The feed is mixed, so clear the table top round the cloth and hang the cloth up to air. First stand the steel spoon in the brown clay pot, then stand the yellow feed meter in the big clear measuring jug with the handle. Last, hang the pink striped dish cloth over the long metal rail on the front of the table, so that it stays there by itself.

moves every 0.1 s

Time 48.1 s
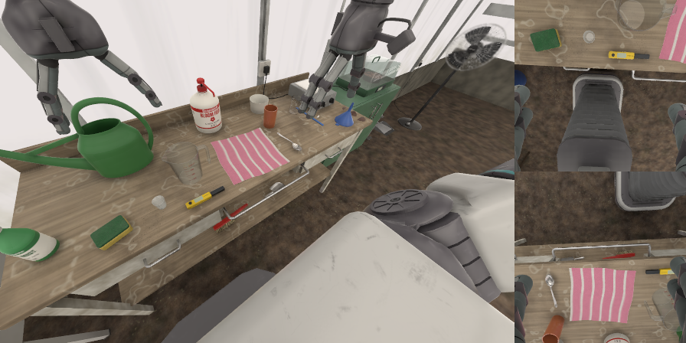C550 R540544341500600499418500442126t500425646i512574647m488574647e617503290 L433545325500600500582500558126t500575645i512426647m488426647e391504242

R500499498 L500499498
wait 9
R499501499 L499501499e498508504
R499507499e497505500 L499508499e494521509
R499516500e495512498 L498518499e490534512
R498523500e495519498 L498525500e488542514
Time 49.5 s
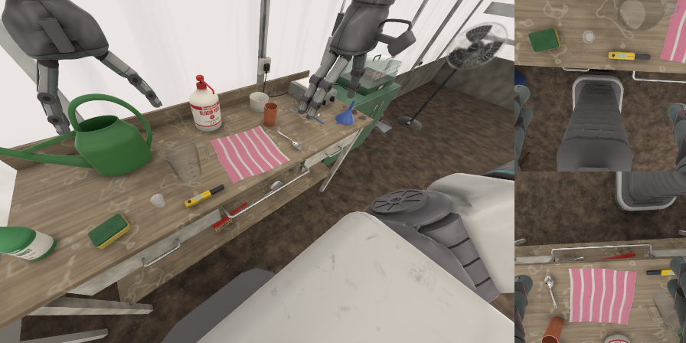C551 R540544340500600500418500442126t500425646i512574647m488574647e617502289 L433546324500600500582500558126t500575645i512426647m488426647e389508243

R498526499e496523499 L498527500e489542513
R499524499500500500500e497523499 L500524499500500499500e491537512
R501521498e497523500 L501520497e492534511
R501517497e496521500 L501517497500500500500e494530510
R501517496e496521500 L500518497e494530510
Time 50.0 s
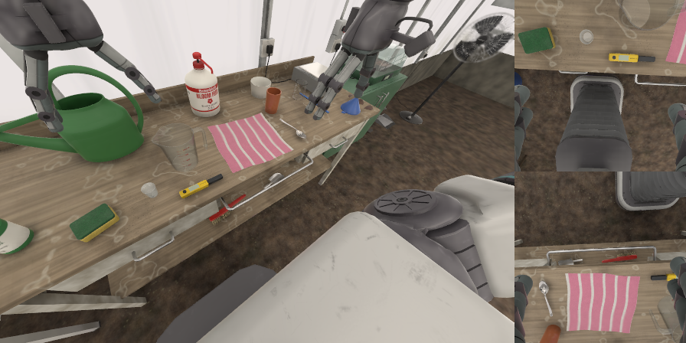C553 R544544335500600499418500443126t500425646i512574647m488574647e620501281 L437547319501600499582500557126t500575645i512426647m488426647e388515243

R500517497e496521499 L500517498e494530511
R500516498e496521499 L500516498e494531511
R501514498e495521497 L501513497e495530511
R501508496e495519496 L501507496e497526511
R501500496e496509497 L501499496501500501500e499514507
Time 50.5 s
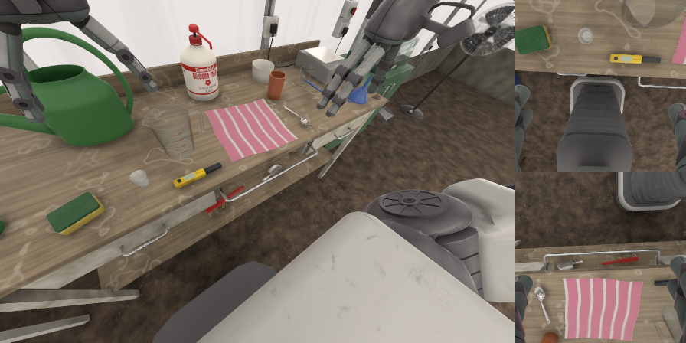C555 R549540328500600499418500443126t500425646i512574647m488574647e623500272 L442542313501600499582500557126t500575645i512426647m488426647e389517243

Re498500499
hold
L500501498
hold
R499502501t500505500i500495500m500495500 L498502500t500495500i500505500m500505500
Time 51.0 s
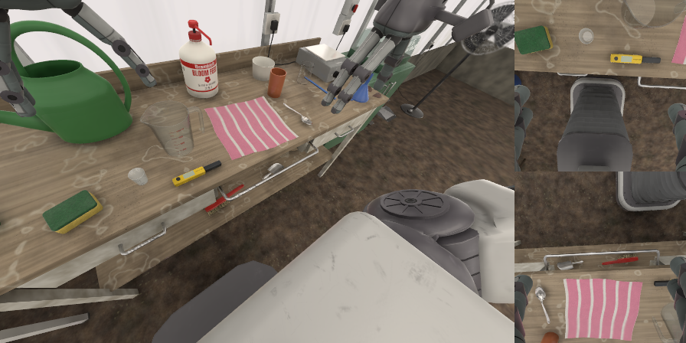C555 R549539328500600499418500443126t500425646i512574647m488574647e622500272 L442541312500600500582500557126t500575645i512426647m488426647e389517243

R499503503t500510500i500490500m500490500 L499504500499498499500t500489500i500511500m500511500e500500500
R500506507t500512500i500489500m500489500 L500507500499495499500t500488500i500512500m500512500e499497497
R501509511t500510499i500489499m500489499 L501508500500493498500t500490500i500511500m500511500e498494494
R501513517t500508500i500489500m500489500 L501512499500490498500t500492500i500511500m500511500e498494494
R502516523500500499500t500506500i500489500m500489500 L502515499500487498500t500494500i500511500m500511500e498496495
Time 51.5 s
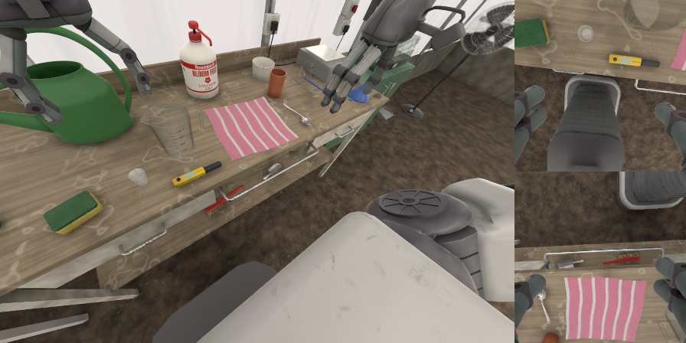C555 R549544333500600499418499443102t500439646i512558647m488558647e622500275 L443545313502600499576499565102t500561646i512441647m488441647e388516241

R502520528t500506500i500488500m500488500 L503518500499485498500t500495500i500511500m500511500e497501497
R502522532499500499500t500506500i500489500m500489500 L502518501499485497500t500494500i500511500m500511500
R503522533t500507499i500489495m500489495 L503517500500485497500t500493500i500511500m500511500
R503524533t500508500i500488490m500488490 L503519499500484497500t500492500i500511500m500511500
R503523532500500499500t500508500i500487485m500487485 L503519499500484497500t500492500i500511500m500511500
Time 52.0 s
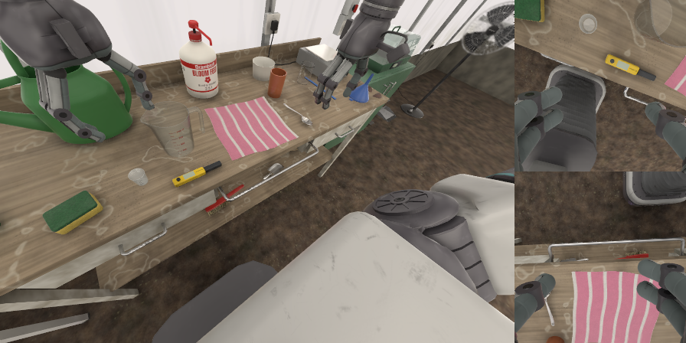C555 R551555350501600497418500443075t500449645i512541643m488541643e620501287 L445555314507600499555497583077t500551646i512458647m488458647e386518240

R503523532t500509496i500494492m500494492 L503518500500485497500t500491500i500505500m500505500
R503523533500500499500t500509492i500496493m500496493 L503518500500484497500t500491500i500505500m500505500
R503523534499500499500t500509490 L503519500499484497500t500491500i500504500m500504500
R503523533t500507492i500498497m500498497 L503519499499484498500t500491500
R503524533t500504494 L503518499499485498500t500496499i500505499m500505499
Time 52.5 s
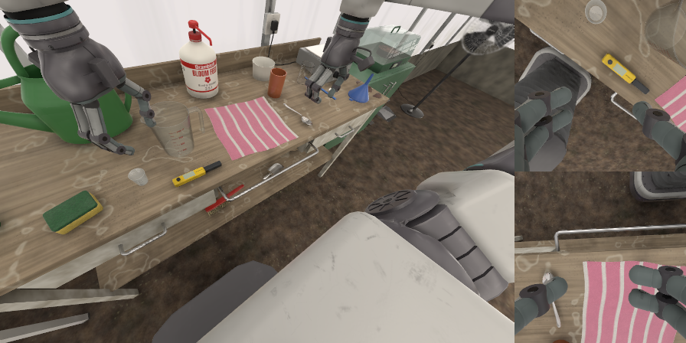C555 R553568368503600495418500443052t500463636i512532631m488532631e615503301 L446565314511599501529496595056t500539646i512466647m488466647e384522239

R503523533500500499500t500503495 L503518499500485497500i500501500m500501500
R503522532t500503495 L503518500500485497500t500497500i500502500m500502500e496514502
R502522532500500499500t500502500i500499499m500499499 L502518500500484497500t500491499i500506499m500506499
R503523533t500502502i500497499m500497499 L502518500500484497500t500499500i500501500m500501500
R503523533500500500500t500501499i500501500m500501500 L503518500500484498500t500499500i500498500m500498500
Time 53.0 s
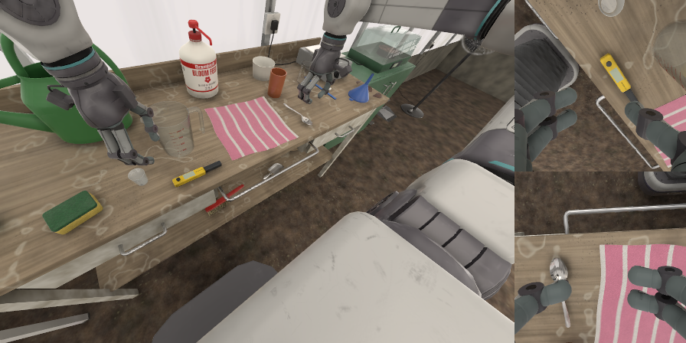C555 R555581386505600494418500443047t500467632i512531630m488531630e608507314 L448575315516599504501496600044t500532645i512471646m488471646e381527238

R503522532500499500500i500501500m500501500 L503519500499485498500t500503500
R503523533499499499500 L502520499499485497500
R503523533 L501521500500484497500i500499500m500499500
R502522533500500499500 L500522501500484497500
R503522533 L499524502500484497500
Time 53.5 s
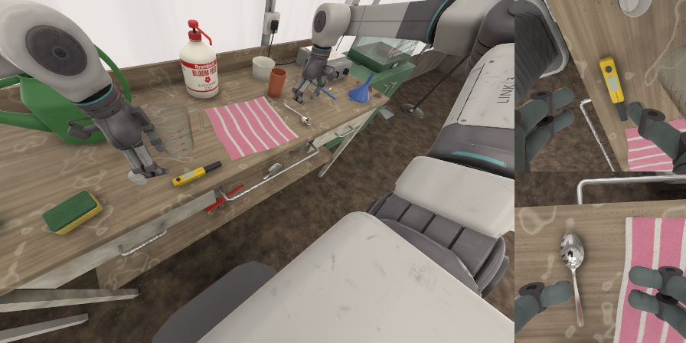C555 R556594404506599491418500442047t500467630i512531630m488531630e596512327 L449587316518598508473498596050t500534645i512467647m488467647e379532238

R503522531500500499500 L499524502500485497500
R503521530 L498526502500485498500
R502518527 L498525502499486498500
R502514521500500500500 L497522502500488498500
R501509514 L498516501500491498500
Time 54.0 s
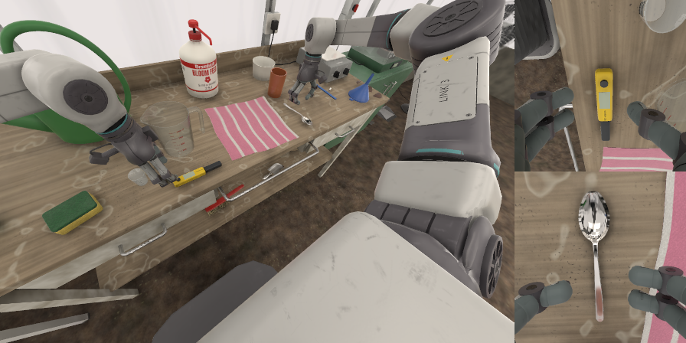C555 R558605419507599490418500442047t500467630i512531630m488531630e583521338 L448600318520597512449500586050t500534645i512467647m488467647e378537237

R501505509 L498510500500494499500
R501502504 L499504500
L499501499500499500500
hold
hold
L500499498
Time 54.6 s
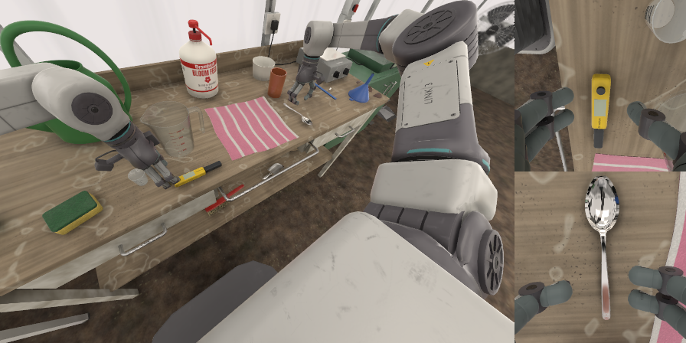C555 R558607422507599490418500442047t500467630i512531630m488531630e581523340 L448603318520597513444501583050t500534645i512467647m488467647e378539237

hold
hold
R500496497 L500498498
L500497497
R500496497
hold
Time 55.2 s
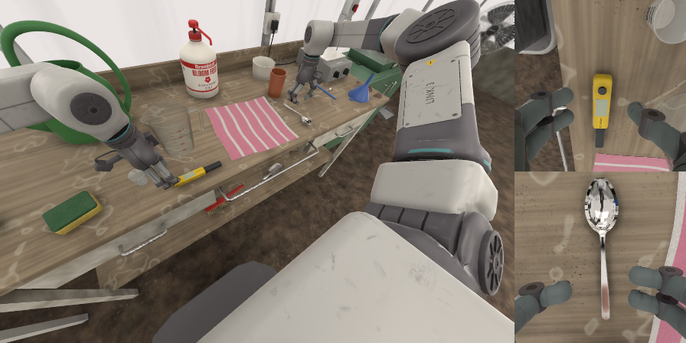C555 R558607422507599490418500442047t500467630i512531630m488531630e581523339 L448603318520597513444501583050t500534645i512467647m488467647e378539237

hold
hold
R498501500t500504500i500495500m500495500
R496506502t500509500i500490500m500490500
R493513506t500510500i500488500m500488500
R491518509500501500500t500502499i500499500m500499500
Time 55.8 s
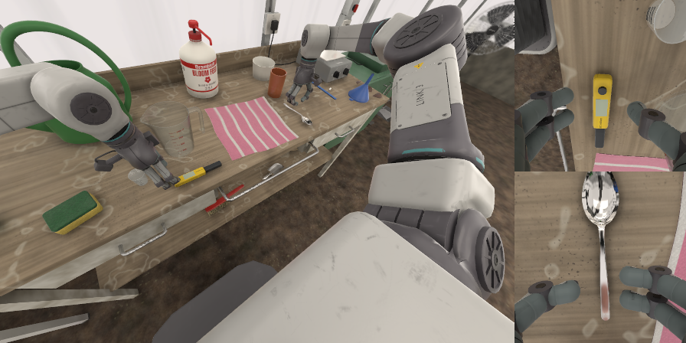C555 R556611424507599490418500443030t500475630i512522630m488522630e578525341 L448603318520597513444501583050t500534645i512467647m488467647e377539237

R491520508t500505498i500498499m500498499
R494518505t500501500i500496500m500496500
R496514502i500495500m500495500
R498512500t500502501
R499510499i500500501m500500501
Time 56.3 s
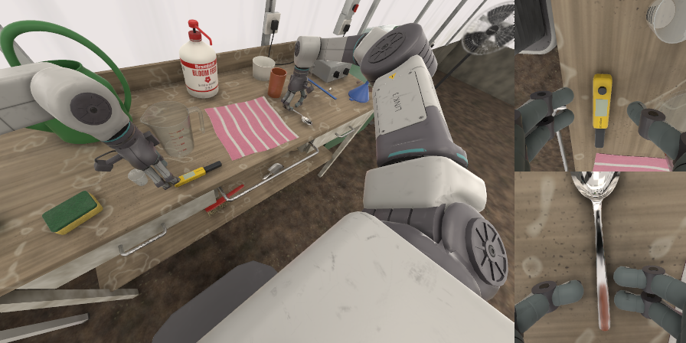C555 R554620427507599490418500443024t500478630i512519630m488519630e573532344 L448603318520597513444501583050t500534645i512467647m488467647e378539237

R500508498t500505498i500496499m500496499
R500503499t500501500i500499500m500499500
Rt500501499i500498499m500498499
R500498498t500504498i500496498m500496498
Rt500501501i500501501m500501501
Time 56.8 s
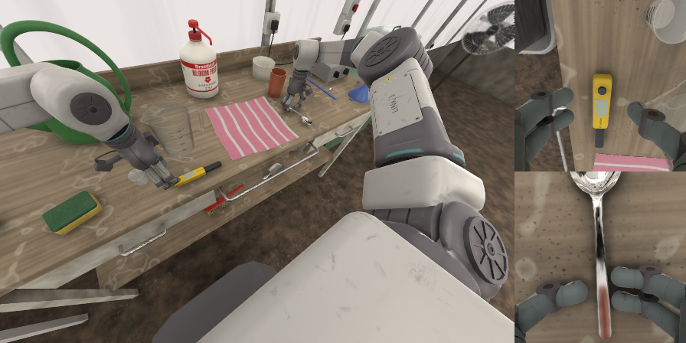C555 R554622427507599490418500443017t500482628i512516629m488516629e572534345 L448603318520597513444501583050t500534645i512467647m488467647e378539237

R500497498t500497501i500504501m500504501
R500493498
R500489497t500500501i500501500m500501500
R502486494t500502500i500499500m500499500
R505486491
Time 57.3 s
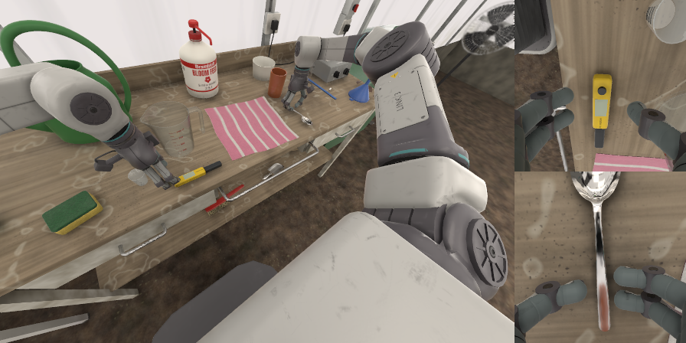C555 R554619426507599490418500443021t500480630i512519630m488519630e574532344 L448603318520597513444501583050t500534645i512467647m488467647e378539237

R505495492
R503506495
R501511497
R499508498
R499503498
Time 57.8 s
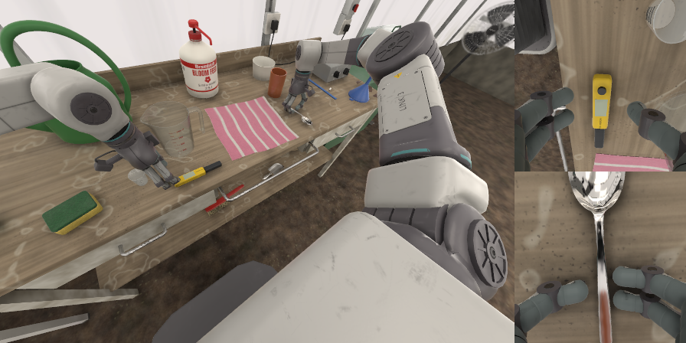C555 R555622425507599490418500443020t500481629i512518630m488518630e575531344 L448603318520597513444501583050t500534645i512467647m488467647e378539237

hold
hold
hold
R500498498
R500499498
hold
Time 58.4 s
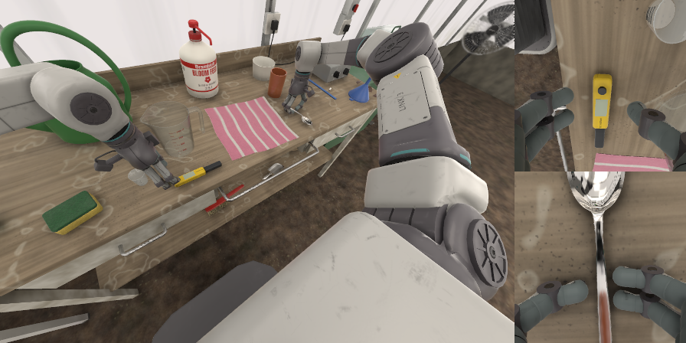C555 R555622425507599490418500443020t500481629i512518630m488518630e575532344 L448603318520597513444501583050t500534645i512467647m488467647e378539237

R500499498
R500500498
hold
Rm500500501
R501499498
Rm500500502
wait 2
Rt500502500i500497500m500498501
Rt500505500i500495500m500495500
hold
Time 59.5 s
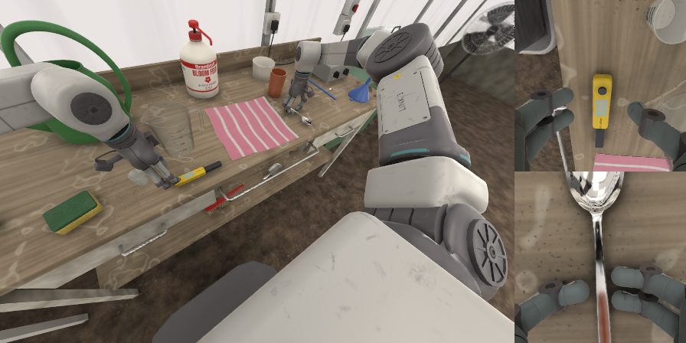C555 R555623425506599490418500443016t500483629i512516630m488516630e575532344 L448603318520597513444501583050t500534645i512467647m488467647e378539237

Rt500504500i500495500m500496500
Rt500503500i500495500m500496501
Rt500503500i500495500m500496501
Rt500503500i500495500
Rt500499500i500499500m500501501
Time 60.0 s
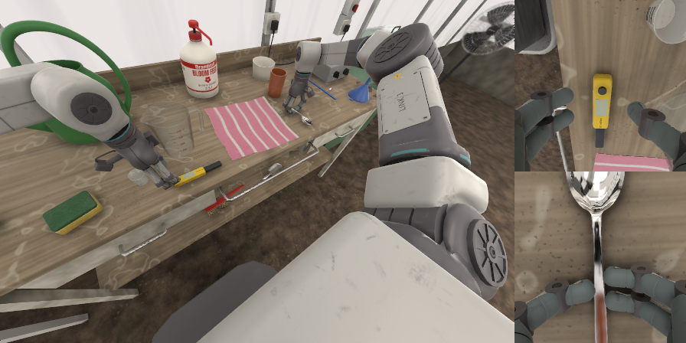C555 R555623425506599490418500443006t500487630i512510631m488511630e575532344 L448603318520597513444501583050t500534645i512467647m488467647e378539237

Rt500504497i500497498m500497499 L500499499
Rt500509493i500493495m500493496
Rt500513491i500490493m500490494
R500498498m500491495
Rt500511494i500489495m500490496
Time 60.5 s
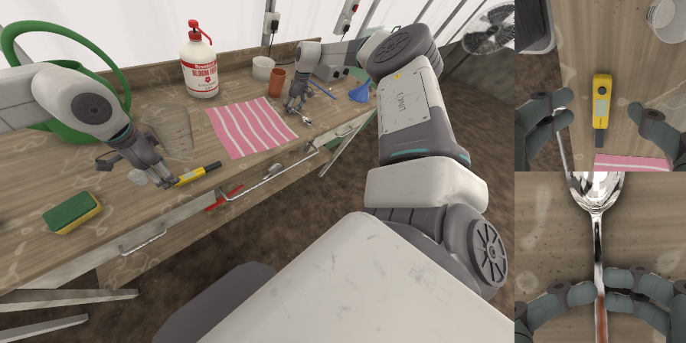C555 R555623425507599490418500443003t500489627i512509630m488510629e575532344 L448603318520597513444501583050t500534645i512467647m488467647e378539237

hold
hold
R499493498501500500500i500490494m500490495
R499487499503500501500
R499478501505500502500t500508496i500493495m500494496
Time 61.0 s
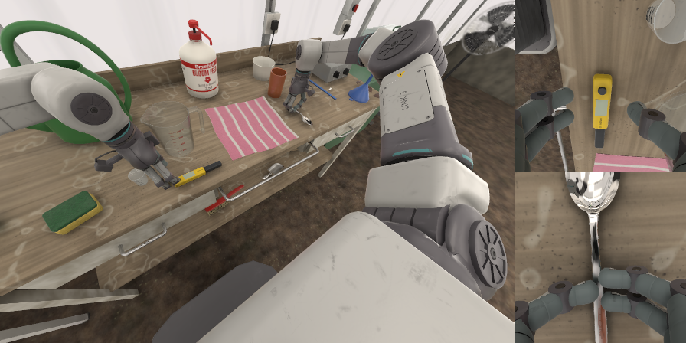C555 R555620425506599492418500443000t500490628i512506629m488507629e576530343 L448603318520597513444501583050t500534645i512467647m488467647e378539237

R499468503508501504500t500506496i500496498m500496498
R495459508512502506500t500503497i500498499m500499499
R492455514514503507500t500501499i500500501m500501500
R489454519516503508500t500500499i500501501m500502501
R489456519516503508500
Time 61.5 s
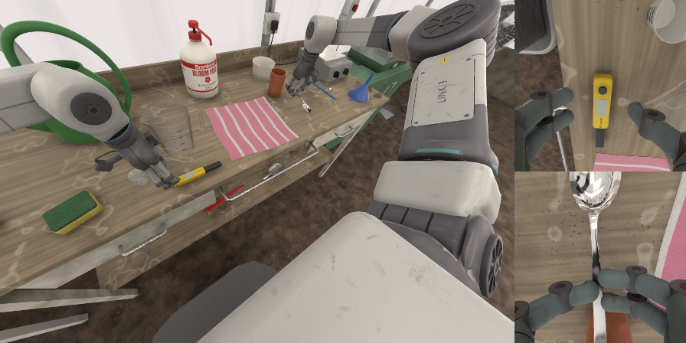C555 R552601432496599513416503447000t500490628i512506629m488508629e585520337 L448603318520597513444501583050t500534645i512467647m488467647e377539237

R489456518516503509500t500502499i500499500m500499500
R490457517516503509500m500498500
R490458517517503509500
R490461516516503508500
R490463515516503508500
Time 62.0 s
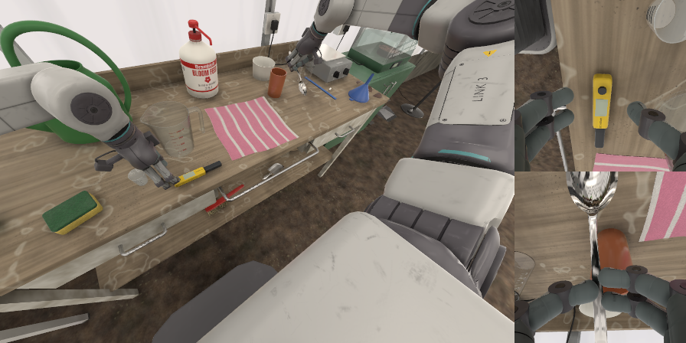C555 R546580443482589541412505453000t500490629i512507630m488508629e592515331 L448603318520597513444501583050t500534645i512467647m488467647e377539237

R489466516516503509500
R488469517517503509500e507504498
R488473516516503508500
R487475517517503509500
R487478518517503509500
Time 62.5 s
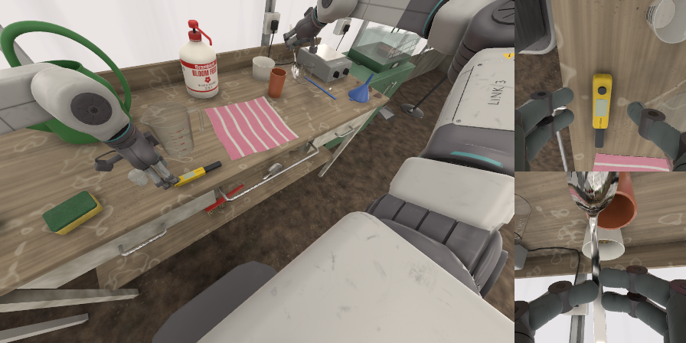C555 R539565453473570566409504459000t500490629i512507630m488508630e596515329 L448603318520597513444501583050t500534645i512467647m488467647e377539237

R486483518516503508500
R486485518516503508500
R486489517515503508500
R488492514513502507500
R491494510509501505500
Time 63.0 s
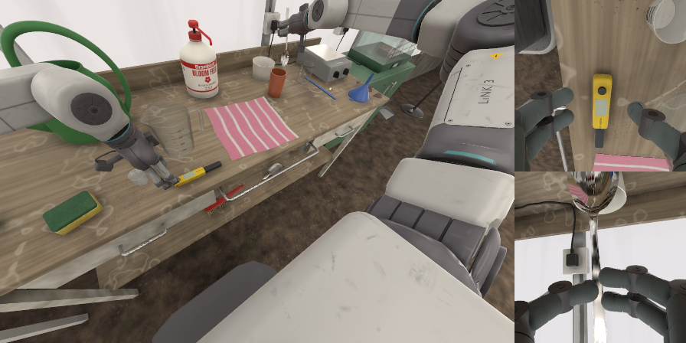C555 R533559464468546583407501464000t500490629i512507630m488508629e593516331 L448603318520597513444501583050t500534645i512467647m488467647e378539237

R495496505506501503500
R497497501
hold
hold
hold
R500503497 L500501499t500498500i500503500m500503500
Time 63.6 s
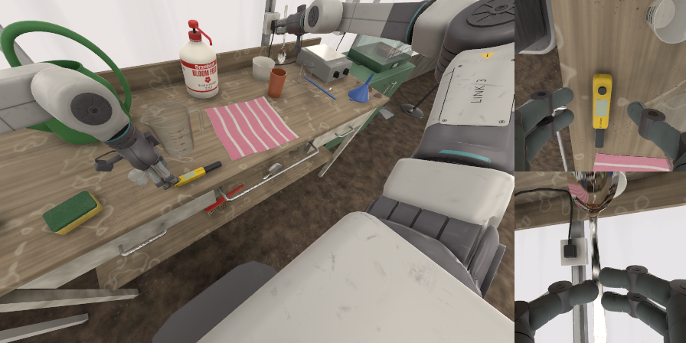C555 R531558466468541585406500465000t500490629i512507630m488508629e592517332 L448603318520597513444501583050t500534645i512467647m488467647e378539237

R500510497 L501504500t500496500i500505500m500505500
R500522496 L503509501
R499531495 L504514502500499500500t500496500i500505500m500505500
R499540494499500499500 L504517503t500500501i500501500m500501500
R498541494 L504517503t500495499i500504499m500504499e505506508
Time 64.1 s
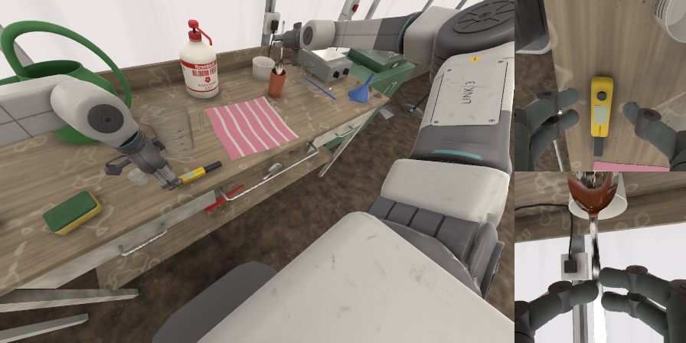C555 R531572465468541585406500465000t500490629i512507630m488508629e591519334 L449609319520597513444501583040t500530645i512473647m488473647e379541239

R499540494 L504516502t500498500i500501500m500501500
R499534494 L503513501t500496499i500503499m500503499
R499525495 L503511500t500493498i500506499m500506499
R499517495 L503510501t500499500i500501500m500501500
R500511496 L502508500t500501501i500498501m500498501
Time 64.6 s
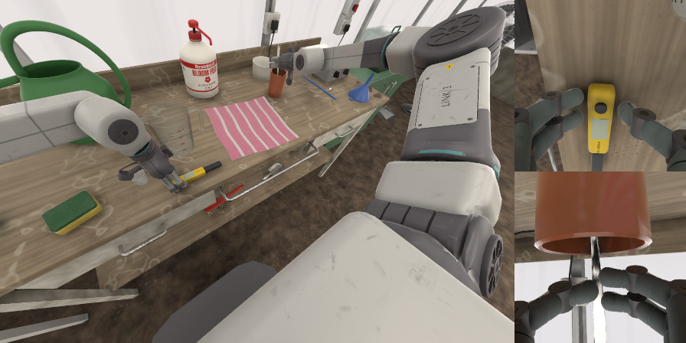C555 R531589463468542585406501465000t500490629i512507630m488508629e589524337 L451617321520597513444501583030t500524644i512477646m488477646e380544241

R500508496 L501506499
R499503497 L500502499
R499500497
Li500497501
Li500496501
Lt500497500i500500501m500503500
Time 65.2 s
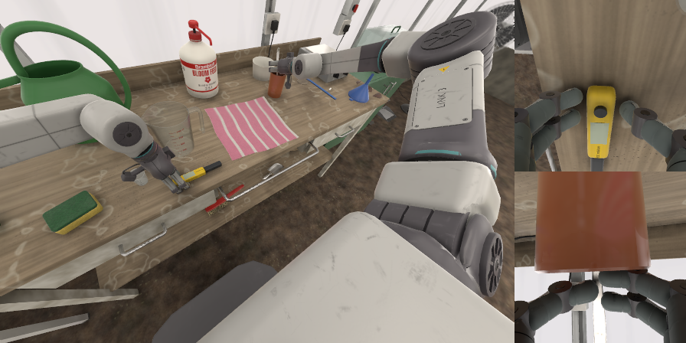C555 R531592463468542585406500465000t500490629i512507630m488508629e588525337 L452618321520597512444501583035t500527646i512475646m488474647e381545242

Rt500499500i500502500m500502501 Lt500495500i500503501m500505500
Rt500493501i500509501m500508501 Lt500495500m500505500
Rt500489501i500511500m500511501 Lt500495500i500503501m500505500
Rt500488501i500512501m500512501 Lt500495500i500503501m500505500
Rt500491500i500508500 Lt500495500i500504501m500505500
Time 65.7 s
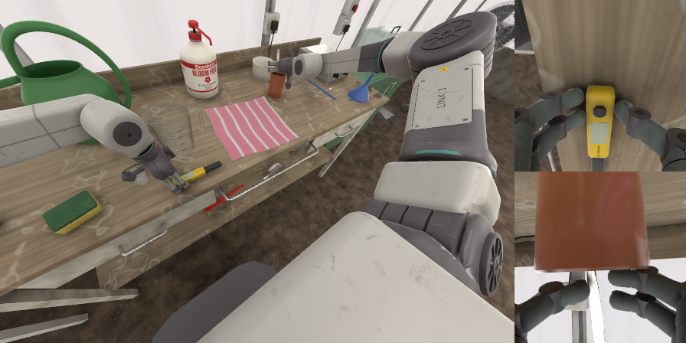C555 R531592463468542585406500465019t500481630i512516630m488517630e588525337 L452618321520597512444501583025t500521646i512477646m488479647e381545242

Rt500496500m500504500 Lt500499500m500501500
Rt500499500 Li500504501
Rt500501500 Li500505500
Li500505500
Li500505500
Li500505500
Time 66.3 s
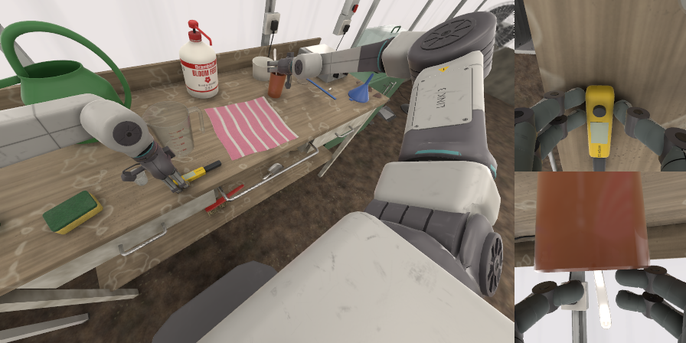C555 R531592463468542585406501465026t500478630i512521630m488521630e588525338 L452618321520597512444502583024t500521646i512479647m488480647e381545242

Li500505500
hold
Li500506500
Lt500495498i500504499m500504499
Lt500486495i500510497m500511496
Lt500478491i500517494m500517494
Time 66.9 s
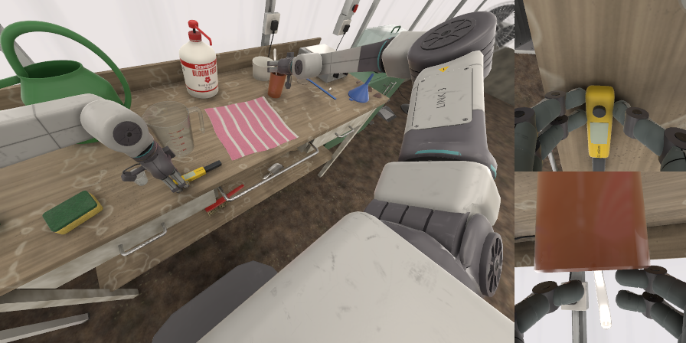C555 R531592463468542585406501465026t500478630i512521630m488521630e588525337 L452618321520597512444501583021t500519645i512480646m488481647e381545242

Lt500477489i500519493m500519492
Lt500478490m500519493
hold
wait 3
R498498497
hold
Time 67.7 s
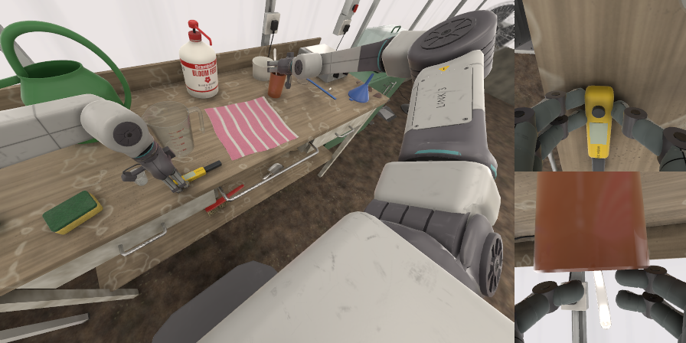C555 R531592463468542585406501465026t500478630i512520630m488521630e588525337 L452618321520597512444501583020t500518645i512480646m488481646e381545242

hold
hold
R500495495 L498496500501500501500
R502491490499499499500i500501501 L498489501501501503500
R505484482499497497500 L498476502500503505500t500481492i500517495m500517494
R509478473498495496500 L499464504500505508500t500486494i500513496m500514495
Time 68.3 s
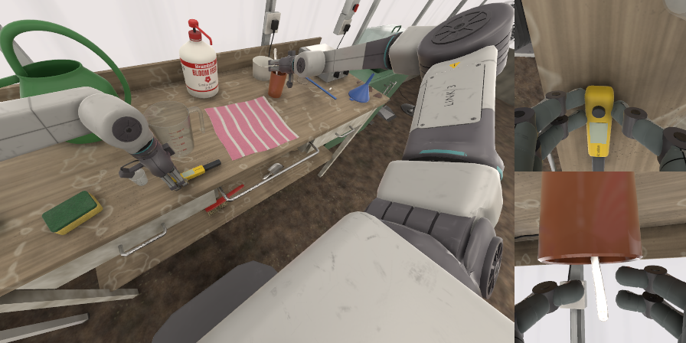C555 R532589459467543584407502463026t500478630i512521631m488521630e591521334 L451614321517598512445499584020t500518645i512480646m488481647e382542243

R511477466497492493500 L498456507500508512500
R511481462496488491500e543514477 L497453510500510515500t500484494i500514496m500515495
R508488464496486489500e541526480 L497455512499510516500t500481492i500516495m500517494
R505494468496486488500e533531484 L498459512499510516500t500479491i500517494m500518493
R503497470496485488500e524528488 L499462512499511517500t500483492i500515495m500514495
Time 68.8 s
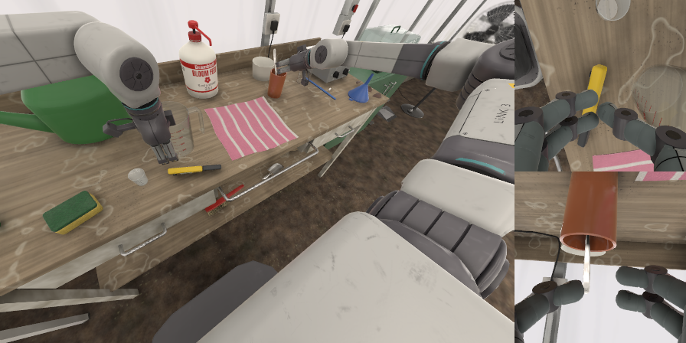C555 R536582443459554574418513445026t500478630i512521631m488521630e610526323 L449592328493599510461488591000t500503639i512493643m488494642e392526250

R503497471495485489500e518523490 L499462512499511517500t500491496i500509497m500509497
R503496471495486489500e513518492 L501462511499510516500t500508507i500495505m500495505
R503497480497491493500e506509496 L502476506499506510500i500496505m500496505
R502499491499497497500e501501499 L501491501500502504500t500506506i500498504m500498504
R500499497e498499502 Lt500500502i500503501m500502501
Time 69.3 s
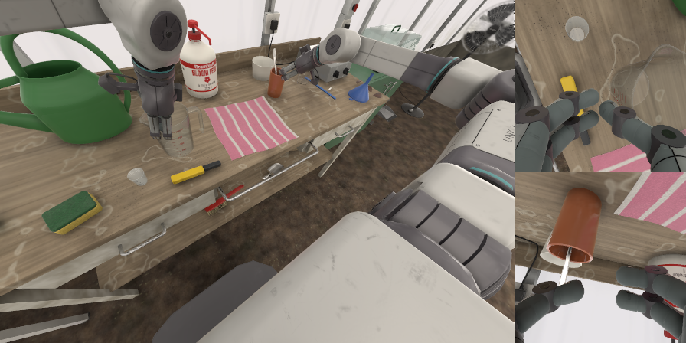C555 R537582433455564562432521430026t500478630i512521631m488521630e616534319 L449578332474596510477483596000t500508645i512491647m488491647e403516254

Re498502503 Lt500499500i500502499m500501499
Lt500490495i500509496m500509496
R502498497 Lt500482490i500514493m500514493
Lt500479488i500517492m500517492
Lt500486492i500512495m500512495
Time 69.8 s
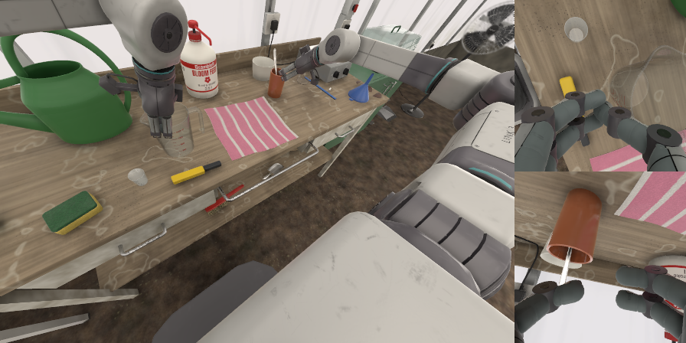C555 R537582433455564562432521430026t500478630i512521631m488521630e616535319 L449578332474596511477483596000t500502643i512497645m488497644e403516254

Lt500492496i500507497m500507497
R501498495500499499500 L499499498500500499500t500498498i500501499m500501499
R501499493499497498500 L499500497500499498500t500513501i500487501m500487501
R502501489498494496500 L499501496500498496500t500524502i500479502m500474502
R503504484497491493500 L499502494501497494500t500529503i500473502m500477502
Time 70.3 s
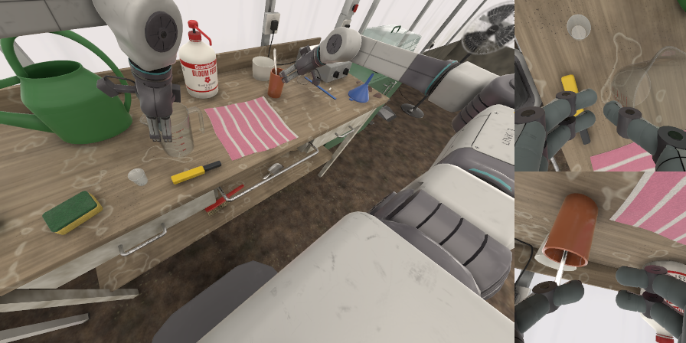C555 R537583430455568558437522425026t500478630i512521631m488521630e617536318 L449579332477597510475484595016t500517644i512485646m488483646e402517254

R503505480497489490500 L498504493501496491500m500480501
R503505477496487489500 L496507491500495489500t500511500
R504506475496485488500 L496510490500494487500
R504507475496484488500 L497512489501493487500m500498500
R504508475495485488500 L497514489501493487500
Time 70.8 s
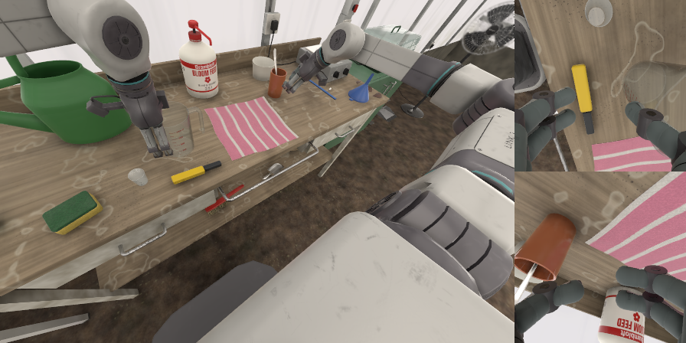C555 R539588419457580542463527411026t500478630i512521631m488521630e618537317 L448584328497599510462489592047t500533645i512469647m488469647e392523249

R504507475495485488500 L496518488500494486500
R503507475495485488500 L496523487500494486500
R503507475495485488500 L496527487501494487500t500499501
R503507475495485488500 L496526488501495490500
R504506476496485488500 L497523490500496492500
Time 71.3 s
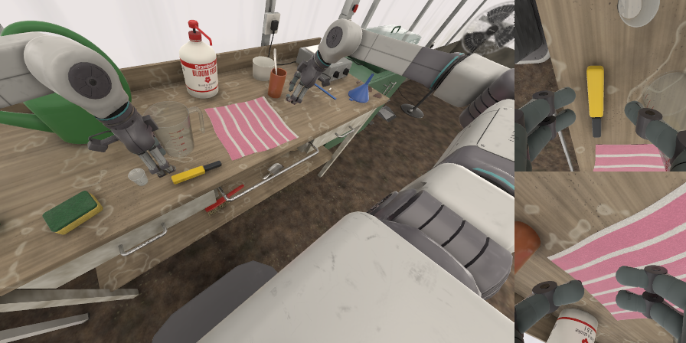C555 R540593407467591524494523403026t500478630i512521631m488521630e617532318 L447597322517598512452498588046t500532646i512469647m488469647e381535241

R504507476496485488500 L499516493500498495500
R503508475495485488500 L499511495500499497500
R503508476495485488500 L499504497
R503507476495485488500
R502507476496486488500 L500499499
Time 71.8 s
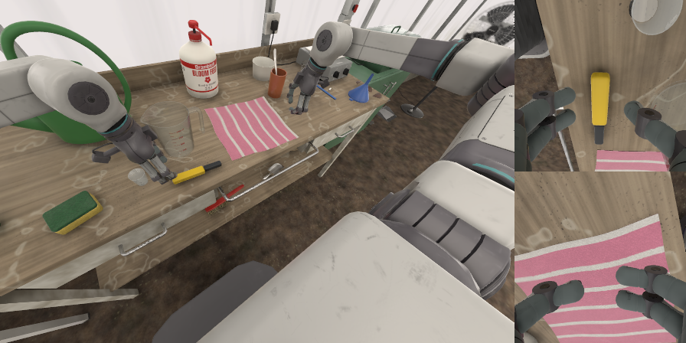C555 R542598395483598509525513404026t500478630i512521631m488521630e614526319 L447601321521597512450500587046t500532646i512469647m488469647e378539238

R502507476496486488500
R502507478496486489500
R502506480496487490500
R502504484497491493500
R502502489498494495500
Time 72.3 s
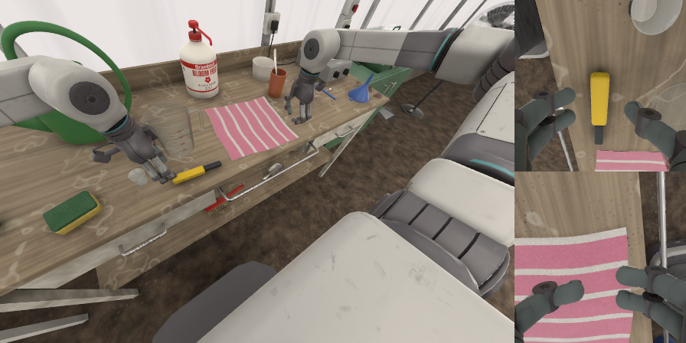C555 R543602386499600501546501411026t500478630i512521631m488521630e609519321 L447601321521597512450500587046t500532646i512469647m488469647e378540238

R501500494
R500498497499499499500
R500498498
R500498498500500500500
R500498498
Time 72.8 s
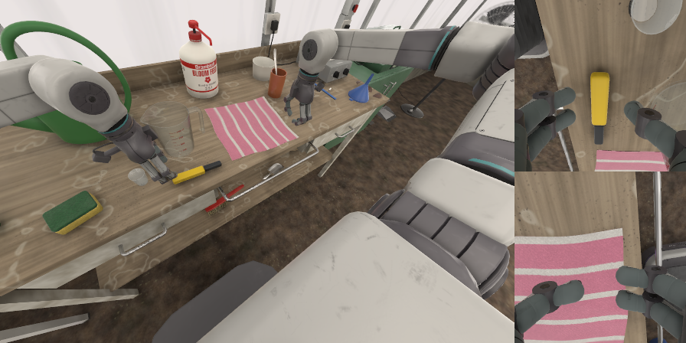C555 R543602385500600500547500412026t500478630i512521631m488521630e608519321 L447601321520597512450500587046t500532646i512469647m488469647e378539238

hold
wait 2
R501498499
hold
hold
L501502499500499500500t500498500i500502500m500501500
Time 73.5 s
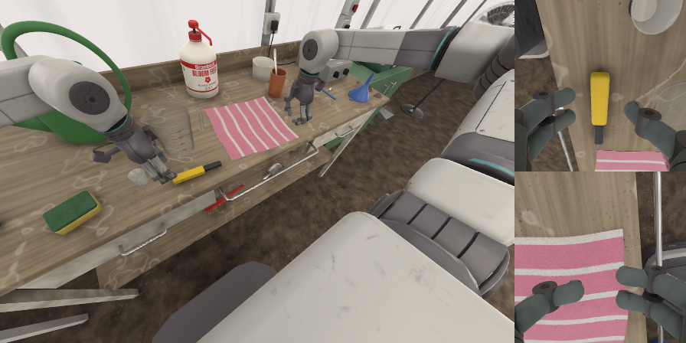C555 R544602385500600500547500412026t500478630i512521631m488521630e609519321 L447601321520597512450500587046t500532646i512469647m488469647e378539238

L502506500i500501500
L503514501500499500500t500493498i500505499m500505499
L504519502t500497500i500503500m500502500
L505521502500498500500t500496499i500503499m500502500
L505519501t500492498i500507499m500506499
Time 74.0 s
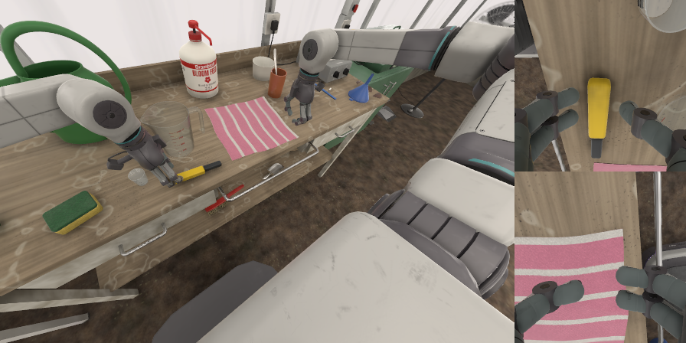C555 R544602385500600500547500412026t500478630i512521631m488521630e609519321 L449610322520597512448500585037t500526645i512473646m488472646e380543241

L504516501t500499500i500501500m500501500
L503514500t500502500m500501500
L502511500
L502508500
L501503500e502500502
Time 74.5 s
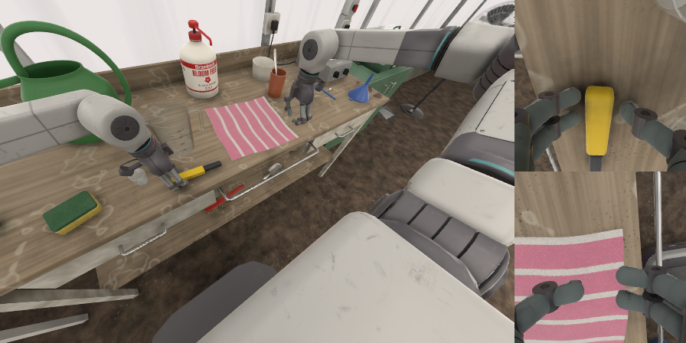C555 R544602385500600500547500412026t500478630i512521631m488521630e609519321 L450617323520597512448500585036t500527645i512474647m488474646e381546243

L500500499
hold
hold
Lt500499500i500503500m500502500
Lt500496500i500505500m500504500
hold
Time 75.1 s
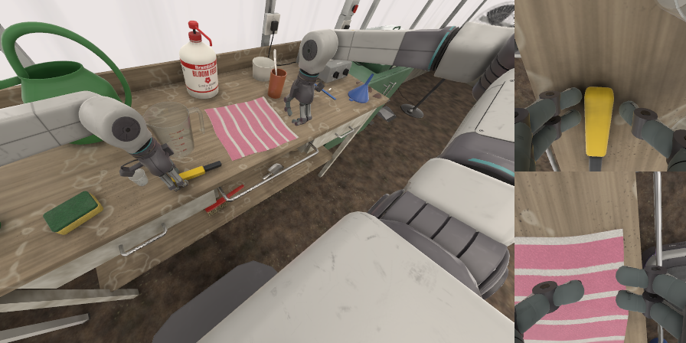C555 R543602386500600500547500412026t500478630i512521631m488521630e608519321 L450617323520597512448500585034t500526645i512476647m488475646e381546243

Li500505500m500504500
Lt500496500i500505500m500504500
Li500505500m500504500
Lt500497501i500505500m500504500
Lt500501501i500501500m500504501
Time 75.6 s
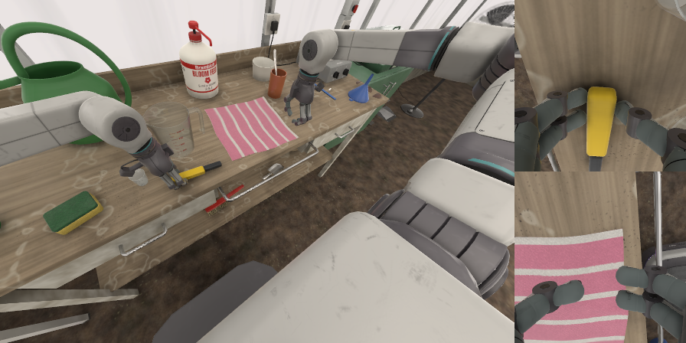C555 R543602386500600500547500412026t500478630i512521631m488521630e608519321 L450617323520597512448500585024t500522645i512481647m488480646e381546243

Lm500504500
Lt500491497i500507498m500505498
Lt500482493i500514495m500511496
Lt500475488i500519492m500515493
Lt500477490m500516494
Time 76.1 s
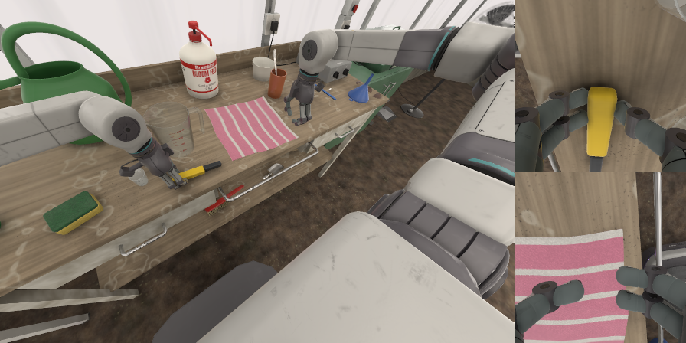C555 R543602386500600500547500412026t500478630i512521631m488521630e608519321 L450617323520597512448500585020t500520645i512483647m488482646e381546243

Lt500477490i500519492m500517493
hold
hold
L500493499
L501487498501501502500
L501475499500503505500
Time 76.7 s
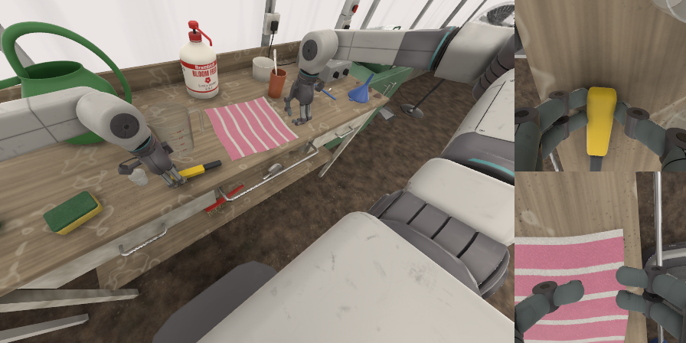C555 R543602386500600500547500412026t500478630i512521631m488521630e609519321 L450614323518598512449499586020t500519645i512483646m488482646e381545243

L501465500500505508500
L501457503500507512500
L501453505499509515500
L502454508499510516500
L501459509499510516500
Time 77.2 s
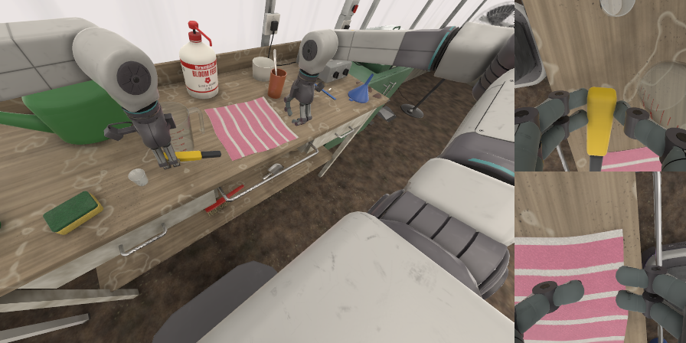C555 R543602386500600500547500412026t500478630i512521631m488521630e608519321 L450593326496599510463490592020t500519645i512483646m488482646e389530249

L502460510500510517500
L504461510500510517500
L506462509499510516500
L507461509499510517500
L507463509500510517500
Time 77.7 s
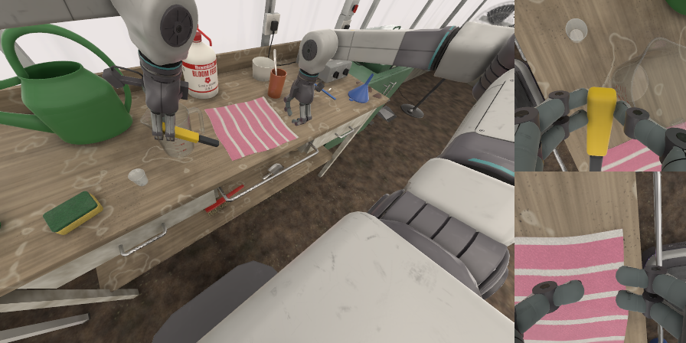C555 R543602385500600500547500412026t500478630i512521631m488521630e608519321 L452573332469594512485483597020t500519645i512483646m488482646e405515255

L508464509500510517500
L506466509500510516500
L504468510500510516500
L501471512500510516500
L498473514499510517500
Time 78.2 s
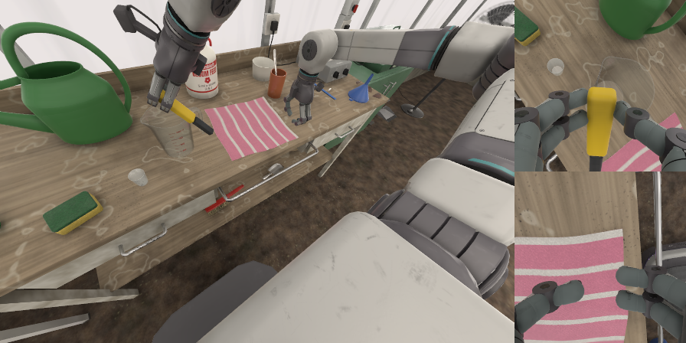C555 R543602385500600500547500412026t500478630i512521631m488521630e608519321 L454557339445582519508483598020t500519645i512483646m488482646e421505258

L495477515499510517500
L493480516500510517500
L489483517500510517500
L485485519500510517500
L481490520500510516500
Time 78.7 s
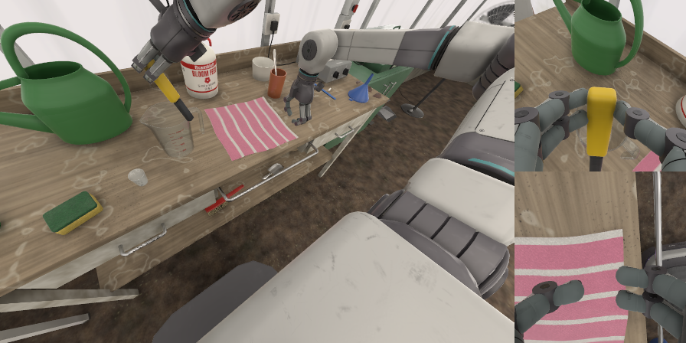C555 R543602385500600500547500412026t500478630i512521631m488521630e608518321 L448548349427562529530490595020t500519645i512483646m488482646e431501258

L478493520500510516500
L478495519500509515500e507500501
L480496517500508513500
L485497511500506509500
L491499506500504505500
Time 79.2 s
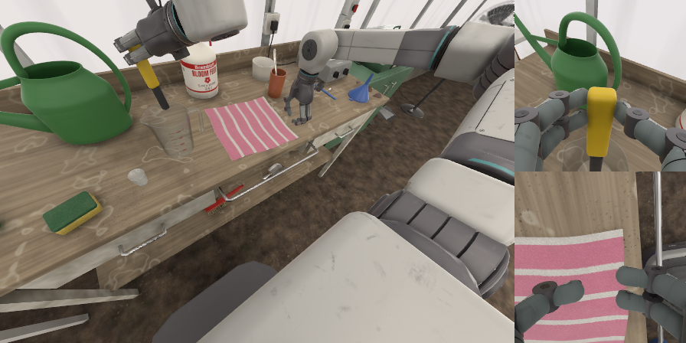C555 R543602385500600500547500412026t500478630i512521631m488521630e608518321 L438546358420546539544499590020t500519645i512483646m488482646e434500258

L495499502500502503500
hold
L500498498
hold
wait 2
Rt500498502i500502501m500502502
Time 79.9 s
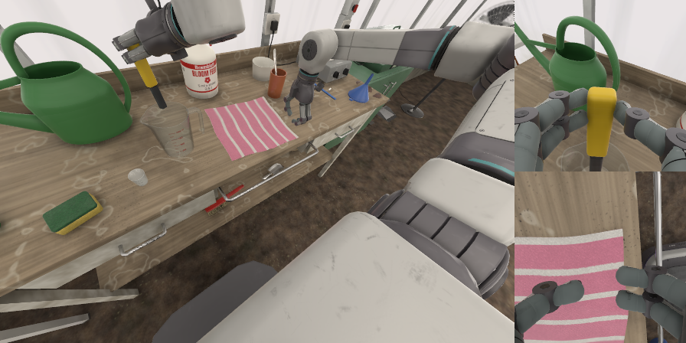C555 R543602385500600500547500412026t500478630i512521631m488521630e608519321 L437546359420544540545500589020t500519645i512483646m488482646e434500258

Rt500488511i500513510m500513511
Rt500470517i500532517m500533517
Rt500457515i500541515m500542515
Rt500461507i500537507m500537507
Rt500475499
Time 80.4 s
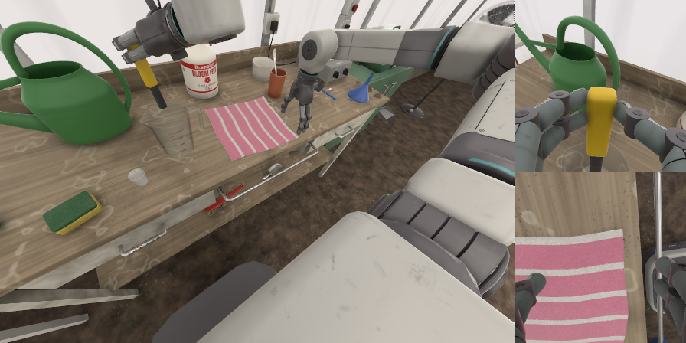C555 R543602385500600500547500412115t500433648i512564649m488565648e608519321 L437546359420544540545500589020t500519645i512483646m488482646e434500258

Rt500487497i500514498m500513498
Rt500495498
Ri500504499
Rt500501500i500499499m500499499 Lt500479491m500518493
Rt500502500 L500502498
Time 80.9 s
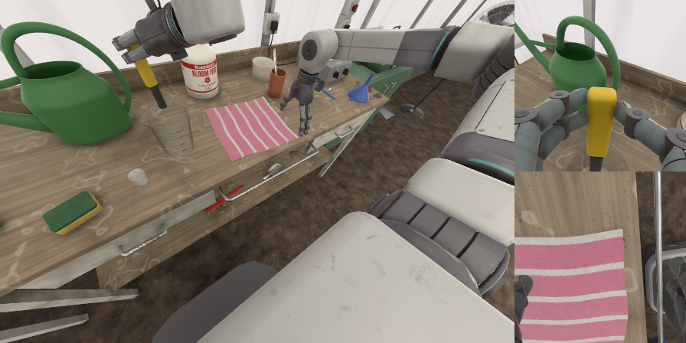C555 R543602385500600500547500412126t500426645i512572647m488572647e608518321 L437546359420544540545500589020t500520645i512483646m488482646e434500258

Ri500499500m500499500 L500507498
Rt500502500i500499500m500499500 L501518498
Rt500506502i500495502m500495502 L501527498
Rt500504500i500496500m500496500 L501536497e498519512
Rt500504500i500496500m500496500 L501540497e497522513
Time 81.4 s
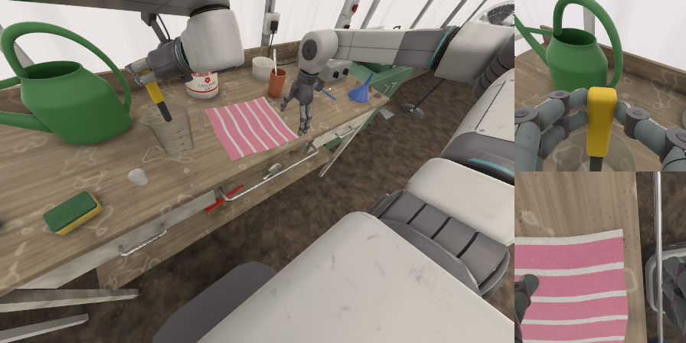C555 R543602385500600500547500412119t500432646i512568647m488568647e608518321 L438560359420544540545500589020t500520645i512483646m488482646e433504261

Rt500502499i500497499m500497499 L502543497e500523513
Rt500502499i500497499m500497499 L502542497e502521511
Rt500503500i500496500m500496500 L502539497e503522512
Rt500503500i500496500m500495500 L502532498e496526511
Rt500503500i500495500m500495500 L501524498
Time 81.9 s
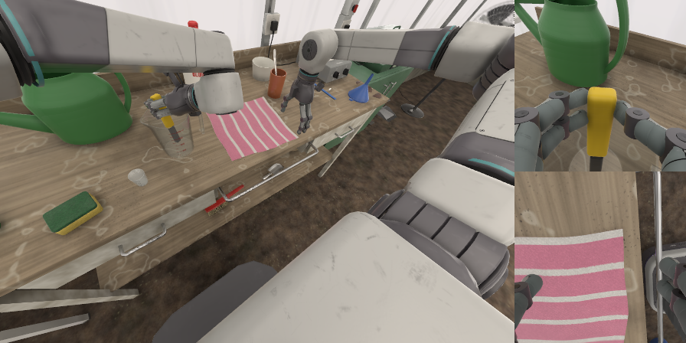C555 R543602385500600500547500412110t500436646i512563647m488562647e608518321 L439580358420544540545500589020t500520645i512483646m488482646e432515266

Rt500503500m500495500 L500518497
Rt500503500i500496500m500495500 L500511498
Rt500503500i500496500 L501508498
Rt500503500 L501505498
Rt500503500
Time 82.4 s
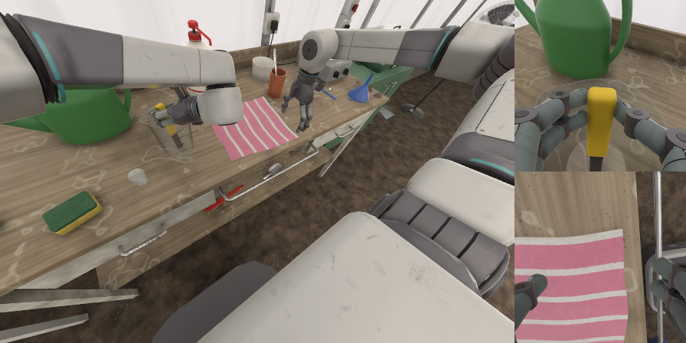C555 R543602385500600500547500412099t500440646i512557647m488557647e608518321 L439586358420544540545500589020t500520645i512483646m488482646e432519268

Rt500501500i500498500m500497500
Rt500499500i500499500m500499500
Rt500501500i500498500m500498500 Lt500482493i500516494m500516494
Rt500501500i500499500 Lt500492498i500507498m500507498
Rt500505500i500495500m500495500 Lt500501500i500499500m500499500
Rt500505500i500495500
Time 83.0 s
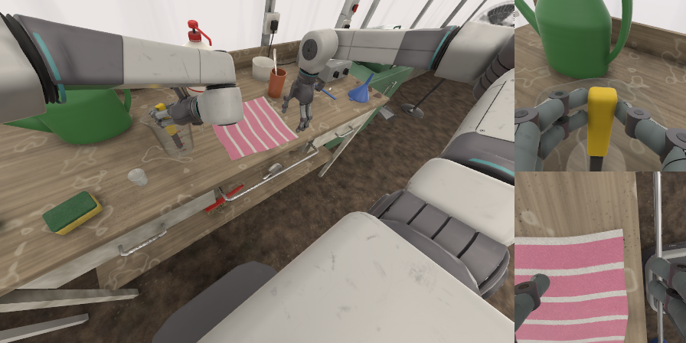C555 R543602385500600500547500412093t500443646i512554647m488553647e608518321 L440586358420544540545500589023t500521645i512482647m488481646e432519268

Rt500505500i500495500m500495500 Lt500501499i500498500m500498500
Ri500496500 Lt500501500i500498500m500498500
Rt500503500i500498500 Lt500501500
Lt500501500
Ri500497500m500497500
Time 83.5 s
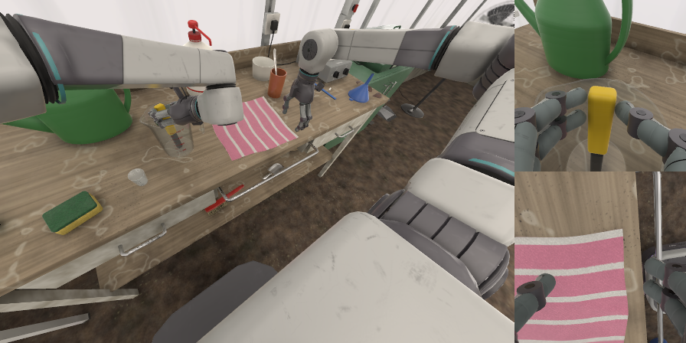C555 R543602385500600500547500412084t500448646i512550647m488550647e608518321 L440585358420544540545500589026t500523645i512479647m488479647e432519268

Rt500510500i500491500m500491500 Lt500499500
Rt500502500i500499500m500499500
Ri500502500m500502500
hold
hold
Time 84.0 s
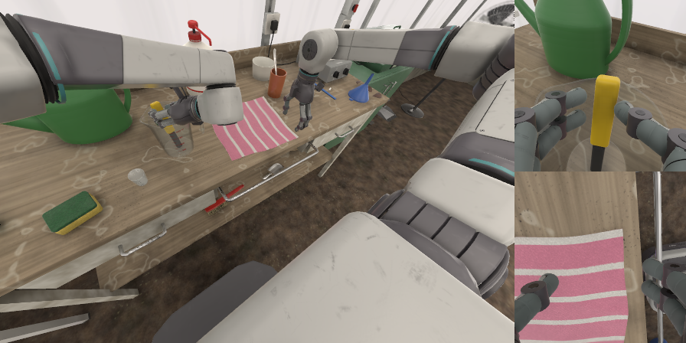C555 R543602385500600500547500412080t500451646i512548647m488548647e608518321 L439585358420544540545500589025t500522645i512479647m488479647e432519268

hold
Rt500502500i500498500m500498500 L502494497t500501500i500499500m500498500
Rt500504500i500496500m500496500 L506489495
Rt500502500i500498500m500498500 L512479492500500499500i500497500m500498500
Rt500502500i500498500m500498500 L518473491501499497500t500502500m500498500
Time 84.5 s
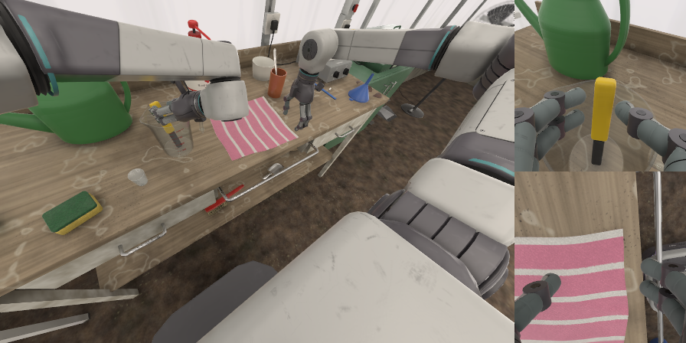C555 R543602385500600500547500412076t500453646i512546647m488546647e608518321 L443580356420545540545500589028t500523645i512478647m488477647e433517267

Rt500510499i500492500m500492500 L521475492501496492500
Rt500503500i500495500m500495500 L521483494501493486500
Rt500502500i500495500m500495500 L517492497500491483500
Rt500503500i500495500m500495500 L514497499501490482500
Rt500506500 L513499500501491482500
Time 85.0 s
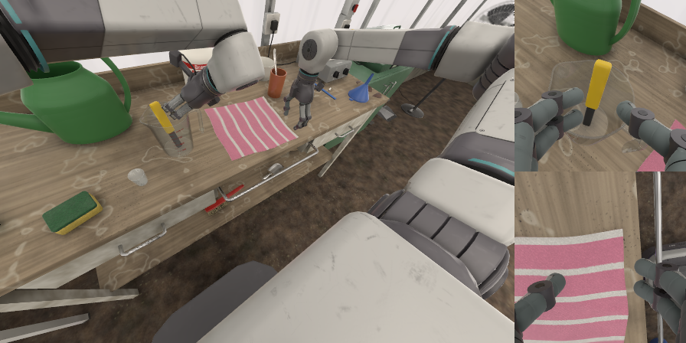C555 R543602385500600500547500412063t500459646i512539647m488539647e608518321 L453575355430565530530488595031t500524645i512476647m488476647e433517267

Rt500502500i500498500m500498500 L513499499501491483500
Rt500505500i500496500m500496500 L513499499501491483500
Rt500505499i500495499m500495499 L514500499501491483500t500501501
Rt500502500i500498500m500498500 L513500500501491482500
Rt500505500i500495500m500495500 L513500499501491482500
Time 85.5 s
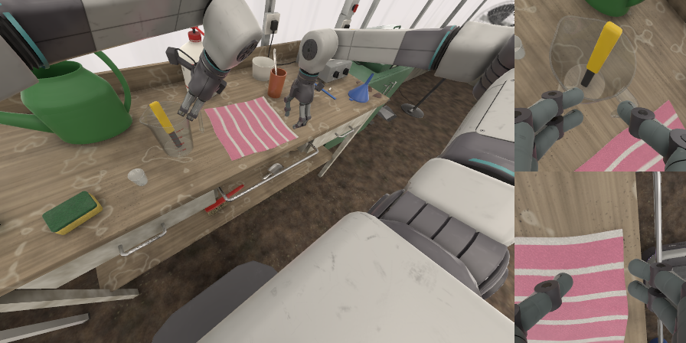C555 R543602385500600500547500412053t500465645i512534646m488535646e608518321 L461576355449584521509481598032t500525646i512476647m488476647e432521269

Rt500504500i500496500m500496500 L512499499501492483500
Rt500505500i500495500m500495500 L513500499501492483500
Rt500504500i500495500m500495500 L513501499501491483500
Rt500505499 L515504499501491482500
Rt500511497i500492498m500492498 L516508500500490482500
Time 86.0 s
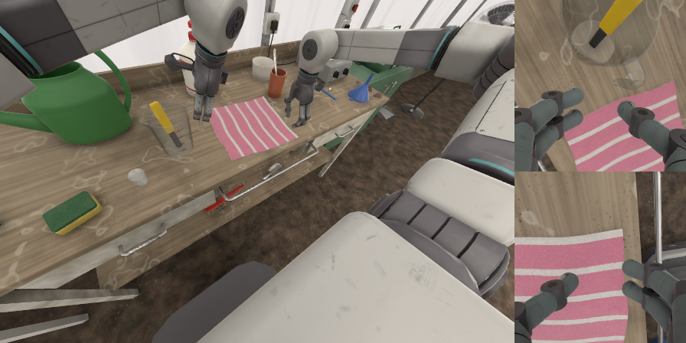C555 R543602385500600500547500412040t500472645i512528646m488528646e608519321 L469578356475595516487480597032t500525646i512476647m488476647e428526269

Rt500501500i500499500m500499500 L517512499500490483500t500502500i500498500m500498500
L519517499500490483500t500503500i500496500m500496500
L521521499499490483500m500497500
L524527500498490483500m500498500
L526531500498490484500
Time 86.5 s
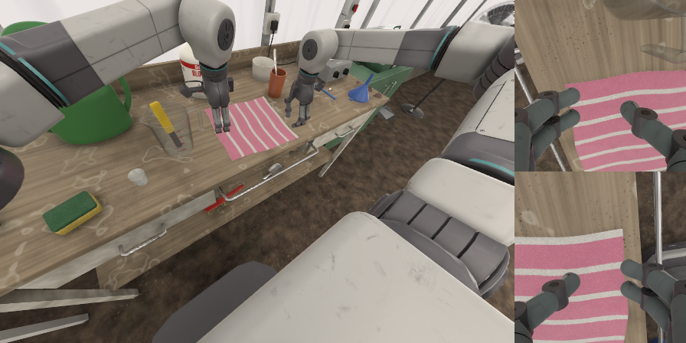C555 R543602385500600500547500412038t500472645i512527646m488527646e608519321 L481590356502599511465490593038t500528646i512473647m488473647e426537271

L525532499498490486500
L522529499498491488500
L515520499499494491500
L509513498500496494500
L504505498
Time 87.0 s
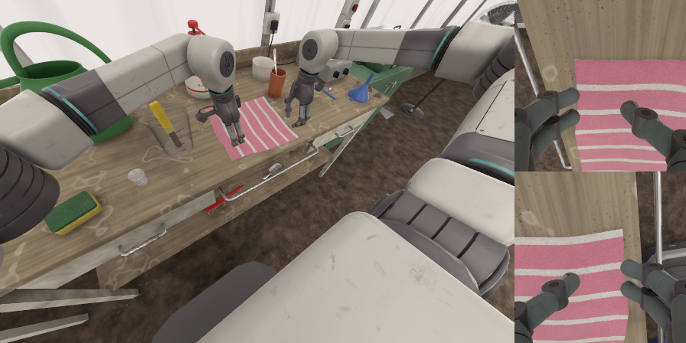C555 R543602385500600500547500412038t500472645i512527646m488527646e608519321 L490602356517598510453499588038t500528646i512472647m488473647e426548272

hold
hold
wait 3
L499497498
hold
hold
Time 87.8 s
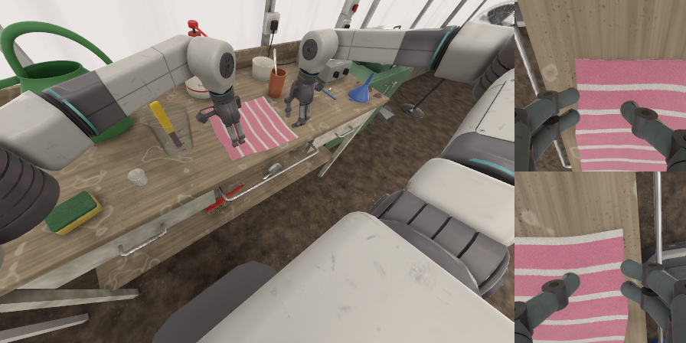C555 R543602385500600500547500412038t500472645i512527646m488527646e608518321 L490602356517598510453499588038t500528646i512472647m488473647e426548272

hold
R500502498 L500502499499500501500
R500507498 L500507500
R500514499 L501514501498500503500
R499520500 L501519501497500505500
R499521500 L502521500497500505500
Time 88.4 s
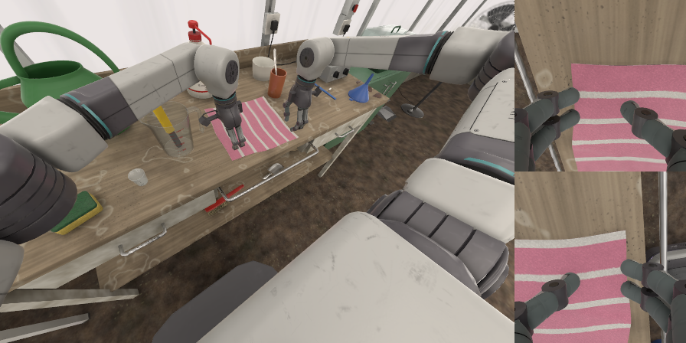C555 R543608386500600500547500412038t500472645i512527646m488527646e607520322 L490607357513599507453500588038t500528646i512472647m488473647e431550273

R500519499 L502519500498500503500
R500516498 L501517500499500502500
R500514498 L500514499
R500511499 L499511498500500501500
R500508499 L499508498
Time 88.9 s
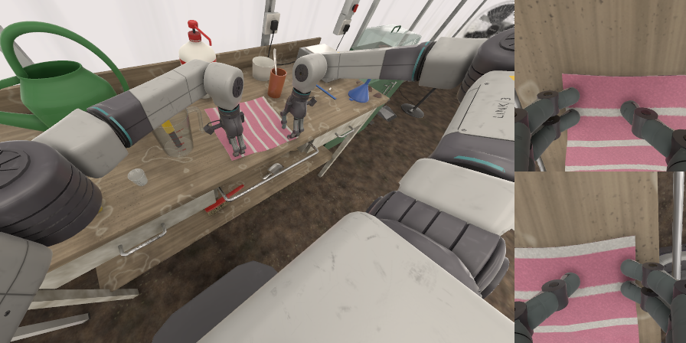C555 R543618386500600500547500412038t500472645i512527646m488527646e605522325 L490617358509599505453500588038t500528646i512472647m488473647e436554274

R500503498 L500503498
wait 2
Ri500500501
hold
R500500498 L500500499
Ri500501501m500500501 L500501499
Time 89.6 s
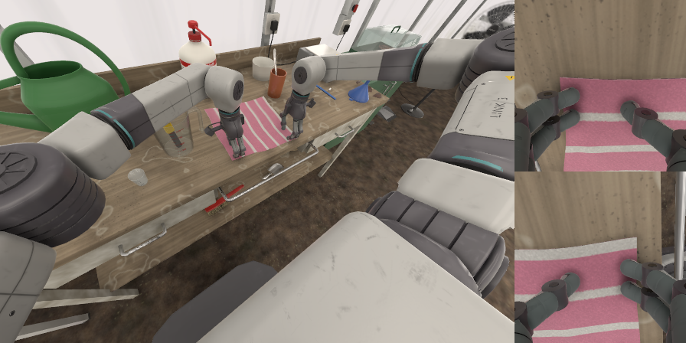C555 R543619386500600500547500412038t500472645i512527646m488527646e605522325 L490618358509600505453500588038t500528646i512473647m488473647e437554274

L500501498
R500501499m500501501 L500502498
Li500499500
Rt500502500i500497500m500497500 L499501499t500496499i500502500m500503500
Rt500504500i500495500m500495500 Lt500494500i500504501m500505500
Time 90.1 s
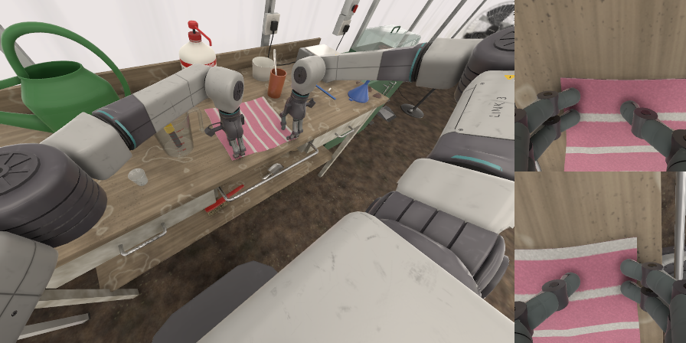C555 R543619386500600500547500412037t500473645i512527647m488527647e605522326 L490618358509600504453500588036t500527646i512473646m488474647e437555275

Lm500505500
R500500498t500504500i500495500m500495500 Lt500495500m500505500
Rt500504500i500495500m500495500 L499502499t500494500i500505500m500505500
R500501499t500504500i500495500m500495500 Lt500494500i500505500m500505500
Rt500504500i500495500m500495500 L499501499t500494500m500505500
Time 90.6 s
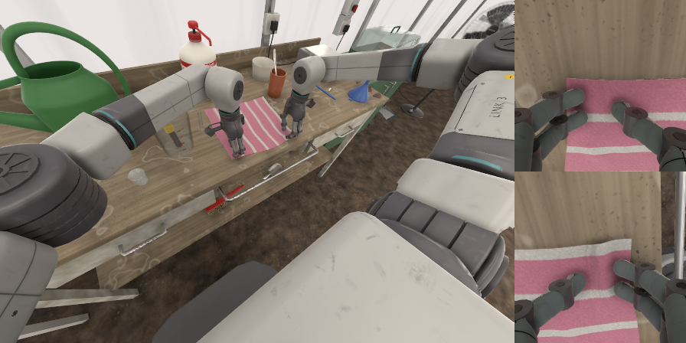C555 R543619386500600500547500412024t500479645i512520646m488520646e605522326 L491618358509600504453501588021t500518646i512478646m488481647e437555275

Rt500504500i500496500m500495500 Lt500494500i500504501m500505500
Rt500504500i500496500m500496500 Lt500494500i500504501m500505500
Rt500504500i500496500m500496500 Lt500494500i500504501m500505500
Rt500504500i500496500m500496500 L499502499t500494500i500505500m500505500
Rt500504501i500496501m500496501 Lt500494500i500505500m500505500
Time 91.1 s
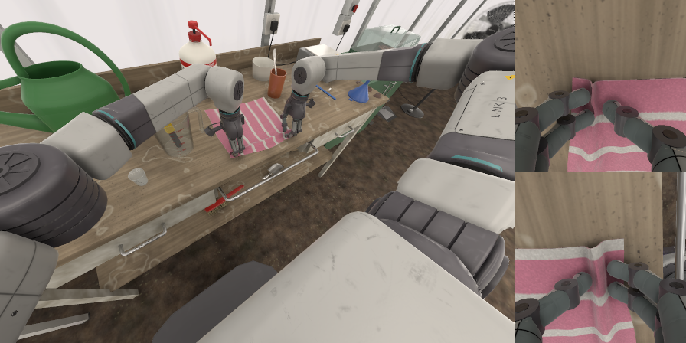C555 R543619386500600500547500412013t500484645i512514646m488514646e605522326 L491618358509600504453500588007t500510646i512483646m488488647e437555275

Rt500504501i500496501m500496501 L499501499t500494500i500505500m500505500
Rt500504500i500496500m500496500 Lt500494500m500505500
Rt500505500i500495500m500495500 Lt500494500i500504501m500506500
Rt500506500i500495500m500495500 Li500504501m500506500
Ri500496500m500495500 L500502498i500504500m500506499
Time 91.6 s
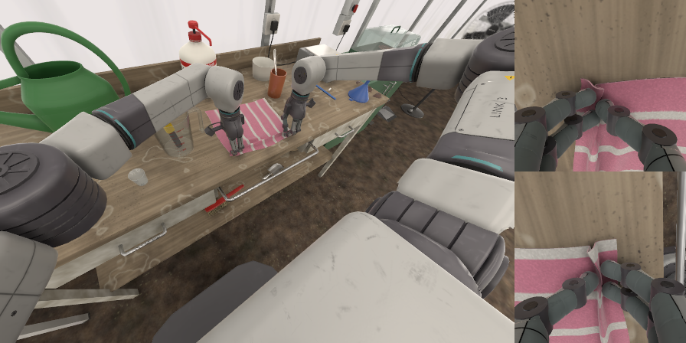C555 R542619386500600500547500412000t500491646i512508646m488508647e605522326 L491618358509600505453500588000t500504647i512488647m488494648e437554275

Rt500505500i500496500m500495500 Lt500497499i500505500m500507499
R501502498t500505500i500495500m500495500 L499502498i500506500
Rt500501500m500495500
R501502498i500494499m500494499 L499501499i500506500
R501502498t500507497i500495498m500495498 Lt500496498i500502499m500504498
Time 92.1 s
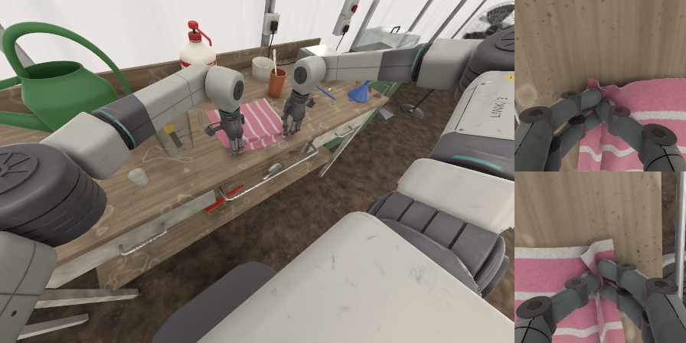C555 R542618386500600500547500412000t500491647i512505647m488505647e605522326 L491618358509599505453500588000t500505647i512493647m488496648e437554275

R501501499t500517492i500489494m500489494 L499502499t500487494i500508496m500510495
Rt500525487i500483491m500483491 Lt500479488i500514493m500517491
Rt500526485i500481490m500481490 Lt500474484i500518491m500521489
hold
Rm500482490
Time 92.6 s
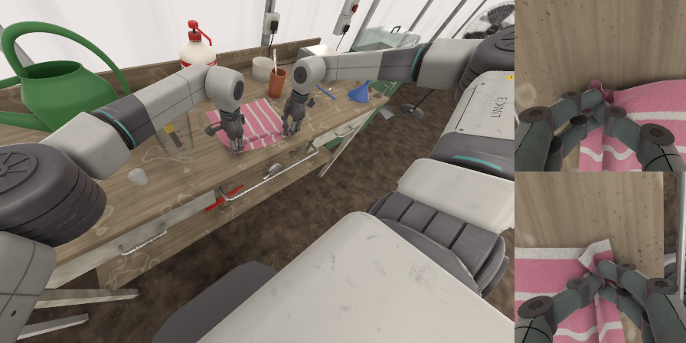C555 R542618386500600500547500412000t500493646i512505647m488504647e605522326 L491618358509599505453500588000t500500644i512493646m488499647e437554274

Lt500479486
hold
R501501497 L498501498t500479487
R500501495 L496501495
R497501492 L493502492
R493501487 L490502488
R491501484 L488502485
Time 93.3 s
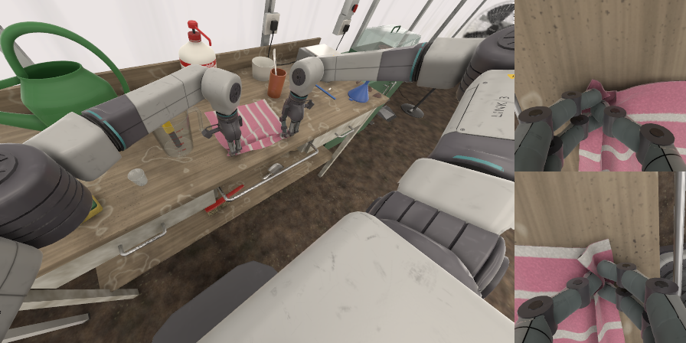C555 R540618383500600500547500412000t500493646i512505647m488504647e605522325 L489618355509599505453500588000t500500644i512493646m488499647e432554274

R492501486 L488502486
R494501489 L491503489
R497501493 L494503493
hold
L497503497
hold
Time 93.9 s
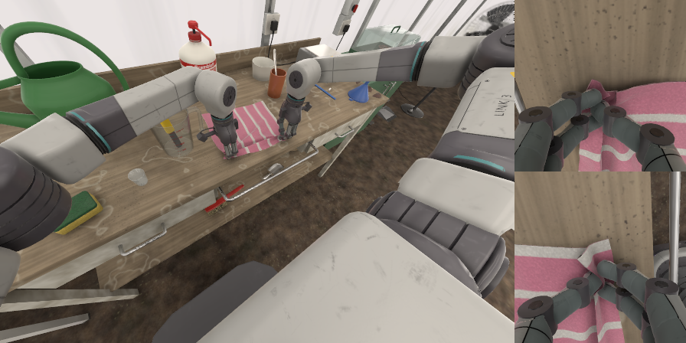C555 R538618380500600500547500412000t500493646i512505647m488504647e604521325 L486618352509599505453500588000t500500644i512493646m488499647e426554272

L497502497
L498500497
L498497498499500502500t500480487m500518490
L498492499498500503500t500491493i500509495m500508494
L499487499498500504500t500512500i500492499m500489500
L499486501498500505500t500522501i500481500m500473501
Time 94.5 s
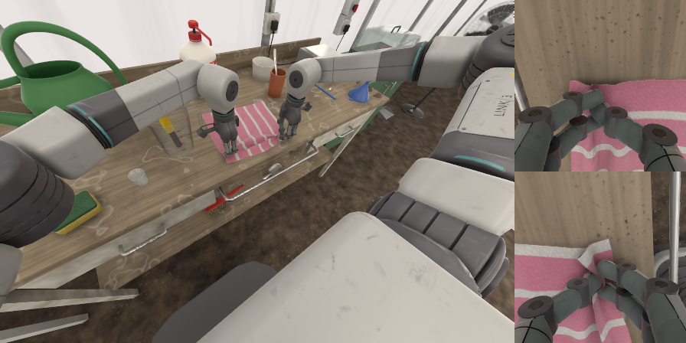C555 R538618380500600500547500412000t500493646i512505647m488504647e605521325 L486615352505600503453500588000t500501642i512493645m488498645e428552273

L500488503497500505500t500528503m500478501
L500491503497500504500t500523502i500484501m500480501
L501494500498500503500m500490500
L500497499t500505500
hold
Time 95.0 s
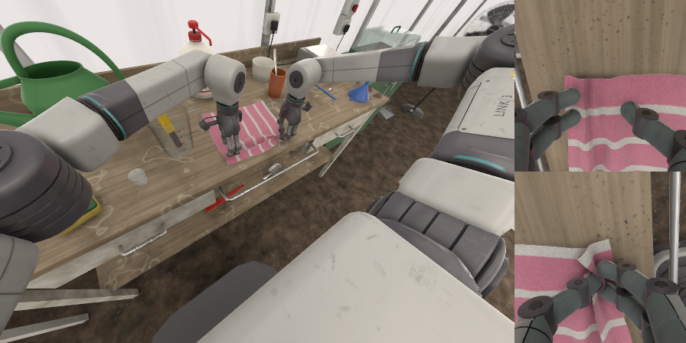C555 R538618380500600500547500412000t500493646i512505647m488504647e605521325 L486612353500600499453501588038t500528645i512473646m488473647e435550274

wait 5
L500499499
hold
hold
hold
L501502498
L503505498500500499500
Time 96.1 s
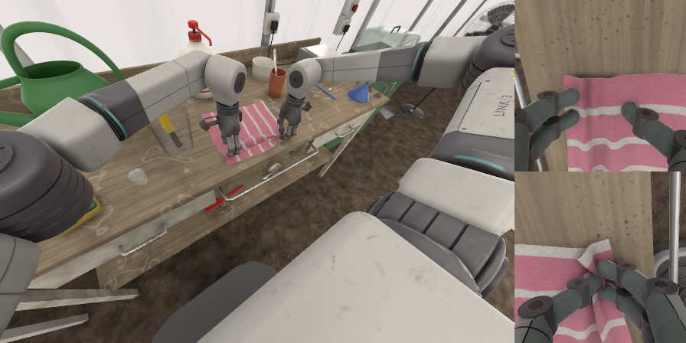C555 R538618380500600500547500412000t500493646i512505647m488504647e605521325 L486613353499600499453500588038t500529645i512473646m488473647e436550274

L505509498
L505512498500500499500
L503511498
L500508498
L500504498
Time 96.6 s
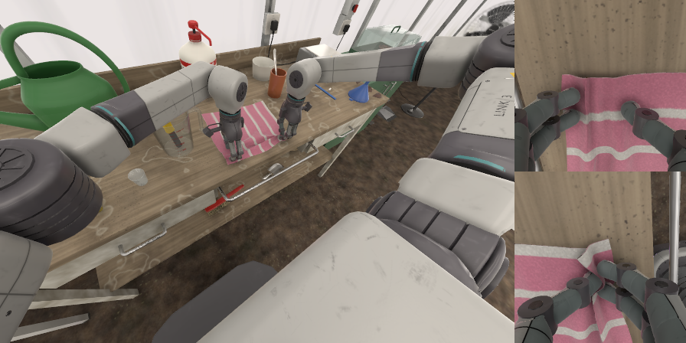C555 R538618380500600500547500412000t500493646i512505647m488504647e605521325 L488618353501600499453501588038t500529645i512473646m488473647e437553274

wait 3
L500501498
hold
Lm500499500
Lt500495500i500504500m500505500
hold
hold
Lt500495500i500504500m500505500
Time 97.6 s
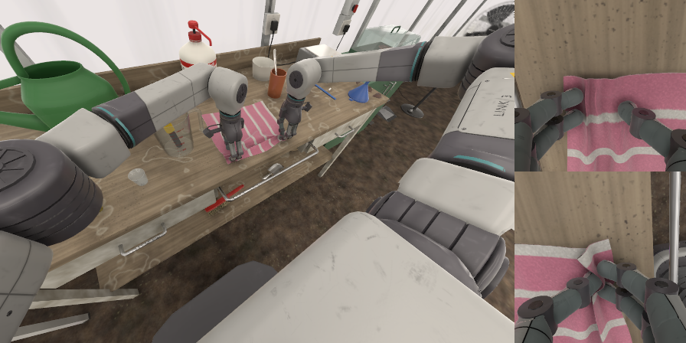C555 R538618380500600500547500412000t500493646i512505647m488504647e605521325 L488618353501600499453501588031t500525645i512476646m488477646e437553274

Li500504500m500505500
L499502498t500496500i500504500
Lt500496500i500504500m500505500
L500501498t500496500i500504500m500504500
Lt500496500i500504500m500504500
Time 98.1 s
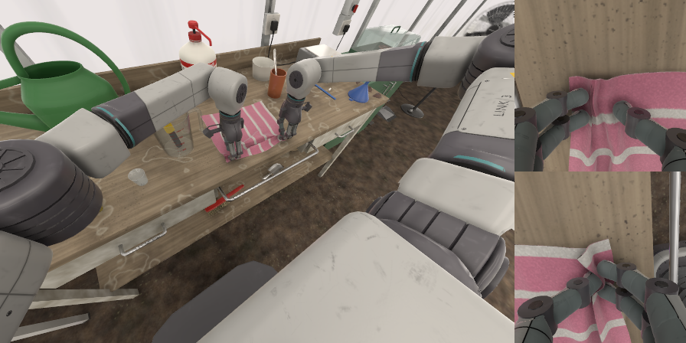C555 R538618380500600500547500412000t500493646i512505647m488504647e605521325 L488618353501600499453501588021t500520645i512481646m488483646e437553274

Lt500496500i500504500m500504500
Lt500496500i500504500m500504500
Li500504500m500504500
Lt500496500i500504500m500504500
L499502498i500504501m500504501
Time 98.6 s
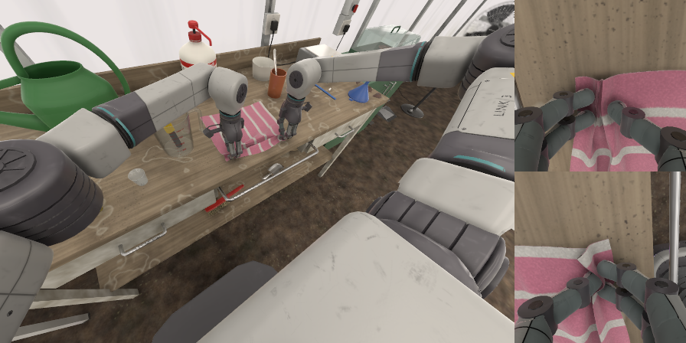C555 R538618380500600500547500412000t500493646i512505647m488504647e605521325 L488619353501600499453501588010t500515645i512487646m488488646e437553274

Lt500497501i500504501m500504501
Lt500497501i500504501m500504501
L499501499t500496500i500505500m500505500
Lt500495500i500505500m500505500
Lt500495500i500505500m500506500
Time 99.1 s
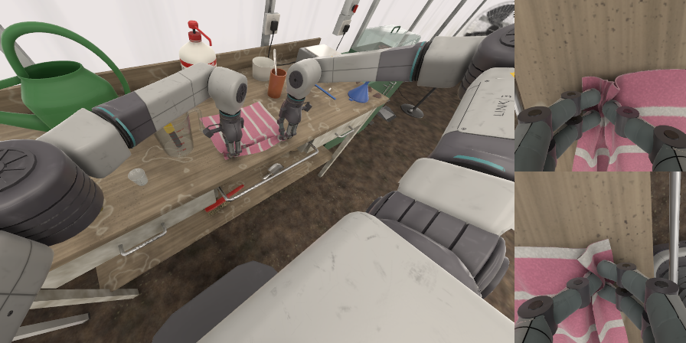C555 R538618380500600500547500412000t500493646i512505647m488504647e605521325 L488618354501600499453501588000t500510645i512493647m488494647e437553275

Li500505500m500505500
Lt500499500i500506500m500505500
Lt500494498i500505498m500506498
Lt500484493i500511494m500512494
Lt500476487i500517490m500519490
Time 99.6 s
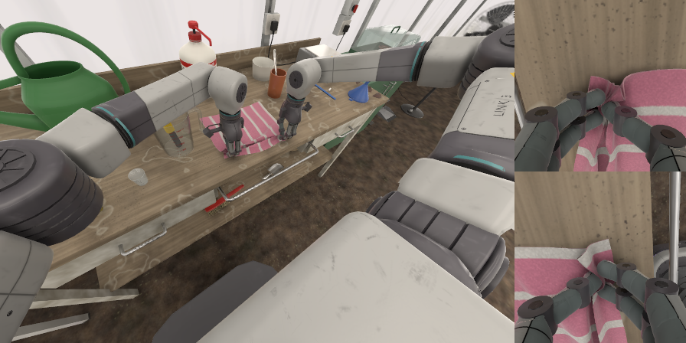C555 R538618380500600500547500412000t500493646i512505647m488504647e605521325 L488618354501600499453501588000t500510646i512496647m488496647e437553275

L500501498t500474486i500518490m500520489
L500501498t500475486
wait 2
R501497498 L500497498
R501492497 L500492498
R500484497 L500484498
R499478497 L500478498
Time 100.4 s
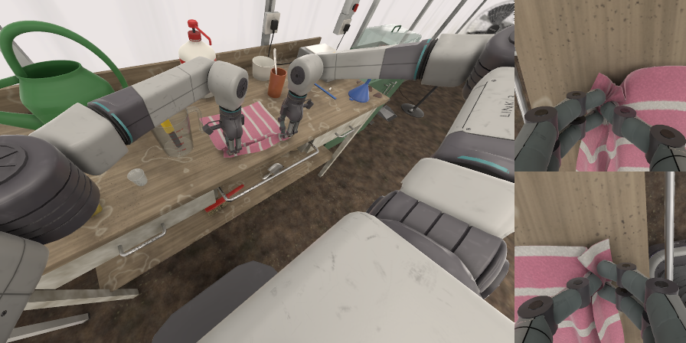C555 R538615379500600500547500412000t500493646i512505647m488504647e606520323 L488614353501600499453501588000t500509646i512497647m488496647e436551274

R499480498 L500481498
R500486498 L500487498
R500492499 L500493499
hold
hold
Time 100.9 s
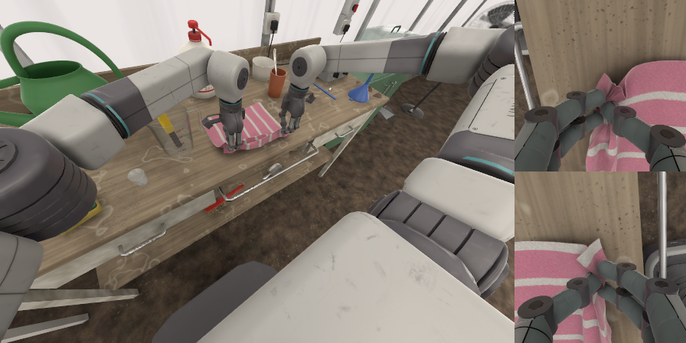C555 R538610379500600500547500412000t500493646i512505647m488504647e606518322 L488610353501600499453501588000t500509646i512497647m488496647e437549274

hold
R501494497 L500494496500500499500
R502488496500499500500 L502488494501499498500
R504479494500498500500 L504478492502498497500
R506470492500497500500 L507469489503497495500
R509460490500496500500 L509459486504496494500
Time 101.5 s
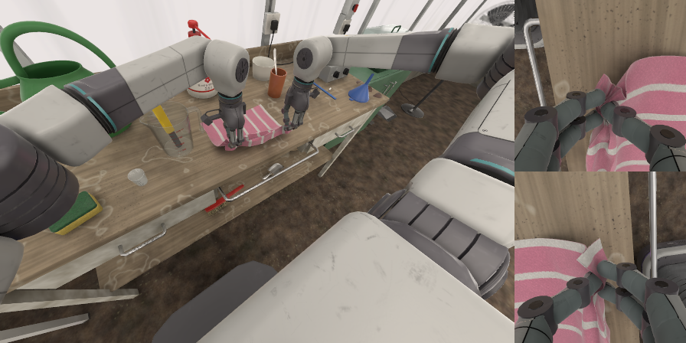C555 R539603378500600500549500413000t500493646i512505647m488504647e609518319 L490602351505600501451501587000t500509646i512497647m488496647e432545273

R510452488500496500500 L511452483505496493500
R511449486500496499500 L513450481504496493500
R512449486500496499500 L514450481503496494500
R512453487 L514454482503497495500
R511458487499498500500 L513459483502498496500
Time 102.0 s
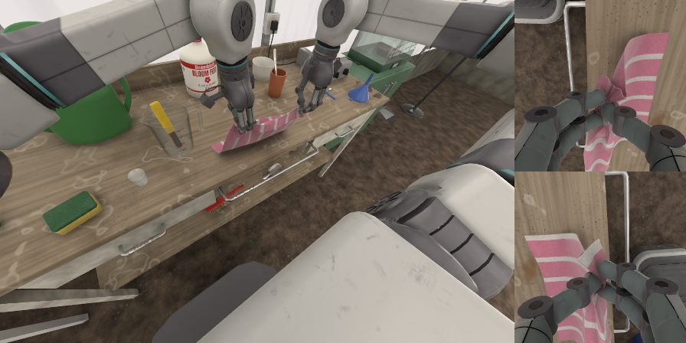C555 R545578372500600501555500416000t500493646i512505647m488504647e616514309 L497578343515598510445500583000t500509646i512497647m488496647e423536270

R510461487499498500500 L512463483501498498500
R511462487 L513463483501499498500
R511465487500499499500 L513466483
R509469488 L512470485
R506478491 L509478488
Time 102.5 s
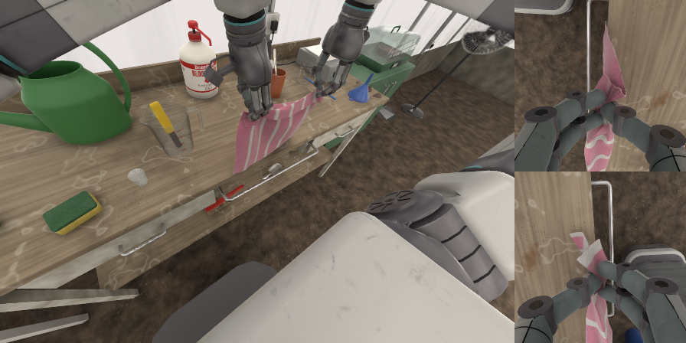C555 R550560366500600500557500418000t500493646i512505647m488504647e618510302 L504560335518598511444501583000t500509646i512497647m488496647e424527269

R504486494 L505486492
R502493496 L502493496
hold
hold
hold
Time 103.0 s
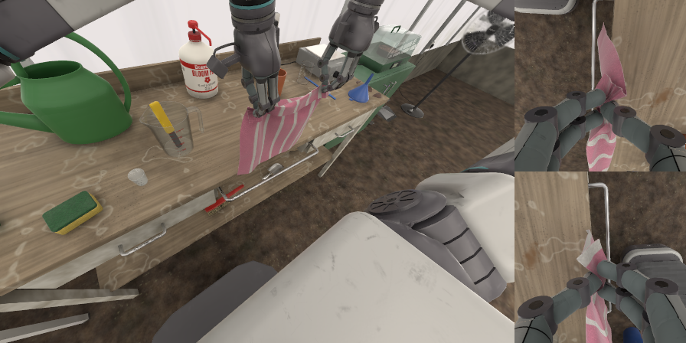C555 R551557365500600500557500418000t500493646i512505647m488504647e619509300 L505557334518598511444501583000t500509646i512497647m488496647e425526269

hold
hold
R500503499 L499503499
R499509500 L499509499
R498519500 L499519500
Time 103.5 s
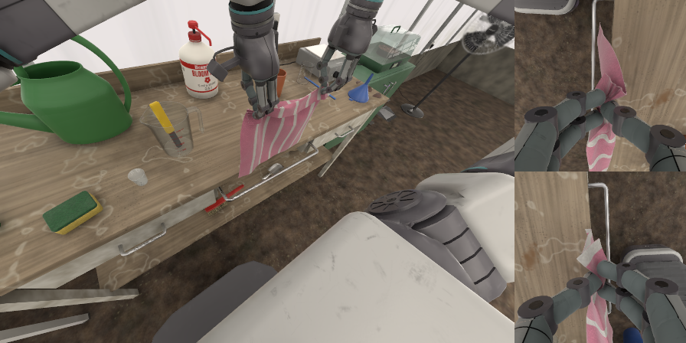C555 R551559365501600500557499418000t500493646i512505647m488504647e619510301 L505559334518598511444501583000t500509646i512497647m488496647e425527269

R498529501 L498529501
R499539501 L498540501
R499547500 L498547500
R499550499 L499550499
R500551498 L500551497
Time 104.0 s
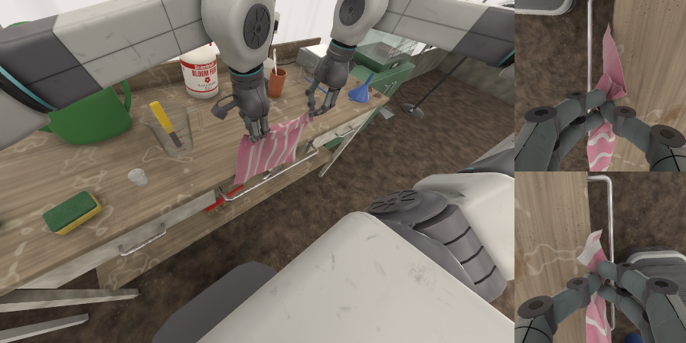C555 R551580366500600499557499418000t500493646i512505647m488504647e621516303 L505580335518598511443501582000t500509646i512497647m488496647e421537270

R501551497 L501552496501500500500
R502550496 L501551496
R504551492 L503551493
R507548488501500501500 L507548488
R514541479502500501500 L514541478502500501500
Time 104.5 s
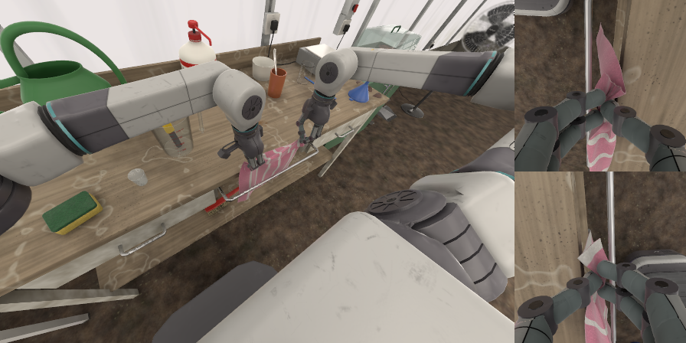C555 R552607363500600500557500418000t500493646i512505647m488504647e622521305 L506607332518598512443501582000t500509646i512497647m488496647e419549270

R521533469503500502500 L521533468503500502500
R526524461504500503500 L525525461504500503500
R526521461505500503500 L525521461505500503500
R522526467506500504500 L522526466506500504500
R516533475508500505500 L517533475507500505500
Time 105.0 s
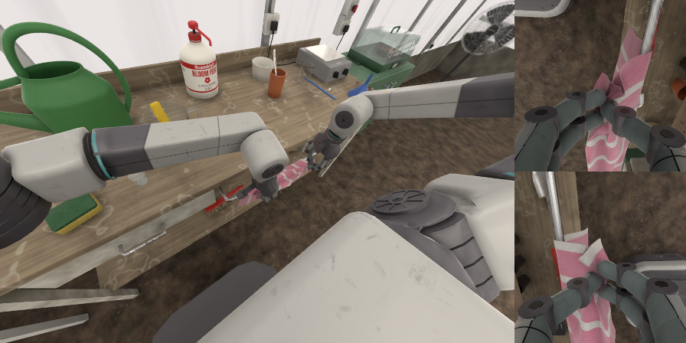C555 R564623347495600507557509418000t500493646i512505647m488504647e623509292 L518623315513597520444491582000t500509646i512497647m488496647e423552272

R510538486509500506500 L510538486509500506500
R505541493510500507500 L504541492510500507500
R500537499510500507500 L499537499511500507500e517512503
R496533503511500507500 L496533503511500507500e513522501
R493527507511500507500 L494527507510500507500e509527499
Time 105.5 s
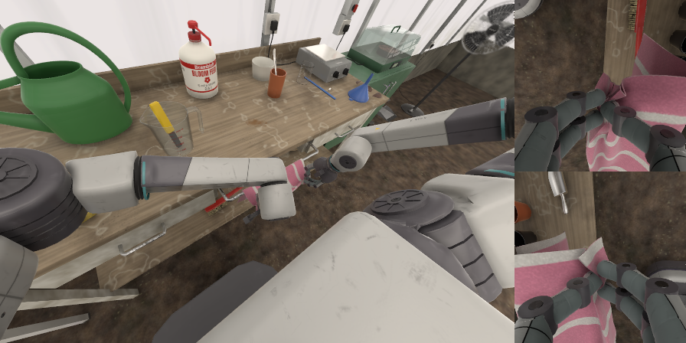C555 R566643344483595525554530422000t500493646i512505647m488504647e624514295 L519643313501593537446470579000t500509646i512497647m488496647e431558273

R492522509510500506500 L492522509509500506500e507525498
R493515508507500505500 L493515507508500505500e505519498
R495509505505500503500 L495510505505500504500e504514498
R498503502503500501500 L498503502503500502500e503507499
L499500500
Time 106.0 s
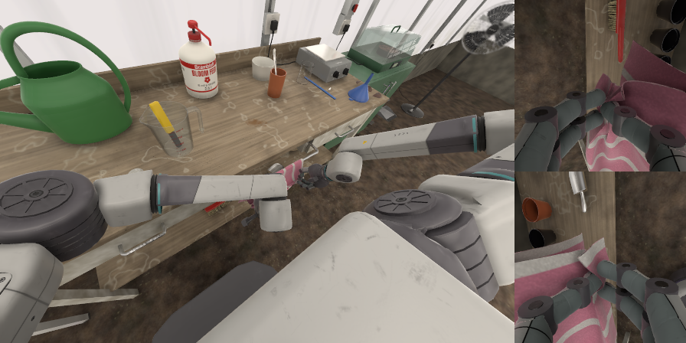C555 R563651348475590535551543426000t500493646i512505647m488504646e627524297 L517651317494588547449457575000t500509646i512497647m488496647e433566272

hold
hold
hold
hold
hold
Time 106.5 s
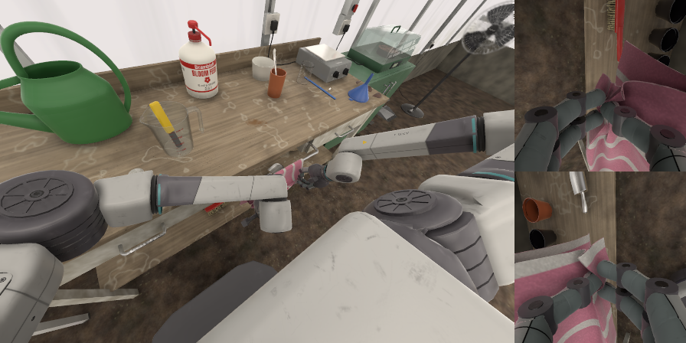C555 R563651349476590535551543426000t500493646i512505647m488504646e627524298 L517651317494588547449457574000t500509646i512497647m488496647e433566272

hold
R499499499
hold
hold
R500498499
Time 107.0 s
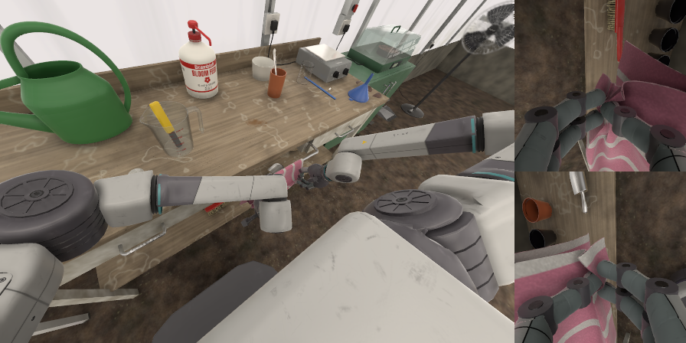C555 R563651349476590535551543426000t500493646i512505647m488504646e627524298 L517651317494588547449457574000t500509646i512497647m488496647e433566273

hold
Rt500522487i500484491m500484491 Lt500478487i500516491m500518490
Rt500510494i500494496m500495496 Lt500489493i500505496m500506495
Rt500494498i500508499m500509499 Lt500504498i500491499m500491498
Rt500487500i500513500m500514500 Lt500510500i500485501m500485500
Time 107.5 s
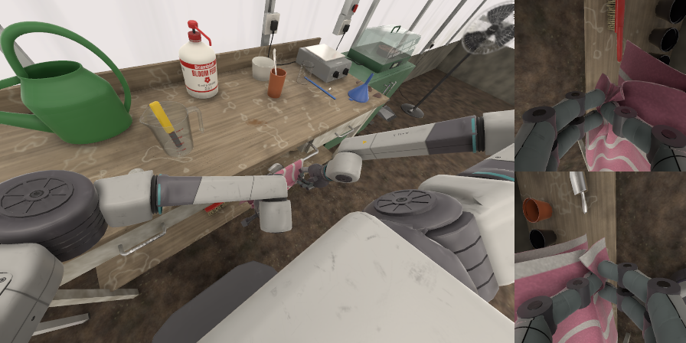C555 R563651349476590535551543426000t500493645i512506646m488505646e627524298 L517651317494588547449457574000t500509645i512495646m488495646e433566273

Rt500485501i500514501m500515501 Lt500512501i500484501m500484501
Rt500489501i500510501 Li500489501m500489501
Rt500496500i500504500m500504500 Lt500504500i500496500m500496500
Rm500501500
R500497498t500496500i500505500m500505500 L500497498t500504500i500496500m500496500
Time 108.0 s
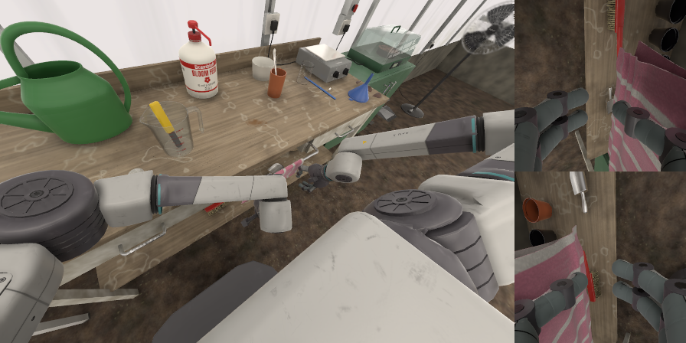C555 R563651349476590535551543426022t500479645i512519646m488519646e627524298 L517651317494588547449457574022t500520645i512481647m488481646e433566273

R501493496t500492500i500508500m500508500 L500493496t500508500i500492500m500492500e498504499
R503486494 L500487493e495508497
R505478491 L501479488m500495500e493505498
R507470487 L502470483
R510462483 L502463480
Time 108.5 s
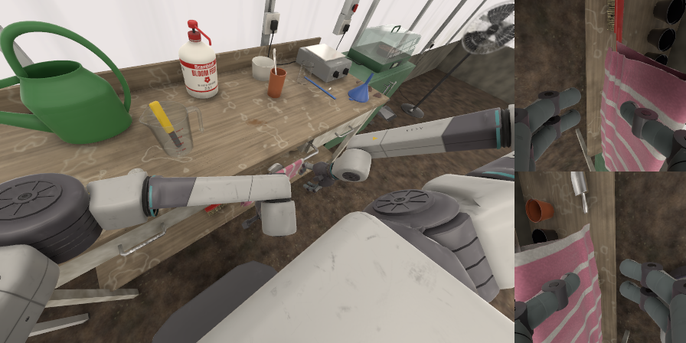C555 R565643345476590535551543426038t500472645i512527646m488527646e625514292 L517643312494588547449457575037t500528645i512473647m488473647e431567272

R510461483e471443486 L502461480
R509466486e481459479 L502466482
R506474489 L501474485
R504482493 L501482490
R502488494 L502488493
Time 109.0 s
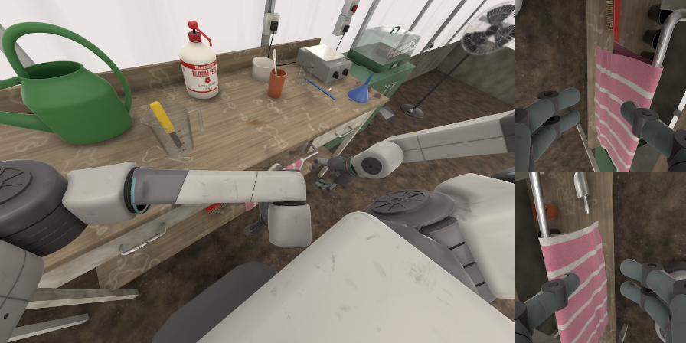C555 R569628340476590536551543426038t500472645i512527646m488527646e620498278 L518628305494588547449457574038t500528645i512473647m488473647e429560273

hold
R499497498 L499497498
hold
hold
hold
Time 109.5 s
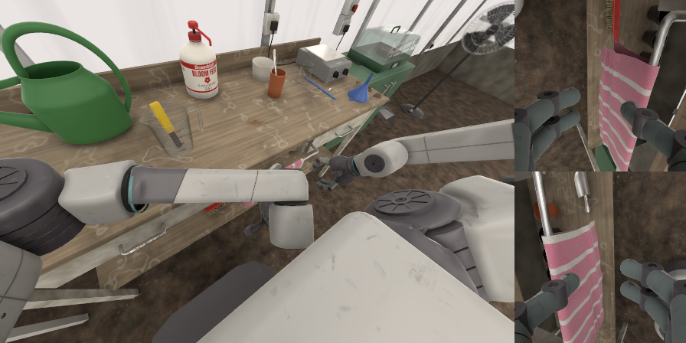C555 R569627339476590536551543426038t500472645i512527646m488527646e621499274 L518627304494588547449457574038t500528645i512473647m488473647e429560273

hold
L500499499
hold
hold
hold
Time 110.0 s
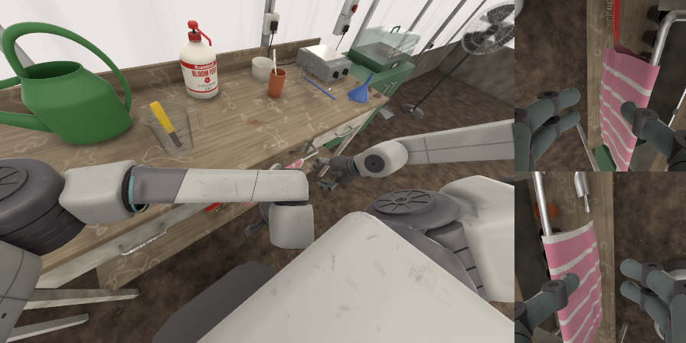C555 R569627339476590536551543426038t500472645i512527646m488527646e621499274 L518627304494588547449457574038t500528645i512473647m488473647e429560273

hold
hold
hold
hold
hold
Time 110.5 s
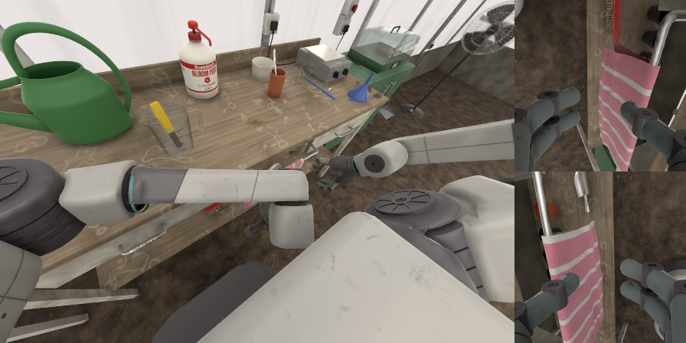C555 R569627339476590536551543426038t500472645i512527646m488527646e621499274 L518627304494588547449457574038t500528645i512473647m488473647e429560273

hold
hold
hold
hold
hold
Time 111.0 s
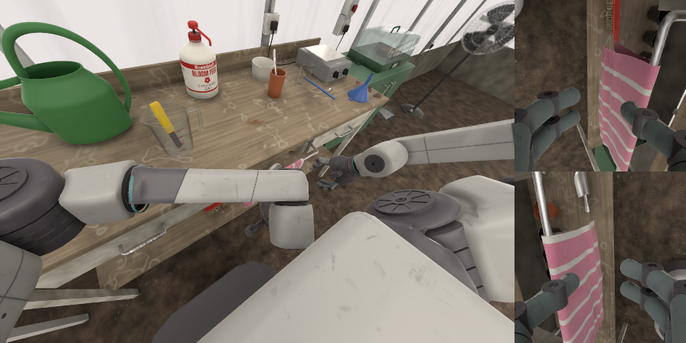C555 R569627339476590536551543426038t500472645i512527646m488527646e621499274 L518627304494588547449457574038t500528645i512473647m488473647e429560273

done
